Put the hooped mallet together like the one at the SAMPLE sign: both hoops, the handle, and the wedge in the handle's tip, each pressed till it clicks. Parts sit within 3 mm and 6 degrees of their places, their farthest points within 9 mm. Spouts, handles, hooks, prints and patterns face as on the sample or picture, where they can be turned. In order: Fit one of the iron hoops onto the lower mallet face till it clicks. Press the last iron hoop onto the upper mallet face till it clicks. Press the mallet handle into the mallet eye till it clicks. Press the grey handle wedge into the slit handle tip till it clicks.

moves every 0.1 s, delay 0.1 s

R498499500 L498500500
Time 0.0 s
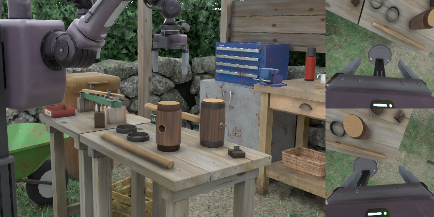C511 R505539608500600500582500443110e481462536 L424530656500600500582500443110e343448649

B503502495
B512508483
B524516466
B535522452
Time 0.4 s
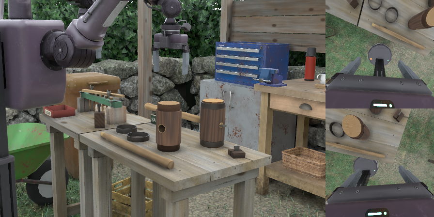C511 R507539605500600501579501438110e479462537 L428530658500600501579500439110e347448657

L500501506 B542526443
B546528439
R500500499 B544527440
B539524446
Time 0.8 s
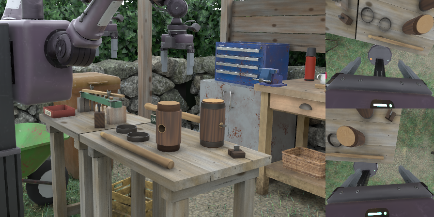C511 R512539607500600500568500427110e474462541 L443530671500600500569500427110e360448677

B531519457
B520512471
B508505488
hold
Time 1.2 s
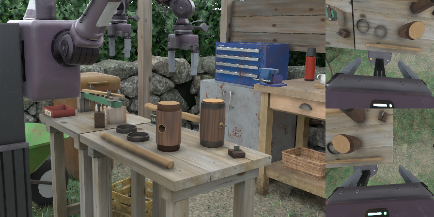C511 R516539605500600500559500419110e469463543 L455530677500600500559500420110e375447695

hold
hold
hold
hold
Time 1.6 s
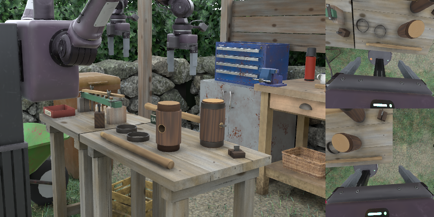C511 R515539603500600500559501419110e469463543 L454530675500600500560500420110e375447695

hold
hold
hold
R498499499500494500500 L498499499500494500500
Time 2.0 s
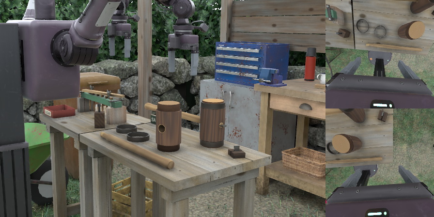C511 R516539604500600500559500419110e470462544 L454530676500600500560500420110e376447695

R498499500500487500500 L498500500500487500500
R499499501500477500500 L499500501500476500500
R499499501500466500500 L499500501500465500500
R498499501500456500500 L499499501500457500500e512509516
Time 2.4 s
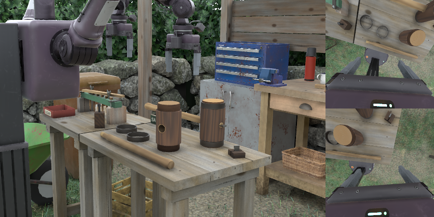C511 R516539604499600500583501445110e468461545 L455530676500600500584500446110e378449698

R498499500500451500500 L498499500500451500500
R498499500501451500500 L498500500501448500500
R498499500501453500500e501500501 L498500500501448500500
R498499500500459499500 L498499500500449500500
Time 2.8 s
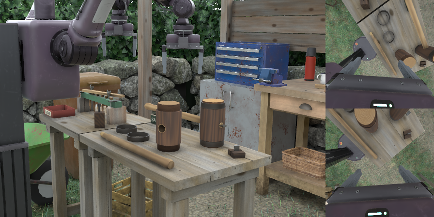C511 R516539604499600500599501515110e466459546 L454530676499600500598501520110e382453704

R499500500500467500500 L498499500500449500500e506506507
R498499500500474500500e501499503 L498500500500448500500
R497499501500479500500e506505498 L498500501500448500500e503502502
R498501503501482500500 L498500500501448500500e500499497
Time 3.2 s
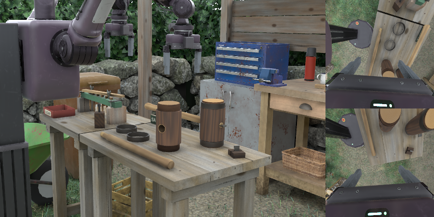C511 R516539604499600500585501552110e466459546 L454530676499600499562501578110e384455707

R497503506501483501500 L498500499501448500500e501500498
R495507515502483502500 L498499499500448500500e501500500
R493513526502483504500e520505514 L498499501500448500500e501500501
R491519536503483506500e530512518 L499500502500449500500e501500499
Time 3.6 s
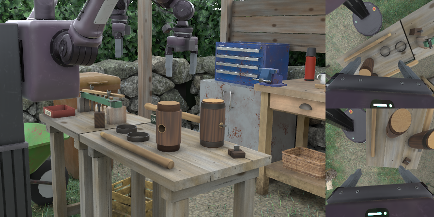C511 R515542609496600502568501573110e468460547 L454530675499600499487500599110e384455706

R490522544504484507500e534516523 L500500501500448500500e502501500
R489523546505484508500e534518527 L499499500501448500500e501500499
R488523545505484508500e532518531 L498499500501448500500e501500500
R488523545505484508500e530521534 L497500499500448500500e501500500
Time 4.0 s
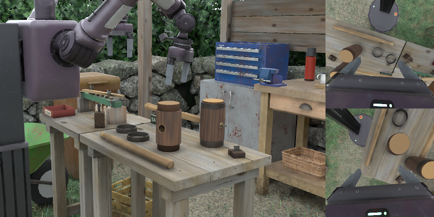C511 R511552628484599505547503588110e482466557 L455530676499600500420500560110e384455706

R488523545505485508500e528524537 L497500499500448500500e501501501
R488523543505486507500e521520539 L498499500500449500500e501500499
R490521539504486506500e517521538 L499499501500452500500e502501500
R492517529503489505500e518527530 L498499500500458500500e501499498
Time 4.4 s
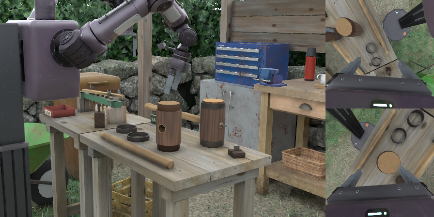C511 R506563647471595506525502597110e493474572 L455530676500600499401499486110e383455706

R494513519502494503500e517530519 L498500500500464500500
R496508509502497501500e511521510 L498500499501472500500
R498505502 L498500499500478500500
R499502499500500500500 L498501500500481500500e501500499
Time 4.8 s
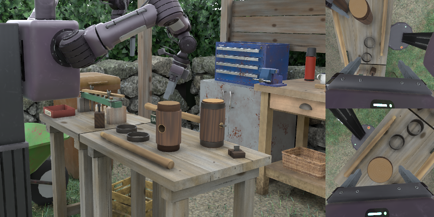C511 R504568655466594506516500599110e499485581 L454530676500600500420500440110e383455707

L499504503500483499500e497498497
L499512508499485498500e498504507
L499521514498486497500
L500531521498488496500
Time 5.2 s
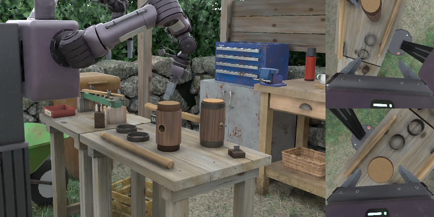C511 R504568654466594505516500599110e500486581 L455534678502600499438500422110e382456708

L500539525498490495500
L500542527498490495500
L500543527498490495500
L500543527498491494500
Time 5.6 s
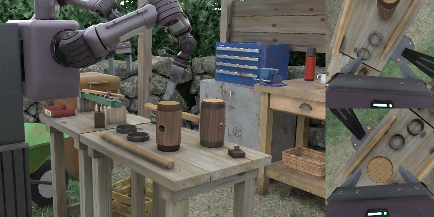C511 R504569655466594505516500599110e500486581 L455552690509600497452501412110e381465721

L501543527498491494500
L501543527498490494500
L501543528498490494500e494525517
L501543528499491494500e493530518
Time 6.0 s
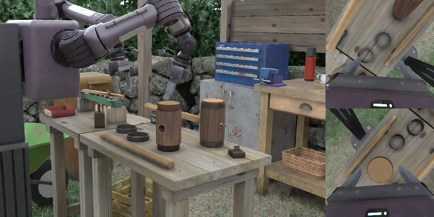C511 R504568655466594505516500599110e500486581 L456572702518598495466502406110e378478732

L501542527499491494500e493537519
L501543527498490494500e491540518
L501542528498490494500e489540515
L501541527498491495500e490541512
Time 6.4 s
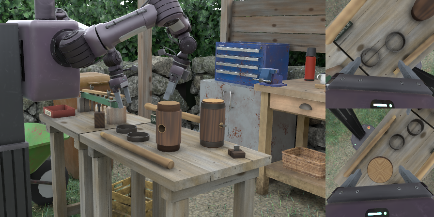C511 R504569655466594505516500599110e500486581 L457594716528596496482501402110e372497741

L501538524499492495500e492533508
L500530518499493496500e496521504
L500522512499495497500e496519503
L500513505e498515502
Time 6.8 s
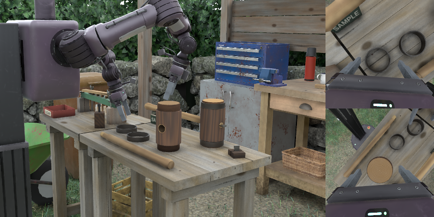C511 R504568655466594505516500599110e500486581 L457607725533594497492500400110e369507743

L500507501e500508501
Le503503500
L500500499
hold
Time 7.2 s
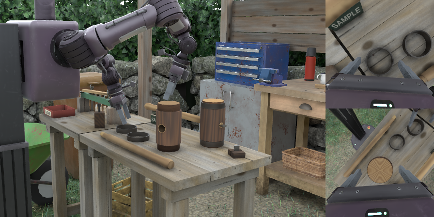C511 R504569655466594505516500599110e499486581 L457610726534594497493500400110e368511744

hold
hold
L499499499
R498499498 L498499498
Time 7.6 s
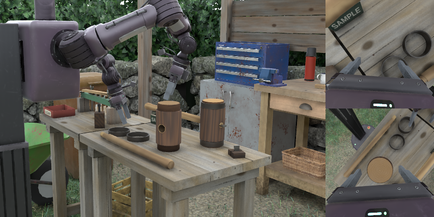C511 R504568655466594505516500599110e499486581 L457610726534594497493500400110e369511744

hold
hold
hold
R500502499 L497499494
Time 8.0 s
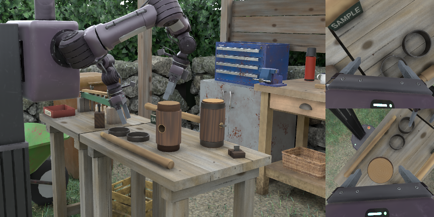C511 R504568654466594505516500599110e499486581 L457610725534594497493500400110e368511744

R500506498e500499503 L493500488
R499510498e500499503 L488501480
R499513498501500500500 L485502473
R500517498 L486504474
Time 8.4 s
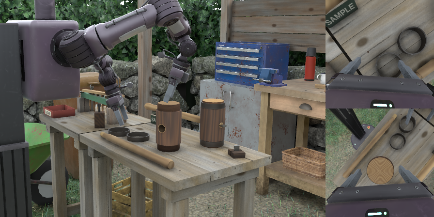C511 R504573654466594506516500599110e500486581 L453611717534594497493500400110e367511744

R500517499 L489505479
R500514499 L493508487
R499510500 L496512494
R499505499 L499514498
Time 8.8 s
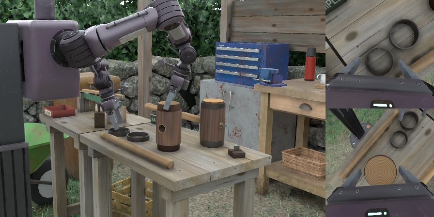C511 R504579654466594506516500599110e501489581 L450614711534594497493500400110e367513744

R499502499 L500514500
L499511500
L499508499
hold
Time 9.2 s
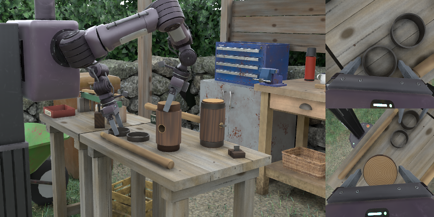C511 R504580654466594506516500599110e501489581 L450620711534594497493500400110e368516744

hold
R499499499500500500460 L500499499500499500460
R499499499500500500460 L499500499500499500460
R499499499500500500460 L499500500500500500460
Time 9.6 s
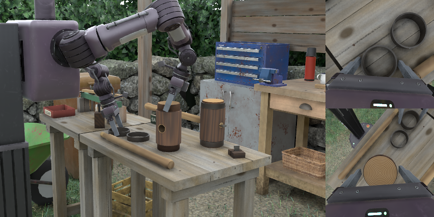C511 R504580654466594506516500599110e501489581 L450620711534594497493500400110e369517744

hold
R499499499500500500460 L500499499500500499460
R499500499500500500460 L499499499501500499490
R499500498500500500490 L499499499500500500490
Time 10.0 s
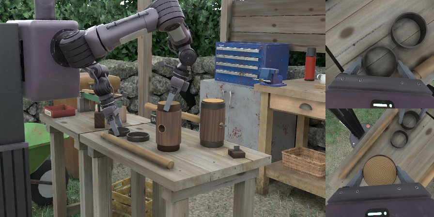C511 R504580654466594506516500599091e501489582 L450620711535594498493500400099e368517744

R499500498500500500490 L499499499500500500490
R499500498500500500490 L500499499
hold
hold
hold
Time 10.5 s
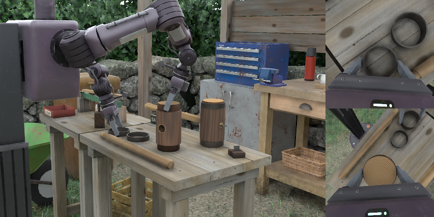C511 R504580654466594506516500599091e501489582 L449620711534594498493500400099e369517744

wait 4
L501499499
hold
hold
hold
L499495499
L499490499
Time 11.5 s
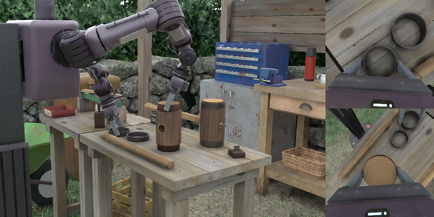C511 R504580654466594506516500599091e501489582 L450620711534594498493500400099e369517744

L501484497500502500500e503491500
L504480495500504500500
L509481491500508500500
L513486486500512500500
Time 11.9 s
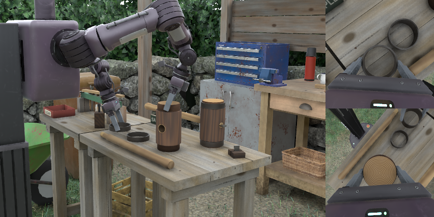C511 R504580654466594506516500599091e501489582 L451613710535594496489500401099e368513744

L517492482500515500500
L520496480500517500500
L520499479500518500500
L520499479500518500500e530497493
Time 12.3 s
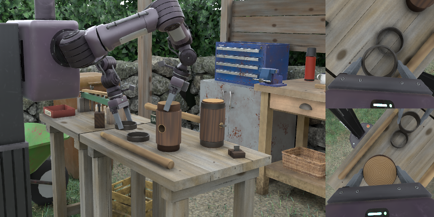C511 R504580654466594506516500599091e501489582 L459611703532594488465500406099e377512743

L521499479500518499500e533496490
L521499480501518499500e529498491
L518500482500517500500e526500491
L514502484500514500500
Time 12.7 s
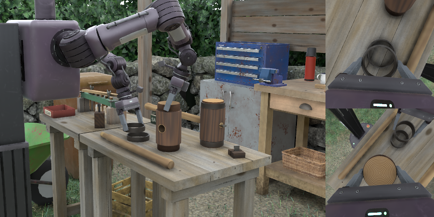C511 R504580654466594506516500599091e501489582 L469611694528594480440500420099e390510740

L510504489500509499500
L505506493500505499500
L501506497500503500500
L500505499
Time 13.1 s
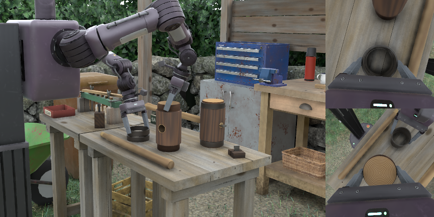C511 R504580654466594506516500599091e501489581 L473614690525594476431500428099e397512737

hold
L499500499
hold
hold
hold
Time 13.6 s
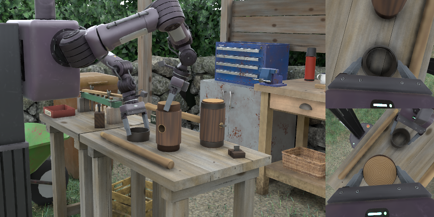C511 R504580654466594506516500599091e501489581 L473615690525594476430500428099e398513736

hold
L499499500
hold
hold
L498499500
hold
L498499501
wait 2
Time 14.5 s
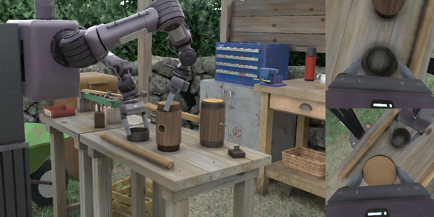C511 R504580654466594506516500599091e501489581 L473615690525594476430500428099e397513737

L499499500
hold
hold
L499500499500500500511
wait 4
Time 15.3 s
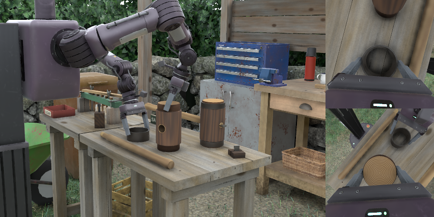C511 R504580654466594506516500599091e501489581 L472615690524594476430500428110e397513737

hold
R499499499 L499498500
R499495499 L499494500
R499489498 L498490501
R500478497 L494485506
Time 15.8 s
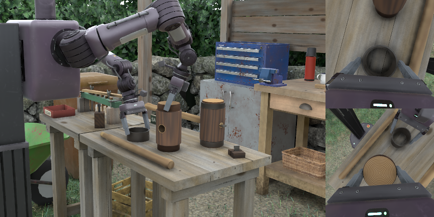C511 R505579654466594505516500599091e501488581 L472613691524594476430500428110e396512737

R501470493501499500500 L488481514
R505464483502497499500 L480483525e476488508
R508465473503496499500e489481482 L475487533e470489510
R512470465503496500500e488482478 L473490537
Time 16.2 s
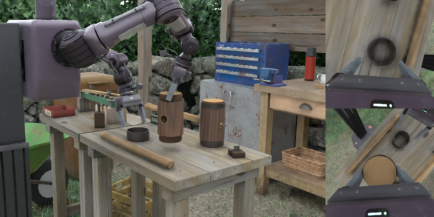C511 R507565647466594506512498599091e497481574 L465606701525594476430500428110e384507741

R515474458503495500500 L473493537
R517475456503494500500e486483478 L478496530
R517475455503494500500e484481483 L484497521
R517475455503494499500e481479487 L491498511
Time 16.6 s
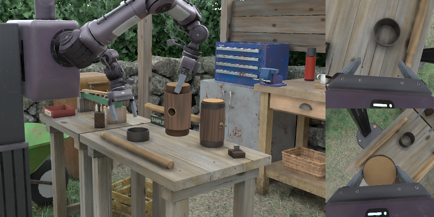C511 R515555628465593507504494600091e491474563 L456604714525594475430500428110e371505743

R516476455504494499500e480479491 L496499504
R512479457504496499500e481483488
R506483459505498499500e480487482
R494490462508502499500e479498464
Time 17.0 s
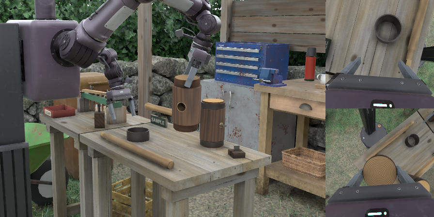C511 R520548611465593511498488599091e484468557 L455604715525594475430500428110e370505743

R483498467510505498500e476510449
R477503475510506499500e479520449 L498499499
R477504482509506500500e483527455
R479504486508507499500
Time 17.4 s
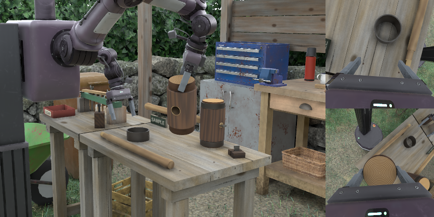C511 R513549598468591526505474597091e474472536 L455604715525594476430500428110e370506743

R480504488508506499500e486541461
R482503490508505499500e486538469
R483502491507505500500e481526476
R483502491506505499500e475513482
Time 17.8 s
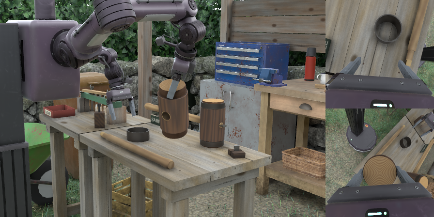C511 R505553592473588540514463592091e464491516 L455604715524594476430500428110e371506743

R482502491506505499500
R479503495506507500500
R476505502506509500500
R479505518502511501500
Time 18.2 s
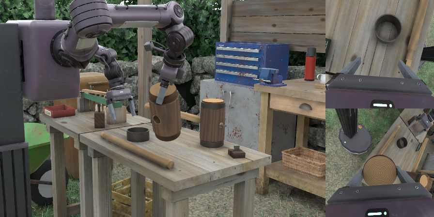C511 R497555590477585548523456587091e453493511 L455604715525594476430500428110e370506743

R484503534497511504500
R488503545495510505500
R490502549495510505500
R492499537497508504500
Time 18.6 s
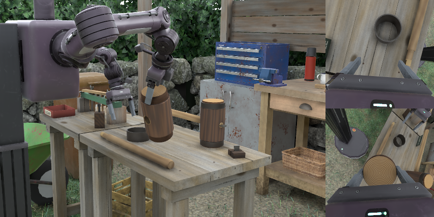C511 R490559608481587545541466584091e464503512 L455604715524594476430499428110e371506743

R493497521499505502500
R495497512500504501500
R495497511500503501500
R496498512499502501500 L498499500
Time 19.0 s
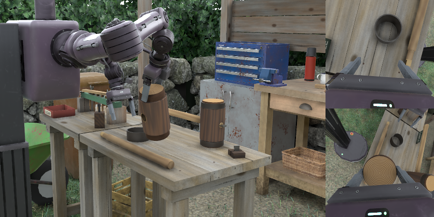C511 R489559615481588544547469582091e472508516 L455604715525594476430500428110e371506743

R497498513499502501500
R497499514500503502500e520518516
R496499514499503501500e519509516 Le503499499
R493499523497505502500e527503527 Le503499499
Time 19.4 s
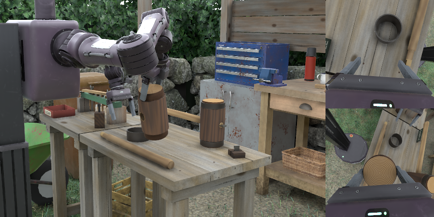C511 R488560621480589542552473581091e481517522 L455604715524594476430499428110e371505743

R491499536495508503500e538498542 Le502500499
R489501548493510505500e543492556
R489500554492511505500e539485562 Le502502500
R487501552493511505500e527480559
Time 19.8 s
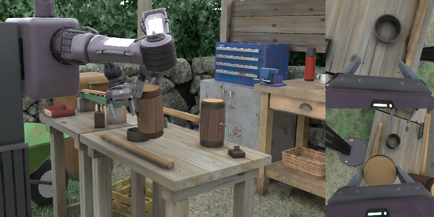C511 R483562640479592534564487576091e499515546 L455604715525594476430500428110e371505743

R487500549494511505500e518477557
R487498549495512504500e511472558
R488500549496513503500e505471555
R489500550498515502500e500474551
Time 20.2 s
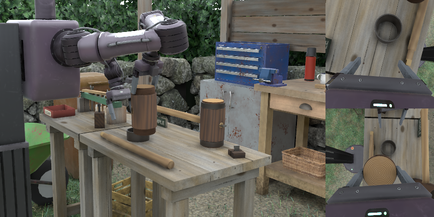C511 R479564660479594528576498565091e505507565 L455604715525594476430500428110e370506743

R489498551500516501500e497483551
R489498548501516500500e495491549
R489499544501515500500e494497545
R491499535501511500500e494500536
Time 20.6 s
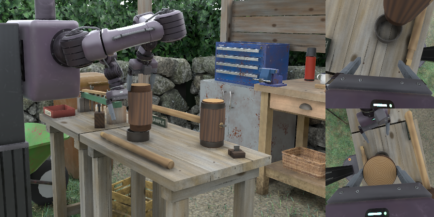C511 R474565682485594530589500545091e504498586 L455604716525594476430500428110e370506743

R493499523502507501500e495502524
R497499511502505501500e496501514
R499498503
R500497499
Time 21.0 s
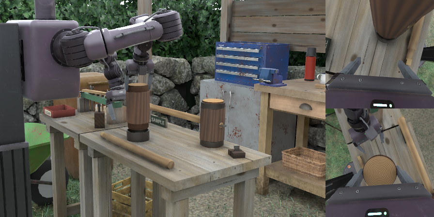C511 R472567692488594533594500535091e502498598 L454604716525594475430500428110e370506743

R499497498500500500500
R499497498
hold
hold
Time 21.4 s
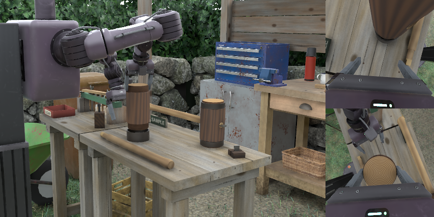C511 R472567692488594532594500535091e501499598 L455604716525594475430500428110e370506743

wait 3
R500496498
R500496497500500500500 L500499498
hold
L499499498
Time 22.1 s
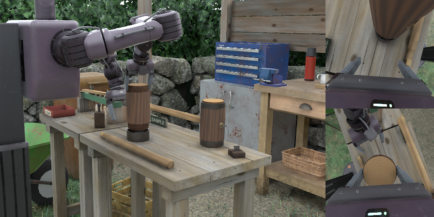C511 R472567692488594532594500535091e502499598 L455604715525594475430500428110e370506743

L499499498
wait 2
R499498498
R499501498
R499504498
R499508498
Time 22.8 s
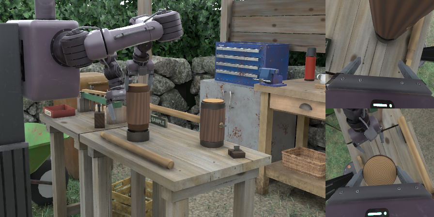C511 R472568692488594532594500535091e502499598 L455604715525594475430500428110e370506743

R499511498
R499513498
R500513498
R499513497
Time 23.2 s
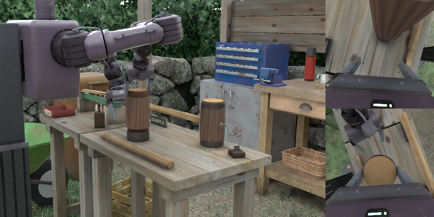C511 R472573692488594532594500535091e502502598 L455604715525594475430500428110e370506743

R500512498
R500516498
R500521498
R500522498
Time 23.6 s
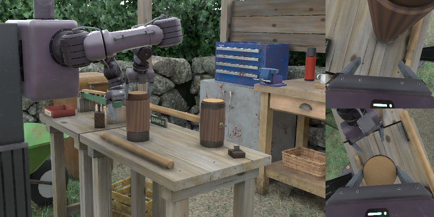C511 R472576691488594533594500535091e503504599 L454604715525594476430500428110e370506743

R500523498
hold
hold
R500520498
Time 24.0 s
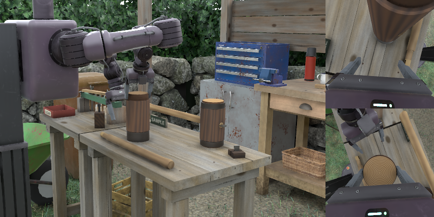C511 R472576692487593534594500535091e503505598 L454604715525594476430500428110e371506743

R500514497
R500503497
R501492496
R505482491498504499500e498488498
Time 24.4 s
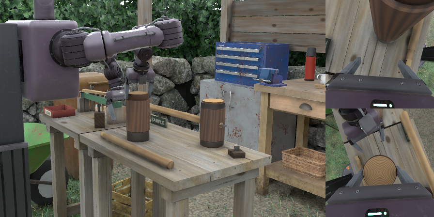C511 R472576691487593533594501535091e503504598 L455605716524594475430499428110e371506743

R509475486499508499500e500485489
R516480477501511499500e503492478
R523490471501515500500e505500471
R529496468500517500500e505503468
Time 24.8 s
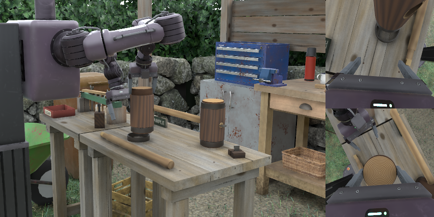C511 R478569685493594534598500522091e503501592 L454604715525594476430500428110e370506743

R530499469501518500500e503504468
R529501469500518500500e502505468
R526502470500517500500e500504471
R521505475500514500500
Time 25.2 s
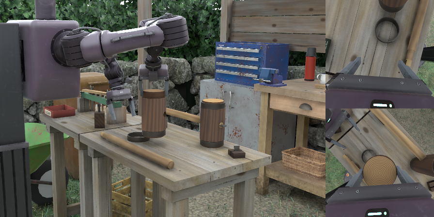C511 R492571672502594534600500494091e505503577 L455604715524594475430499428110e370506743

R515509481500510500500
R508513488500506500500
R503514495
R500510498500501500500
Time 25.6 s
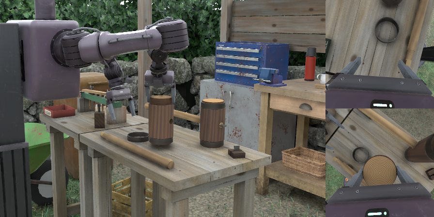C511 R498576665507594534598500481091e505506569 L455604715525594476430500428110e370506743

R499505498
R498500499
R498498499
hold
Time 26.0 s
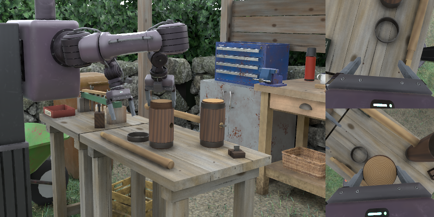C511 R498580665508594534598499480091e505508569 L455604715525594476430500428110e370506743

hold
R499501499500499500519
hold
hold
hold
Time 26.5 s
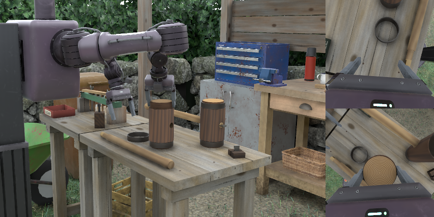C511 R498580665508594534598499481091e505508569 L455604715525594476430500428110e370506743

R499501500
hold
R499499499
R499494498
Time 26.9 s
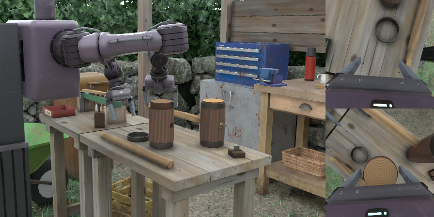C511 R498580665507594534598499481110e505508569 L455604715525594475430500428110e370506743

R499489498500500500460
R499483499500500500460
R499479499500500500460 L500499499
R502481498502498501460 L502500496
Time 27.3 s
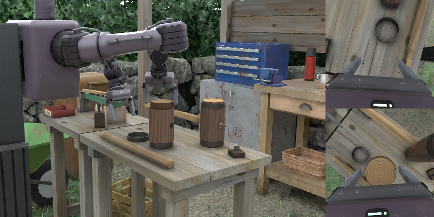C511 R498574665507594534598499481097e505505568 L455604715525594476430500428110e370506743

R506486495503495501460 L504501491
R512494491505492502469 L510502483
R517499489507488503500e495507473 L516504476e526500496
R520502487508486504500e493508472 L520506471e533501494
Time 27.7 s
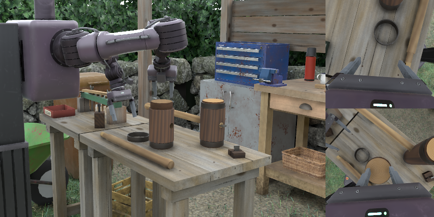C511 R501570663503592539599502488047e504506562 L457605712525594475430500428110e374506743

R521502486509485504500 L522506468
R520503486509484504500 L521506468
R520502487510484503500 L519506470
R518504488510484503500 L516505475
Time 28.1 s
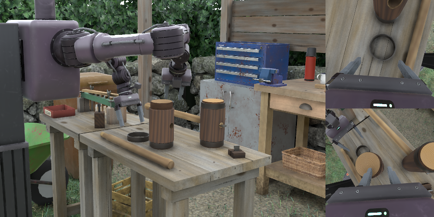C511 R511571657487586549599508512044e501510551 L467608698524594476430500428110e388508740

R516506489509484503500 L512503482
R510511492509484503500 L506501490
R504516495509484503500 L502500497e506498497
R499521498509484504500
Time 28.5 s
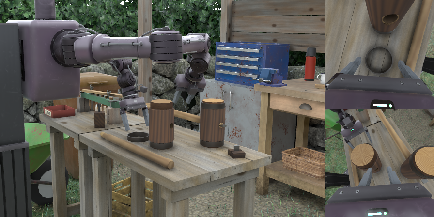C511 R518574653470577556592510537044e500513548 L473610690524594476430500428110e396510737

R496525500509485504500 L498499500
R495526501509485503500
R495526500509484503500e509505527
R496526500509484503500
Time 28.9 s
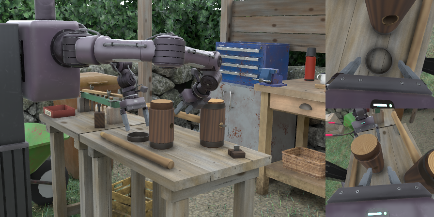C511 R517587652449566556578508562044e503518557 L473610690525594476430500428110e396509737

R496525500509485503500
R494524500508486503500
R494520500506488503500
R494512502504492502500
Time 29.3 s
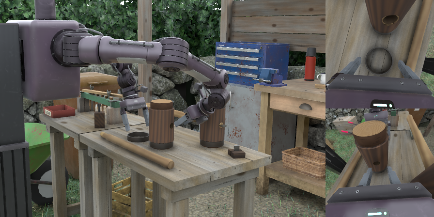C511 R516597652435556551564503577044e506520568 L473610690524594476430500428110e396509737

R493507503503496500500
R494503502
R496500501500500500500
R497499501
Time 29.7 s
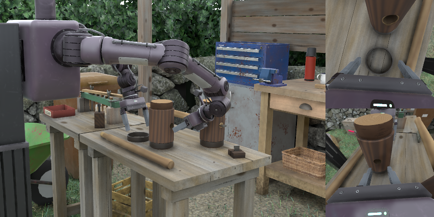C511 R514601653430553548557500582044e506522574 L473610690525594476430500428110e396509737

hold
hold
hold
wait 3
R498499501 L498500501
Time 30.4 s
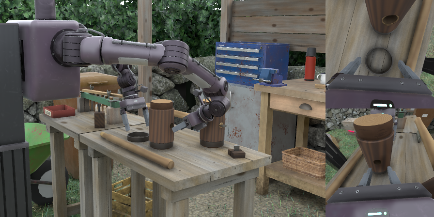C511 R514601653430553548557500582044e506522574 L473610690525594476430500428110e396509737

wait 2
R498499500 L499499500
hold
L499501500
L499504500
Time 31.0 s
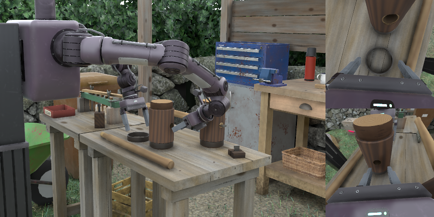C511 R514601654430553548557500582044e506522574 L473610690525594476430500428110e396509737

L499508500
L500512499501500500500
L500516499
L499517499
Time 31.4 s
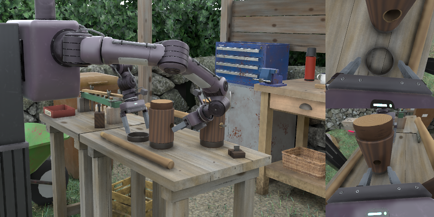C511 R514601654430553548557500582044e506522574 L473613690524594476430500428110e398511736

L499514500
L498509500
L499505500
hold
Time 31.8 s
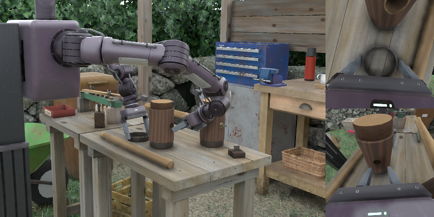C511 R514601654430553548557500582044e506522574 L473620690524594476430500428110e399515736

hold
L499499500500500500460
L498499500500500500460
L498499500500500499460
L499499500
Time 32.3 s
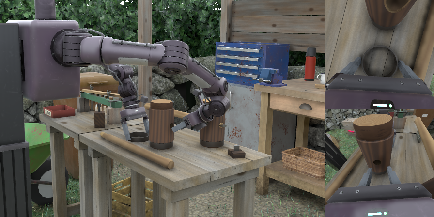C511 R514601653430553548557500582044e506522574 L473620690524594477430500428110e399515736

L499499500500500500460
L499499500500500500490
L499499500500500500490
L499499500500500500490
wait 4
L499494500
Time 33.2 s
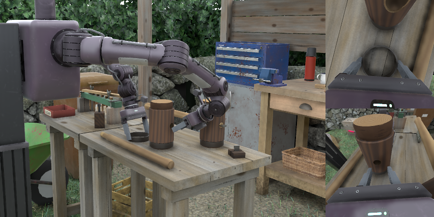C511 R514601654430553548557500582044e506522574 L473620690524594477430500428100e399515736

L499486500500499500500
L499474500e495485502
L498462500500498500500e494479501
L499453500500498500500e492476501
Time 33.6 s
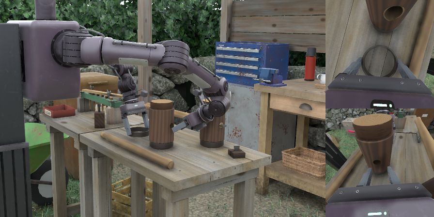C511 R514601654430553548557500582044e506522574 L473610690525594477432500427100e397509737

L499448500500498500500e490476501
L499447500500497500500e489476500
R498499500 L499447500e489476499
L499447500499498500500e491477497
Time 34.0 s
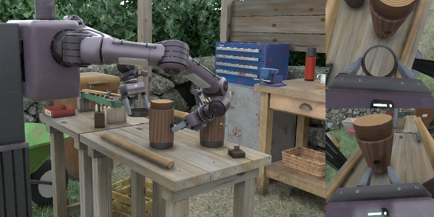C511 R514601654430553548557500582044e506522574 L473590690526594478434501425100e392501737

L501449498499497500500e493478496
L505457492500497500500
L512468485500498500500
L521481476500498500500
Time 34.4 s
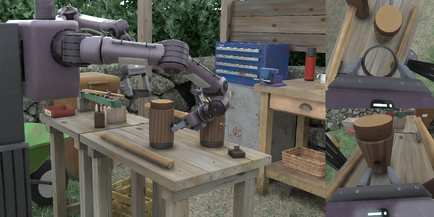C511 R513601654430553548557500582044e506522574 L476568686527594479438500422100e391490734

L528493468500498500500
L532500463500498500500e541498475
L532502462500497499500e540500472
L528503466e534502473
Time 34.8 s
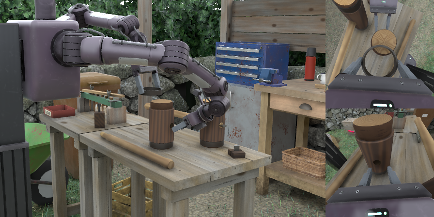C511 R514601653430553548557500582044e506522574 L490567671527594480441500420100e408489723

L522503472500498499500e527504477
L514503483e519505484
L507503491e511504491
L502502497e505503496
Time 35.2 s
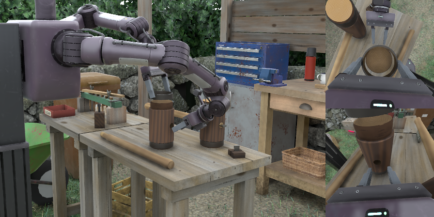C511 R514601653430553549557500582044e506522574 L498569662528594481442500419100e417490716

Le502502499
hold
L498499500
hold
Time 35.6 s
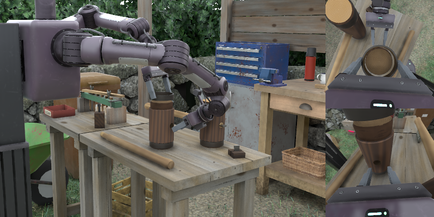C511 R514601654430553548557500582044e506522574 L498570662528594480442500419100e417490716

hold
L498500501
L498501501
L498504501
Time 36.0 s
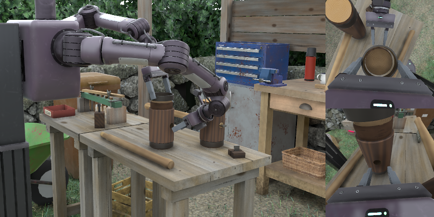C511 R514601653430553548557500582044e506522574 L499570662528594480442500419100e417490716

L498508501
L498511501
L499513501
L498515500
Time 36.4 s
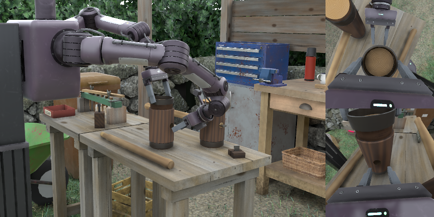C511 R514601653430553548557500582044e506522574 L499576663528594480442500419100e418493717

L498515500
L498514500
L497516501
L497521501e505509498
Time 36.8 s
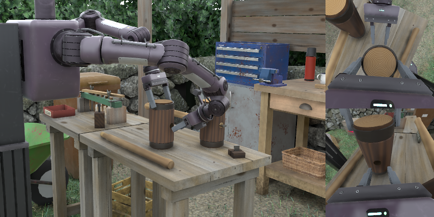C511 R513601653430553549557500582044e506522574 L499579663529593480442501419100e418496717

L497524501e505510498
L497525500e506511497
L497524501501500503500e507511496
Le506508496
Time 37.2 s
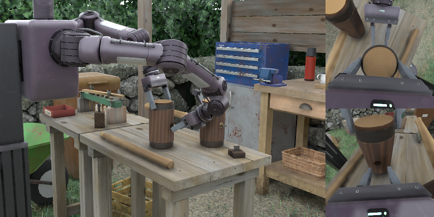C511 R513601653430553548557500582044e506522574 L499580663530593479442500418101e418496718

hold
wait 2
L497517501
L497514500
L497508500
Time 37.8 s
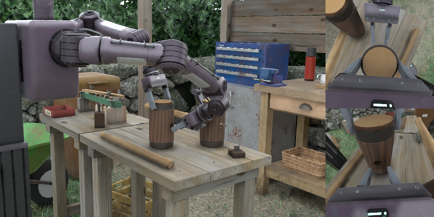C511 R513601653430553548557500582044e506523574 L499580663530593479442500418100e418496718

L497503500
L497499500
L497497500
hold
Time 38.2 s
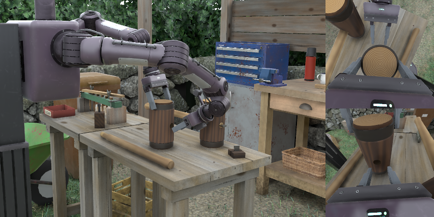C511 R514601653430553548557500582044e506522574 L499580663529593479442500418100e418496718

hold
L497497501501500501510
L497497501
hold
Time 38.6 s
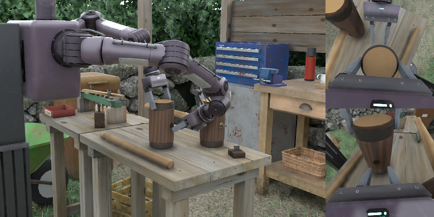C511 R514601653430553548557500582044e506522573 L499580663529594480442500418100e418496717

hold
hold
hold
L498500500
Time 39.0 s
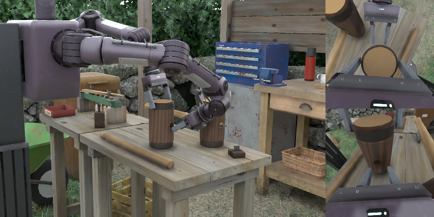C511 R513601653430553548557500582044e506522574 L498579663528594480442500418110e418495717

L499496500
L499490500500500500460
L498483500500500500460
L496479499500500500460
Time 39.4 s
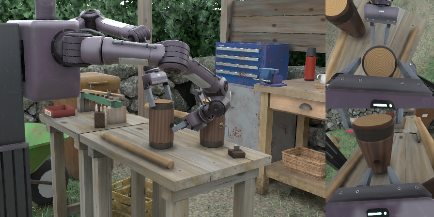C511 R514601653430553548557500582044e506522574 L499576663528594480442500418110e418493717

L492480495500501500500
L485486489501502501460e498490497
L476492481502504502462e499489495
L468498473502506502500
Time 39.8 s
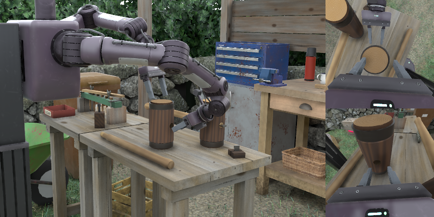C511 R514601654430553548557500582044e506522574 L494569659527594481441500420072e416490716

L463500468503506503500
L461501467503506503500
L464508471503507503500e507497490
L470516477503507503500
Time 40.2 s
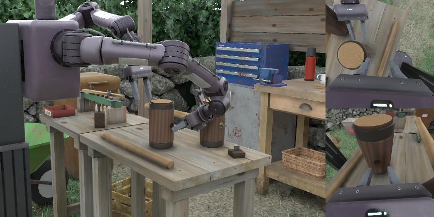C511 R514601653430553548557500582044e506522574 L479570645521596482433501426056e417487714

L480528485503507504500
L489539493503507504500
L495547498503507503500
L498550501503507502500e516522488
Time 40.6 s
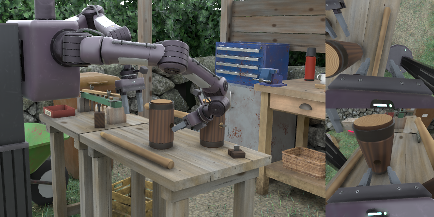C511 R514601653430553548557500582044e506522574 L472587639513598486424501435056e425493708

L499547502502506502500e514521488
L499541502502505502500
L499530501501503501500
L499520501501502501500
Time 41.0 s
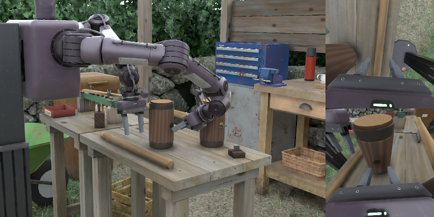C511 R514601653430553548557500582044e506522574 L472606640509599488420500441056e430502703

L499511501
L498505500
L498501500
hold
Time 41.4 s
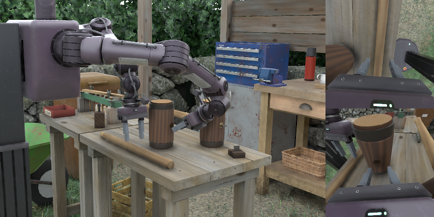C511 R514601653430553548557500582044e506522574 L472609640508599489419500441056e431504703

hold
L499502500
L499506501
L499510501
L500514501
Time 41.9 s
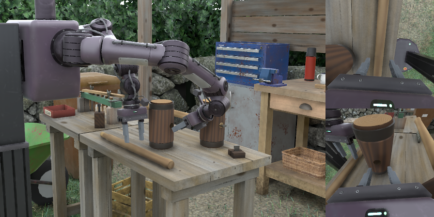C511 R514601653430553548557500582044e506522574 L472611640508599489419500441056e431505702

L500517501
L499517500
L499514500e503506495
L499509500e502505497
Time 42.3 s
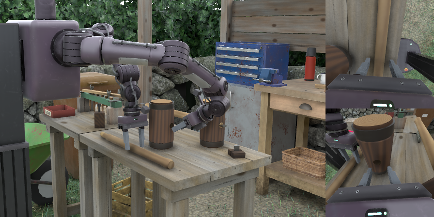C511 R514601653430553548557500582044e506522574 L472619640508599489419500441056e432510702

L498504500e501505499
L498502501e501502498
L499500501
hold
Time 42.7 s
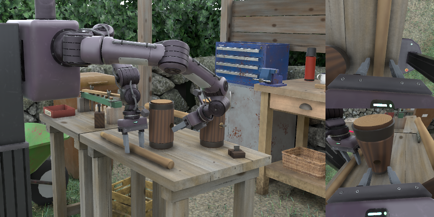C511 R514601653430553548557500582044e506522574 L472621641508599489419500441056e433511701

hold
L499499500500500499460
L499499500500500499460
L498500500500500500460
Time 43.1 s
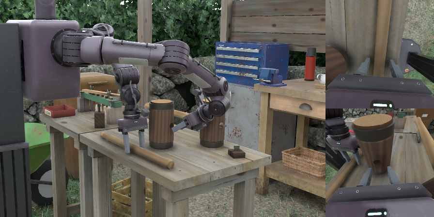C511 R514601653430553548557500582044e506522574 L472621640509599489419501441053e433511701

L498500500500500500460
L499499500500500500461
hold
hold
hold
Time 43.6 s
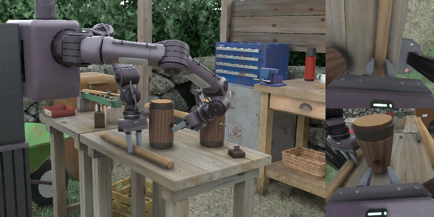C511 R514601653430553548557500582044e506522574 L472621640508599489419500441029e433511701

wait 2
L498495500
L498490501
L496482505500502500500
L492475510500505500500
L487468518500508501500
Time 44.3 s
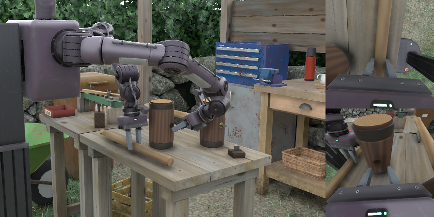C511 R514601653430553548557500582044e506522574 L472617641508599489418500442029e432508702

L482464524499510501500
L479462529499512501500e474470525
L478462531500513501500e471468523
L478462532500513502500e468471522
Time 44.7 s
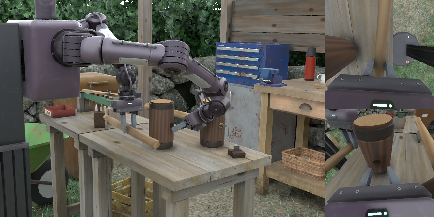C511 R514601654430553548557500582044e506522574 L465602651505599487410499456029e422496713

L478463532500514502500e465474521
L478466532500514502500e465478518
L478470532500514502500e466481515
L478478531500515502500e470485512
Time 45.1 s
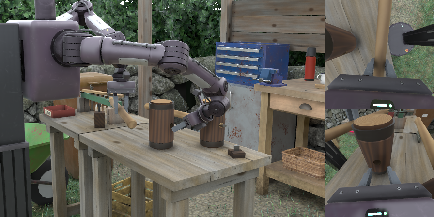C511 R514601653430553548557500582044e506522574 L454584667499599486402496479029e402482724

L478487531500517502500e474489509
L479493531501518502500e477491508
L479497531501517502500e480494506
L479499531501517502500e482494505
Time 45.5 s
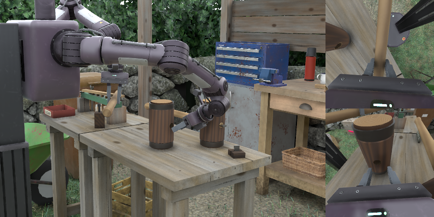C511 R514601653430553548557500582044e506522574 L445579680493599487400494506029e391478727

L478500531501518501500e482495504
L478499531501518501500e483498505
L479499531501518502500e484505508
L479499531501518502500
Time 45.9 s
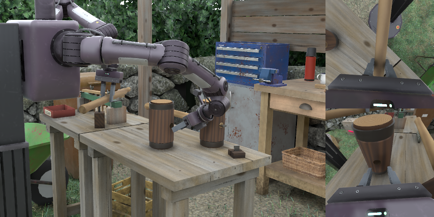C511 R514601653430553548557500582044e506522574 L437580692488599490405492530029e384477729

L479499531501518502500
L479498531501518502500
L480498529501518501500
L483499525502518501500
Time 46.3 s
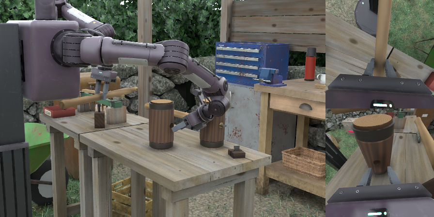C511 R514601654430553548557500582044e506522574 L428580706483598495417489555029e376477732

L486499521502518501500
L491499514502518501500
L495498507502518501500e505492495
L498498503502518501500e508491494
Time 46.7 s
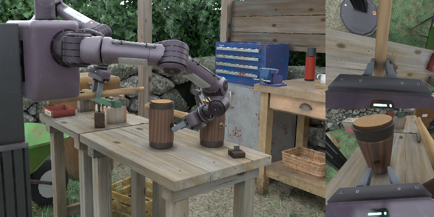C511 R513601654430553548557500582044e506522574 L422580715481598502437486576029e371476732

L499499501502518500500
L499499500502517500500
L500498501502517500500
L500498501502518501500e505503501
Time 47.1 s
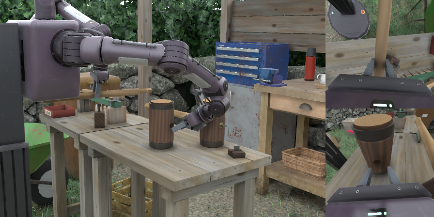C511 R514601654430553548557500582044e506522574 L422580717482598510460483590029e373473729

L499499501502518501500
L499499501502518500500
L500498500502518500500
L500499500502518500500
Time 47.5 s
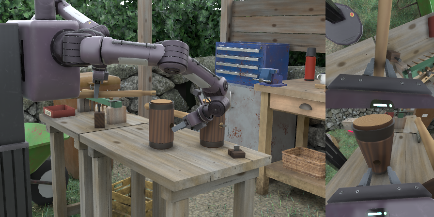C511 R514601654430553548557500582044e506522574 L422579717485597518488480597029e374473729

L500499500502518500500
L500499500502517500500
R498499500 L500501501502517500500
R497499501 L500508500501518500500e502510507
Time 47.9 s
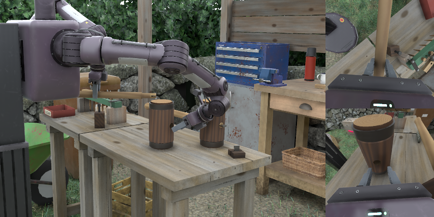C511 R514601654430553548557500582044e506522574 L423580718491597524515477596029e373472729

R495499501500499500500 L500517500501518500500e505519512
R493500502 L500528501502517499500e509527515
R492500503 L500536500502517499500e511534517
R492499502 L502534498501514499500e511534515
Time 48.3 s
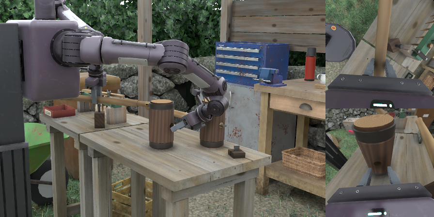C511 R512601654430553548556500583044e506522574 L423588718498596528541475587029e375479733

R493499501 L504526496501510499500e511529511
R494499501 L506516494501506499500e513520505
L508507492500503500500e513511501
L509501491
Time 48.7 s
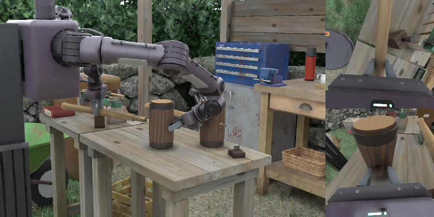C511 R509601655430553548556500583044e506523572 L426600716504595530556473578029e381493738

L509499492
R498499500 L506499494
L503498496
L501498498500501499500
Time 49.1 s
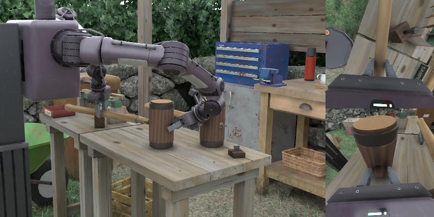C511 R509601655430553548556500583044e506523572 L430601714504595529556474578029e385493737

hold
L499499500
hold
hold
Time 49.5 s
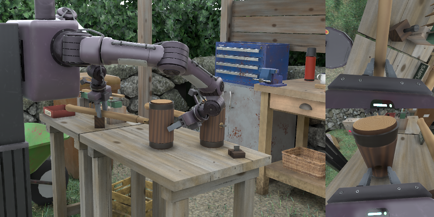C511 R509601655430553548556500583044e506523572 L430601713505595529557473578029e385493737

L500499499
L502499498
L505499496
L508500493
L512500490
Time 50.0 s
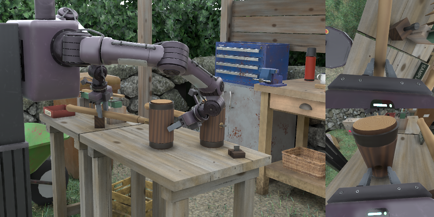C511 R509601656430553548556500583044e506523572 L432601713505595529557473578029e387493736

L514499488
L514498489
L512499490
L510499491
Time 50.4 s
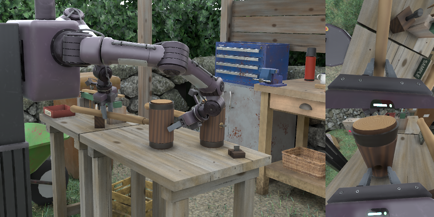C511 R509601655430553548556500583044e506523572 L438601708505595529557473578029e395493733

L508499492
L506498495
L503498497
L501499498
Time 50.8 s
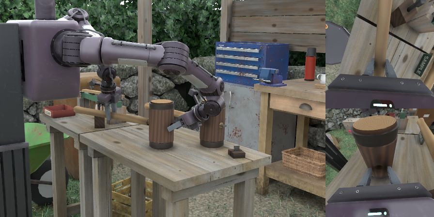C511 R509601655430553548556500583044e506523572 L442601705505595529557473578029e400494731

hold
hold
hold
L500499499
R498499500 L503499497
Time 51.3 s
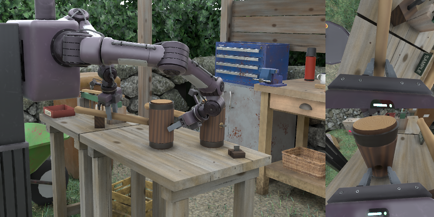C511 R509601655430553548556500583044e506523572 L443601705505595529557473578029e401494731

L507498493
R497499500 L511498490
L514499488
R498499501 L514499488
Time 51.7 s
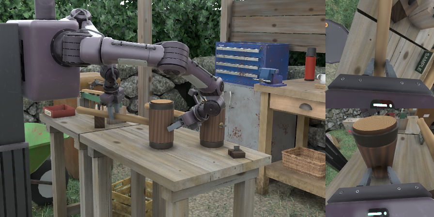C511 R509601656430553548556500583044e506523572 L446601702505595529557473578029e404494728

R497499502 L513499489
R495499503 L511499490
R491499506 L509498492
R488499508 L508498493
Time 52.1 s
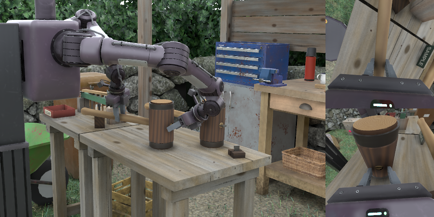C511 R508601656430553548557500582045e506523572 L453601697504595530556473578029e411495724

R485499510 L510500492
R483499513 L512500490
R482499513 L513499489
R481500514 L514498489
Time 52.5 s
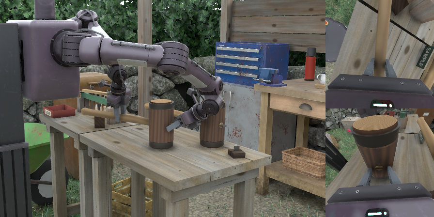C511 R508601656431554548557501582045e506523571 L453601697502595532556473578029e413496723

hold
L514498488
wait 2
R483500512 L512498490
R486500510 L509498492
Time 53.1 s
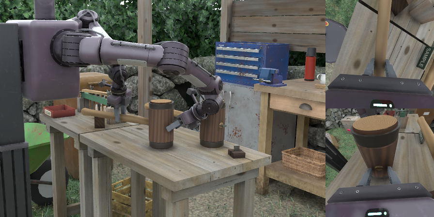C511 R508601656431555548557501582045e506523571 L453601697501595532556473578029e413496722

R490500507 L504497495e496495501
R494500503502499501500 L500497499e492495505
R497500501 L497497501
R499500499 L494498503
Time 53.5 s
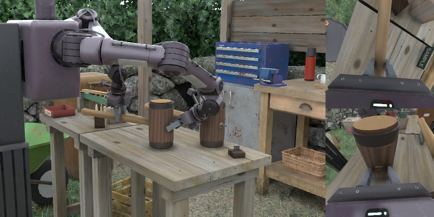C511 R508601656430553548556500583045e506523572 L453601698502595531556473578029e412494723

L494498503
R499499499
hold
hold
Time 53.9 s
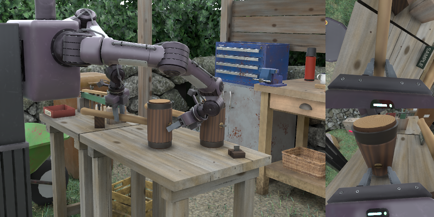C511 R509601656430553548556500583044e506523572 L451601698504595530557473578029e410494724

R500499499501499498496
R501498498502497497500
R504497496504495494500
R507497494506494490500
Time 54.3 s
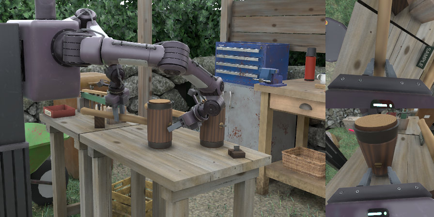C511 R510601655430554547554496584041e506522573 L451601698504595530557473578029e410494724

R509497492507493488500
R510497491508491487500
R511497492509490487500
R512498492508490486500
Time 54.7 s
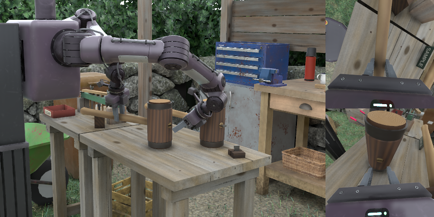C511 R514600652434560546543480588040e506518571 L451601698504595530557473578029e410494724

R513499493508490486500
R513499494508490487500
R513500495507489487500
R513501495506489487500
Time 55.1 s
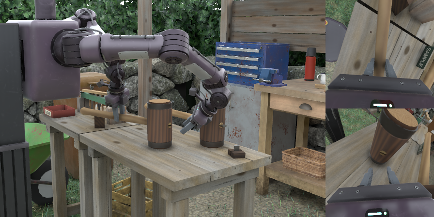C511 R520600649440567544523461589040e506513571 L451601698504595530557473578029e410494724

R514501496506488487500
R514500495506488487500e501498510
R513500495506488488500e501501510
R514501494506488488500e500501510
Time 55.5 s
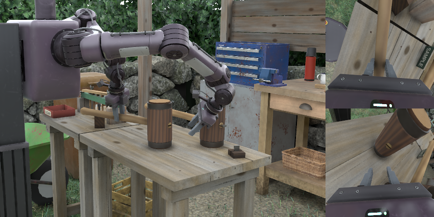C511 R528601647447575540494449586040e506510574 L451601698504595530557473578029e410494724

R514501495506488487500e500501508
R514500495505488487500e502502507
R514500495505487487500e500502509
R514501495505487488500e500502510
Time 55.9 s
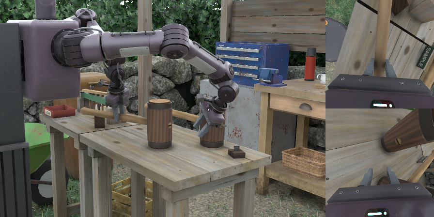C511 R535602644455581538469446578040e506510576 L451601698504595530557473578029e410494725

R513501495504486488500e500503512
R513500494504486488500e500502510
R514500494504486489500e500502512
R514500495503486489500e500504514
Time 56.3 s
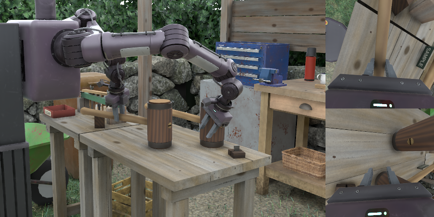C511 R542602642462586535443448564040e506510578 L451601698504595530557473578029e410494725

R513501495502486488500e500503511
R513501495503486488500e499503509
R514500495503485489500e501504511
R514500494502485489500e500503511
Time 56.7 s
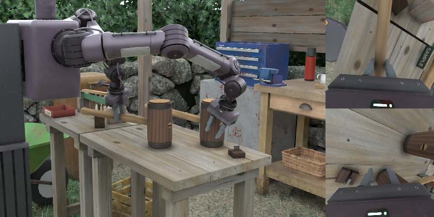C511 R550603640470590531423457547040e506511581 L451601698504595530557473578029e410494725

R514499495502485489500e501503510
R514499495502485489500e500504510
R513501494501485490500e500507513
R513500494500485490500e499507514
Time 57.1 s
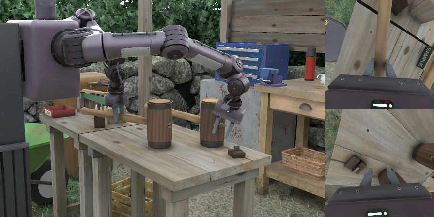C511 R556603638477593529409469529040e506511582 L451601698504595530557473578029e410494725

R513500495499484490500e499505516
R514500494499484490500e500506516
R514499495500484490500e500506513
R513500494500485490500e499507509
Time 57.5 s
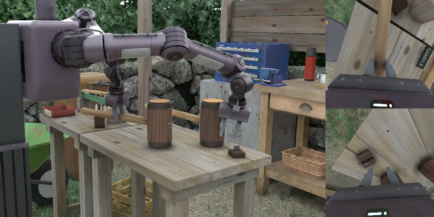C511 R563604635485596523402483505040e506513587 L451601698504595530557473578029e410494725

R512500495500486491500
R510501496499488492500
R506502497499491494500
R503503498500494496500
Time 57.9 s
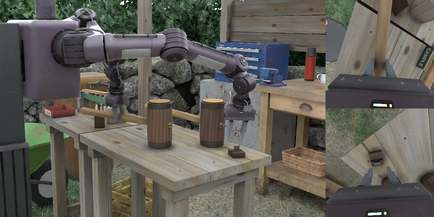C511 R570605633494598520402497482040e506514588 L451601698504595530557473578029e410494725

R500503498
R498503499
hold
R497499500
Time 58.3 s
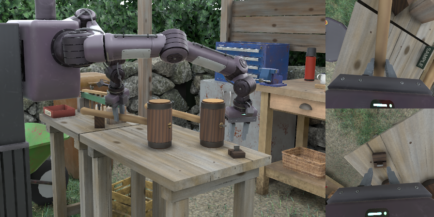C511 R571607633495598520402500479040e506515588 L451601698504595530557473578029e410494725

hold
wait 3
R496498499
hold
hold
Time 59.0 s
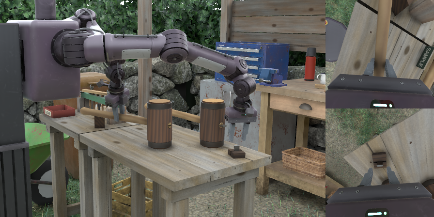C511 R571607633495598520402500479040e506514588 L451601698504595530557473578029e410494725

hold
R497502500
R496505500499499499500
R496509500
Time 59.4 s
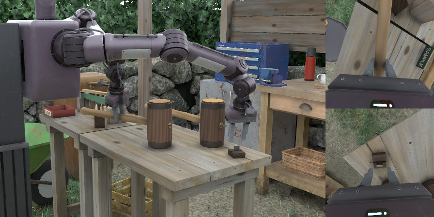C511 R571607633495598520402500479040e506515588 L451601698504595530557473578029e410494725

R497512499
R497513499
R497510500
R498505500
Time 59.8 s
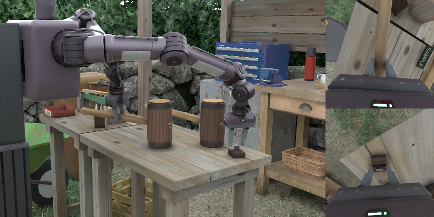C511 R570613633495598520402500478040e506518589 L451601698504595530557473578029e410494725

R497502499
R497500499
hold
R497499500500500500460
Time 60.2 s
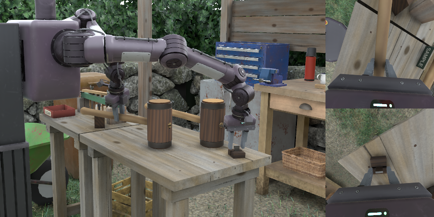C511 R571615633496598520402500478040e506519589 L451601698504595530557473578029e410494725

hold
hold
hold
hold
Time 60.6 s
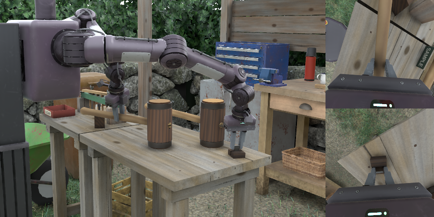C511 R570615633495598520402500478020e506519589 L451601698504595530557473578029e410494725

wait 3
R498495499
R497491499
R496486500500501500500
R495482500500502501500
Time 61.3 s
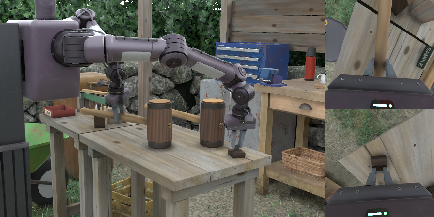C511 R570613633496598520402500478020e506517588 L451601698504595530557473578029e410494725

R493482500500505503500
R491486501500508506500
R488491502501511509500
R485495503502514510500
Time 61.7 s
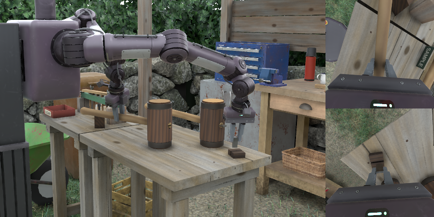C511 R569607633492598520401495485020e506515588 L451601698504595530557473578029e410494725

R484497503501515510500
R484498503501515511500
R484498503502515511500
R484498503502515511500
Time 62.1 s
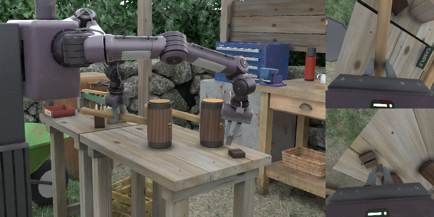C511 R563605635480595526403477510020e506517589 L451601698504595530557473578029e410494725

R485497503501515511500
R484497503501514511500
R484497503500514511500
R484497503499514512500e499504506
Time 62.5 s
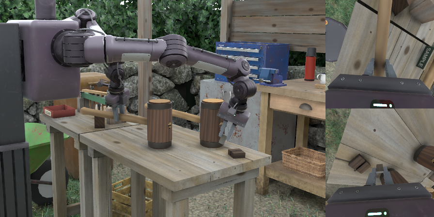C511 R558605636472591532411463528020e506519589 L451601698504595530557473578029e410494725

R483497503498513512500
R484497503498513512500
R484497503498513513500e499504507
R484497503498513513500e499504504
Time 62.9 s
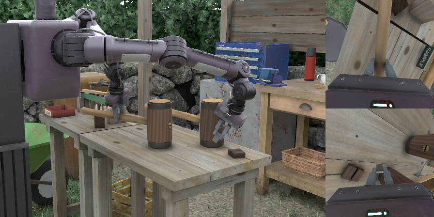C511 R552604638463585537428449546020e506520590 L451601698504595530557473578029e410494725

R484496503498513513500e500503501
R484497503498513513500e500504499
R485496503497512513500e499503501
R485497503497512513500e500504500
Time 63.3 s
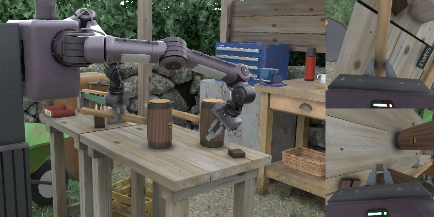C511 R547603639454578542450438561020e506521589 L451601698504595530557473578029e410494725

R484496503496511514500e499504504
R484497502495511514500e499505505
R485497503495510514500e499504505
R485497502495510515500e499506507
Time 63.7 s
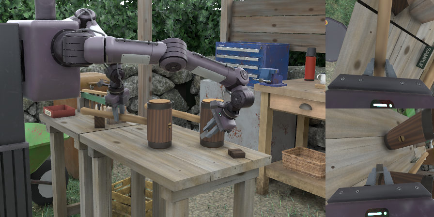C511 R541602640446571546476435572020e506522588 L451601698504595530557473578029e410494725

R485496503494510515500e499506507
R485496503494510514500e499505502
R485496503495509514500e499505501
R485496503495509515500e498506501
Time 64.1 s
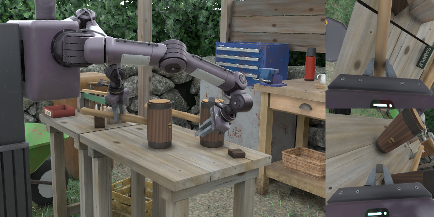C511 R535601642438560550505440580020e506524588 L451601698504595530557473578029e410494725

R485497503494509515500e499506500
R486497503494509515500e499507500
R486496502493508515500e500505500
R485495503493507515500e499505501
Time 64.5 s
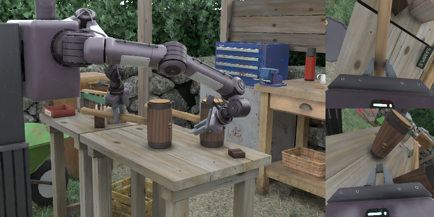C511 R530600643432550554530452582020e506525587 L451601698504595530557473578029e410494725

R485496503493506515500e499505501
R486496503493506515500e499506501
R487497503492506515500e499506499
R487497504492506516500e500507499
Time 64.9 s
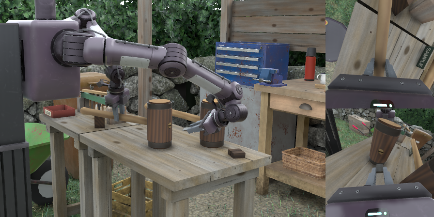C511 R525599644427541555545468583020e506526586 L451601698504595530557473578029e410494725

R487497505492506515500e499508501
R487498506492505514500e498509503
R488499506494503512500e499508503
R489499506496502509500
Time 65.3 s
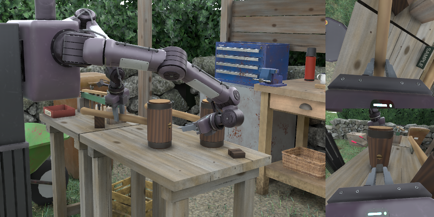C511 R520598647423529557558493581020e505529584 L451601698504595530557473578029e410494725

R491499505497502505500
R491499505499501502500
R493498503500500501500
R495498502
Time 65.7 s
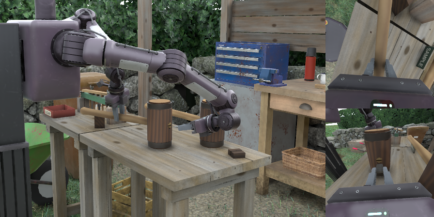C511 R517598649422526558559500580020e505531584 L451601698504595530557473578029e410494725

hold
hold
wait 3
R498499501
hold
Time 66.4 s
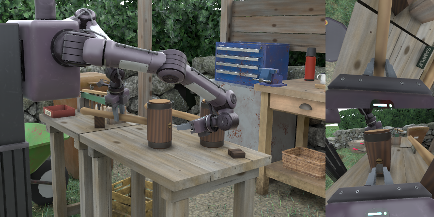C511 R516598649422525557559500581020e505531585 L451601698504595530557473578029e410494725

R498499500
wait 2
R497499501
R495499502
R492499503
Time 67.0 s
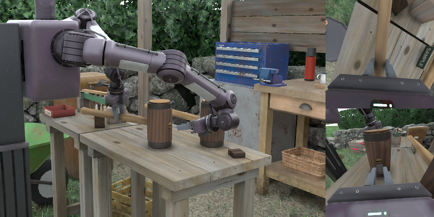C511 R516598649422525557559500581020e505531585 L451601698504595530557473578029e410494725

R491499504
R489499506
R487499507
R487499507
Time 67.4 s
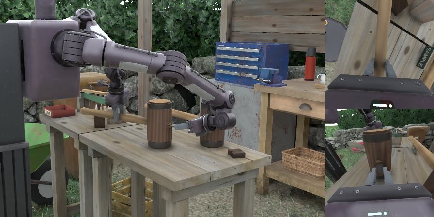C511 R513599651422525557559500581020e505532584 L451601698504595530557473578029e410494725

R487499507 L499499499
R486499508e498507496 L500499498
R486499509e499506494 L502499497
R485499509e499507495 L505499495
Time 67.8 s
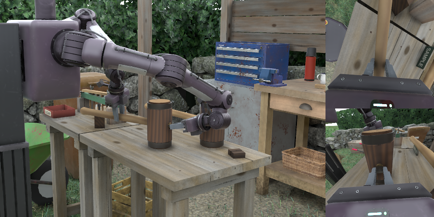C511 R509599655422526558560500580020e504535579 L451601698504595530557473578029e410494725

R484499510e499508497 L507499494
R483499511e498508498 L510499492
R481499513e498508499 L511498490
R481499514 L512498489
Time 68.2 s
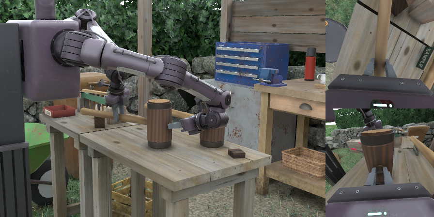C511 R508599655423527558560500580020e504535577 L451601699503595531557473578029e411494724

hold
R482499513 L513497488
hold
hold
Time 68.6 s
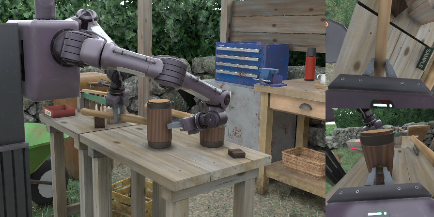C511 R507598656423527558561500580020e504535576 L451601699501595532557473578029e412495723

R484499511 L511497489
R486499509 L509497491
R489499507 L506497493
R493499505 L503497495
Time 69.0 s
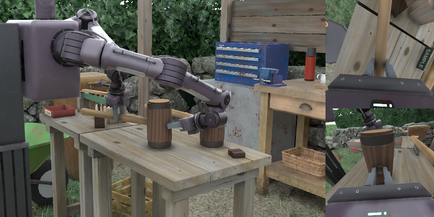C511 R507599656423527558560500580020e504535576 L451601699501595532557473578029e412495723

R495499503 L501497497
R497499501 L500498499
hold
L499498499
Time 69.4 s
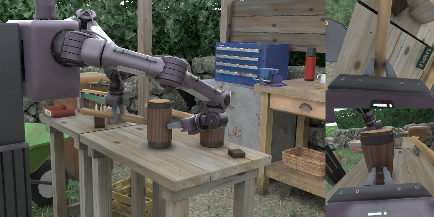C511 R507599656422526558560500580020e504535578 L451601698503595530557473578029e410494724

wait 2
R496498502 L500498499
R494498503 L501498499
R491499505 L503498497
R487499508 L506498494
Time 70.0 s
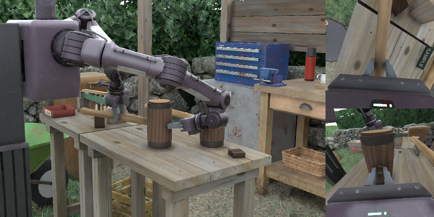C511 R507599656423526558560500580020e504535578 L451601698503595530557473578029e410494724

R483499511 L509499492
R479499514 L512499490
R478499516 L514498488
R477499516e498509500 L515497486
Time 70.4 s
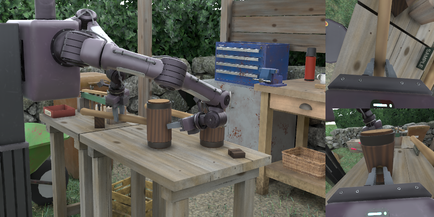C511 R506599656423527558561500580020e504536576 L451602699502595532557473578029e411495724

Re498508500
hold
L516496486
hold
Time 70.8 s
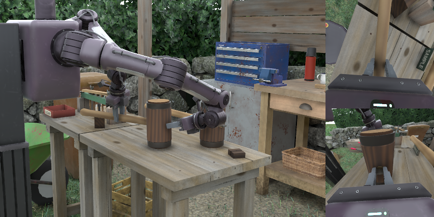C511 R506598656424528558561500579020e504536574 L451602699500595533557473578029e412495723

hold
R480500514 L514496487
R483500512 L512496488
R487500509 L508496491
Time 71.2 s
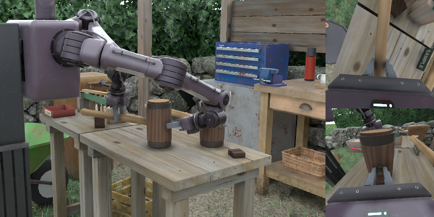C511 R506598656423527558560500580020e504535574 L451602699500595533557473578029e412495723

R491500505 L504496494496502494500
R494499503 L502497497
R496499501 L500498499
L499498499
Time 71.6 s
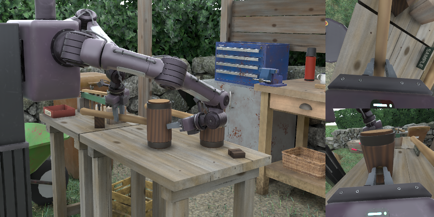C511 R506599656423526558560500580020e504535576 L451601698503595531557473578029e411495724

hold
R497498501
hold
hold
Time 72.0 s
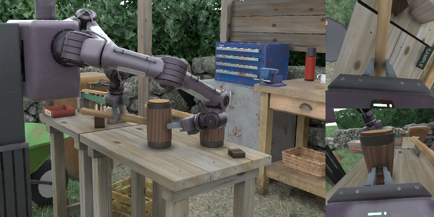C511 R506599656422526558560500580020e504535576 L451601698504595530557473578029e410495725

R496498501500500500512 L499499500499501499527
hold
hold
hold
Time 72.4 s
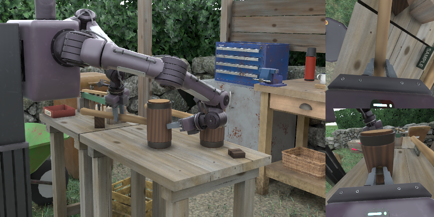C511 R506598657422526557560500580032e504535576 L451601698504595530557473578045e410494725

hold
hold
R499500500 L498499500
R500499498 L498494498
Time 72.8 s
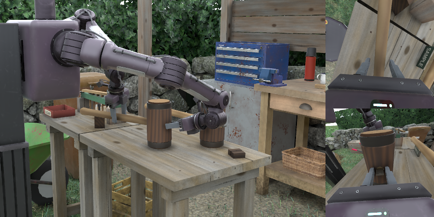C511 R506598657422526558560500580032e504535576 L451601698505595529557473578056e409494725

R502499497 L497488497499500500500
R505499494501500501500 L492483499498500500500
R507499493502500503468 L486480503496500500460
R507498494503500504500 L477482512495500500460
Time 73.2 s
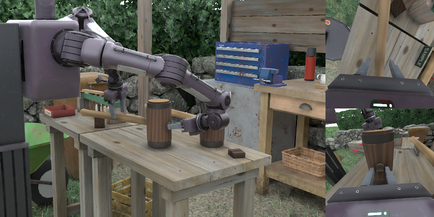C511 R509599654422524558559500580032e505534578 L449595698505596527557475578056e406492726

R504498495504499505500 L469487521495500500460
R501498497504499505500 L463493528494501500500e443499523
R499498499503500503500 L460497532494501500460
R498498500501500502500 L459498533495500500463
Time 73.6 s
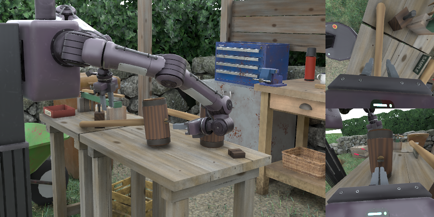C511 R511598653420515558559500581000e505534582 L435591708505598519558482580030e385490736

R497499500 L459498533495500500500
R496499501 L459499533495500500500
R495499502 L459499533495500501500
R494499503 L460500533495500501500
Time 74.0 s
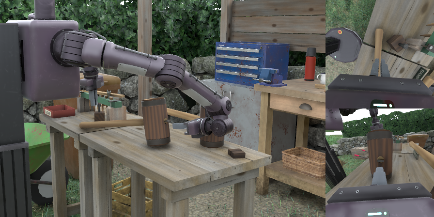C511 R510598654420514558559500581000e504535583 L415590724505599509558489581000e345502740

R495500503 L463501530495500500500
R497500501 L473504520496500500500
L484506511498500501500
L490507507499500501500
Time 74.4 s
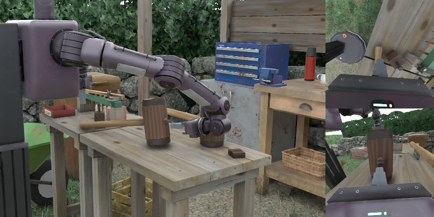C511 R508598655420514558559500581000e504535582 L404592733506600503558494581000e328513735

L492507506499500500500
R498499499 L492506505498500500500
L491507506
L492515504498500500500
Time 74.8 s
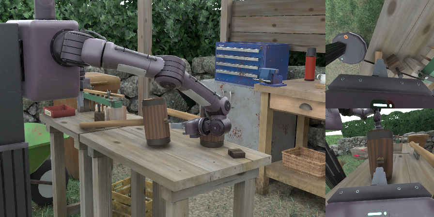C511 R509598655420514558559500581000e504535582 L400595736505600500559497581000e325517733

L495524501497501500500
R499499500 L501521497497501500500
R497499501 L507514494
R494499503e500502502 L510506492e513495508
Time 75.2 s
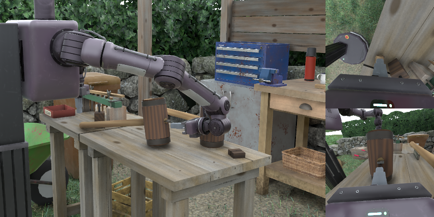C511 R508598655420514558559500581000e504535582 L400604736505600496559500580000e324518732

R492500504e499504503 L509501491e512498507
R490499505e499504503 L507499491
R489499506e498505502 L507498494
R491499504e499504501 L505499495
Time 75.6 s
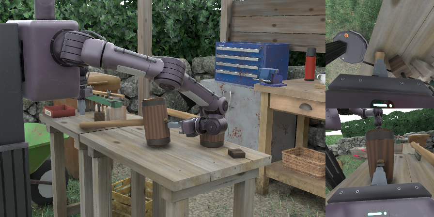C511 R505598657420514558559500581000e504536582 L404605733505600496559500581000e329516735

R494499502e499503502 L503500496
hold
hold
hold
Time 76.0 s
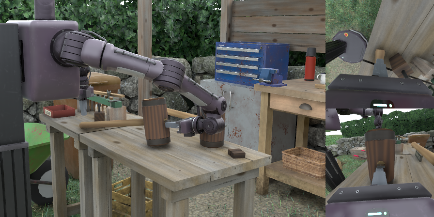C511 R503598658420514558559500581000e504538581 L405605732505600496559500581000e331516736

hold
hold
R500500499
hold
hold
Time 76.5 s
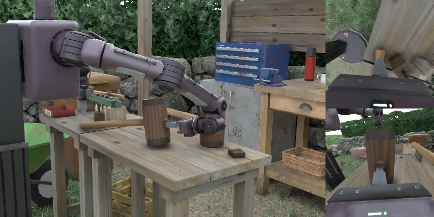C511 R503598658420514558559500581000e504538582 L405605732505600496559500581000e330516736

hold
hold
L499499499
hold
R498499499 L498499500
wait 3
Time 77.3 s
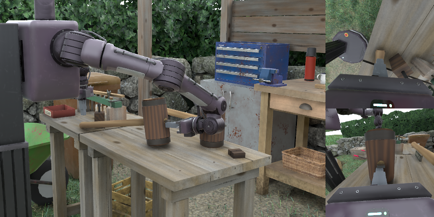C511 R503598658420514558559500581000e504538582 L404605732505600496559500581000e330516736

hold
hold
hold
L500499499
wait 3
R501499497 L499496499
R504499495 L498491500501500498500
R508499492 L496484502503500496500
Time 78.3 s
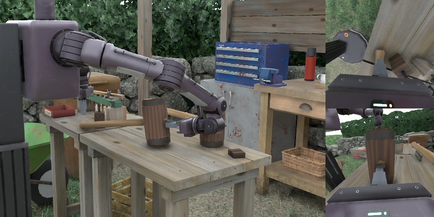C511 R504598658420514558559500581000e504538582 L405604733505600496559500581000e330516736

R511497490 L495477504504500495500
R510490490500500499500 L495472505504500494500
R507482493499500498500 L494469506505500493500
R502470497498501497500 L494471505504500494500e483504488
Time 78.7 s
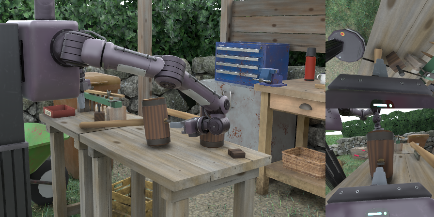C511 R509595654420515558559500581000e505533581 L403593735514599502559490580000e319521728

R498459499497501496500 L495476504503500495540
R496453500496500495500e501481470 L496483503503500497540e493494494
R495451502496500495500e499482467 L498489502502500498540e497492498
R492455505497500495500e498486475 L499495499501500499540
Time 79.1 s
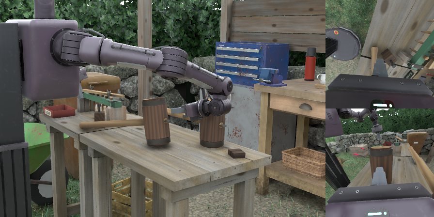C511 R508580655421522558559500581000e506527571 L401584737521598507558482580005e314520725

R486464510497500495500 L500498500501499499540
R478479518496500496500 L500500500500500500500
R472492524496500496500
R472500525497500496500
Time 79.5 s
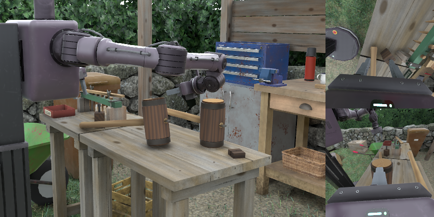C511 R503565659424531557560500580000e504525562 L401583737522597508558481580059e314519724

R475504521498500497500
R483507513499500498500
R491509505 L499499499
R497509500
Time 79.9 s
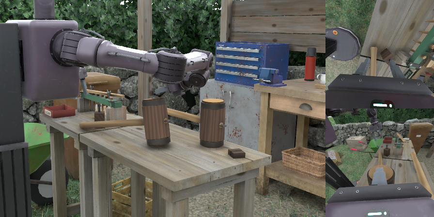C511 R492567669425537555559501580000e504529563 L401583737521597507558481579059e314519724

R500508498
R502506496
R503503495
R505502493
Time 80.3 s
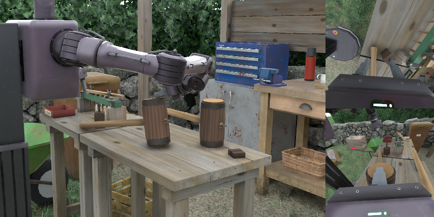C511 R492570669425537555559500580000e504531563 L401583737521597507558481579059e314519724

R507503491
R507504490
R507503490
R507502491
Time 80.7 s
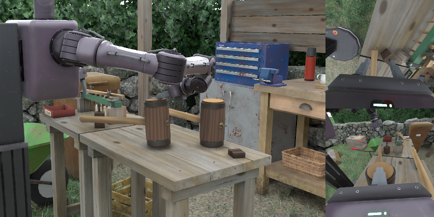C511 R495571666425537555560500580000e504530563 L401583737521597507558481579059e314519724

R505501493
R503500494
R502501495
R501501497
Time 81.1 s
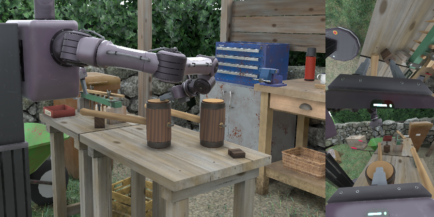C511 R498572663425537555560500580000e504529562 L401583737521597507558481579059e314519724

R500499498
R499498499
R499497499
R499496499
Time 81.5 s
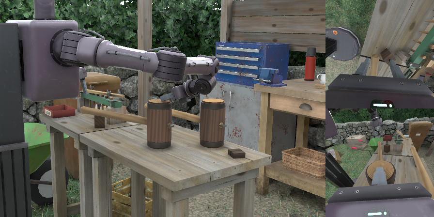C511 R498572662425537555560500580000e504528562 L401583737521597507558481579059e314519724

R499496499
R499497499
hold
hold
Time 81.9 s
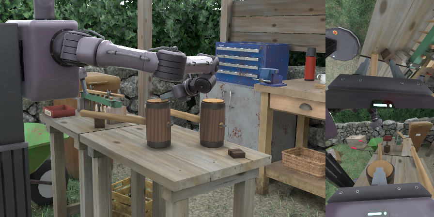C511 R498571662425537555560500580000e504528562 L401583737521597507558481579059e314519724

R499499500
R498499500
R496498501
R494498503
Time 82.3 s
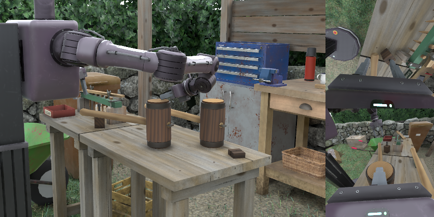C511 R498571663425537555560500580000e504528562 L401583737521597507558481579059e314519724

R493498504
R492497503
R493497503
R494498503
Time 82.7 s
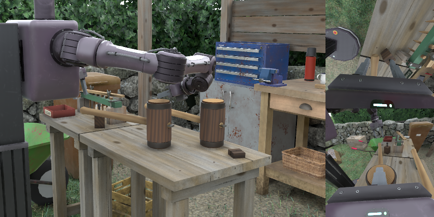C511 R495570665425537555560501580000e504529562 L401583737521597507558481579059e314519724

R494498503
R494498503
R495496502
R497493501500500499540
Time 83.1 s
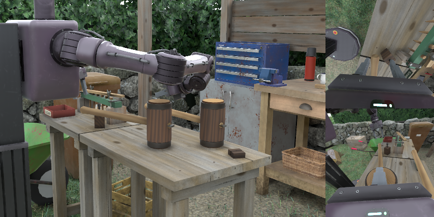C511 R493569667425537555560501580000e504530562 L401583737521597507558481579059e314519724

R499487498500500499540
R501480495500500500540
R504475488500500500540
R508473481500500500540
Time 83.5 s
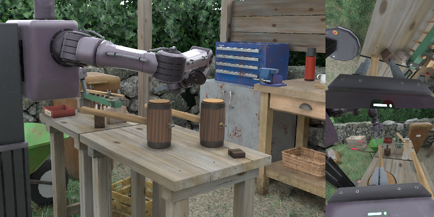C511 R493562666425537555560500580009e504528561 L401583737521597507558481579059e314519724

R509475477500500501540
R509480478500500500529
R507487483e499486493
R504493490e499489497
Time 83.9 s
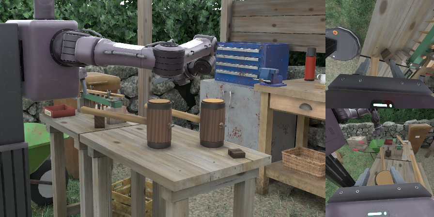C511 R497553657426538555560500580060e503523555 L401583737521597507558481579059e314519724

R501497495
hold
hold
hold
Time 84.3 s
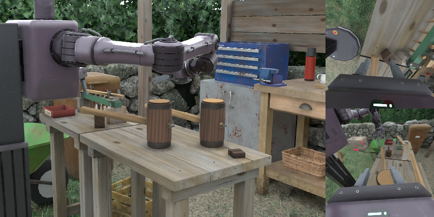C511 R498552655426538555560500580060e502521554 L401583737521597507558481579059e314519724

hold
hold
hold
hold
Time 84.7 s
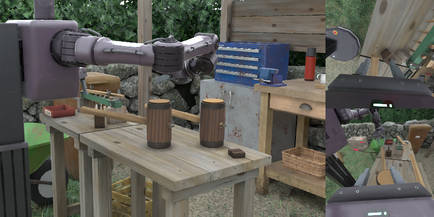C511 R498552655426538555560500580060e502521554 L401583737521597507558481579059e314519724

hold
hold
hold
hold
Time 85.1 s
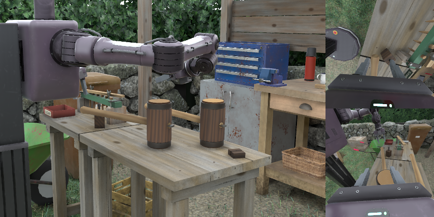C511 R498552655426538555560500580060e502521554 L401583737521597507558481579059e314519724

done
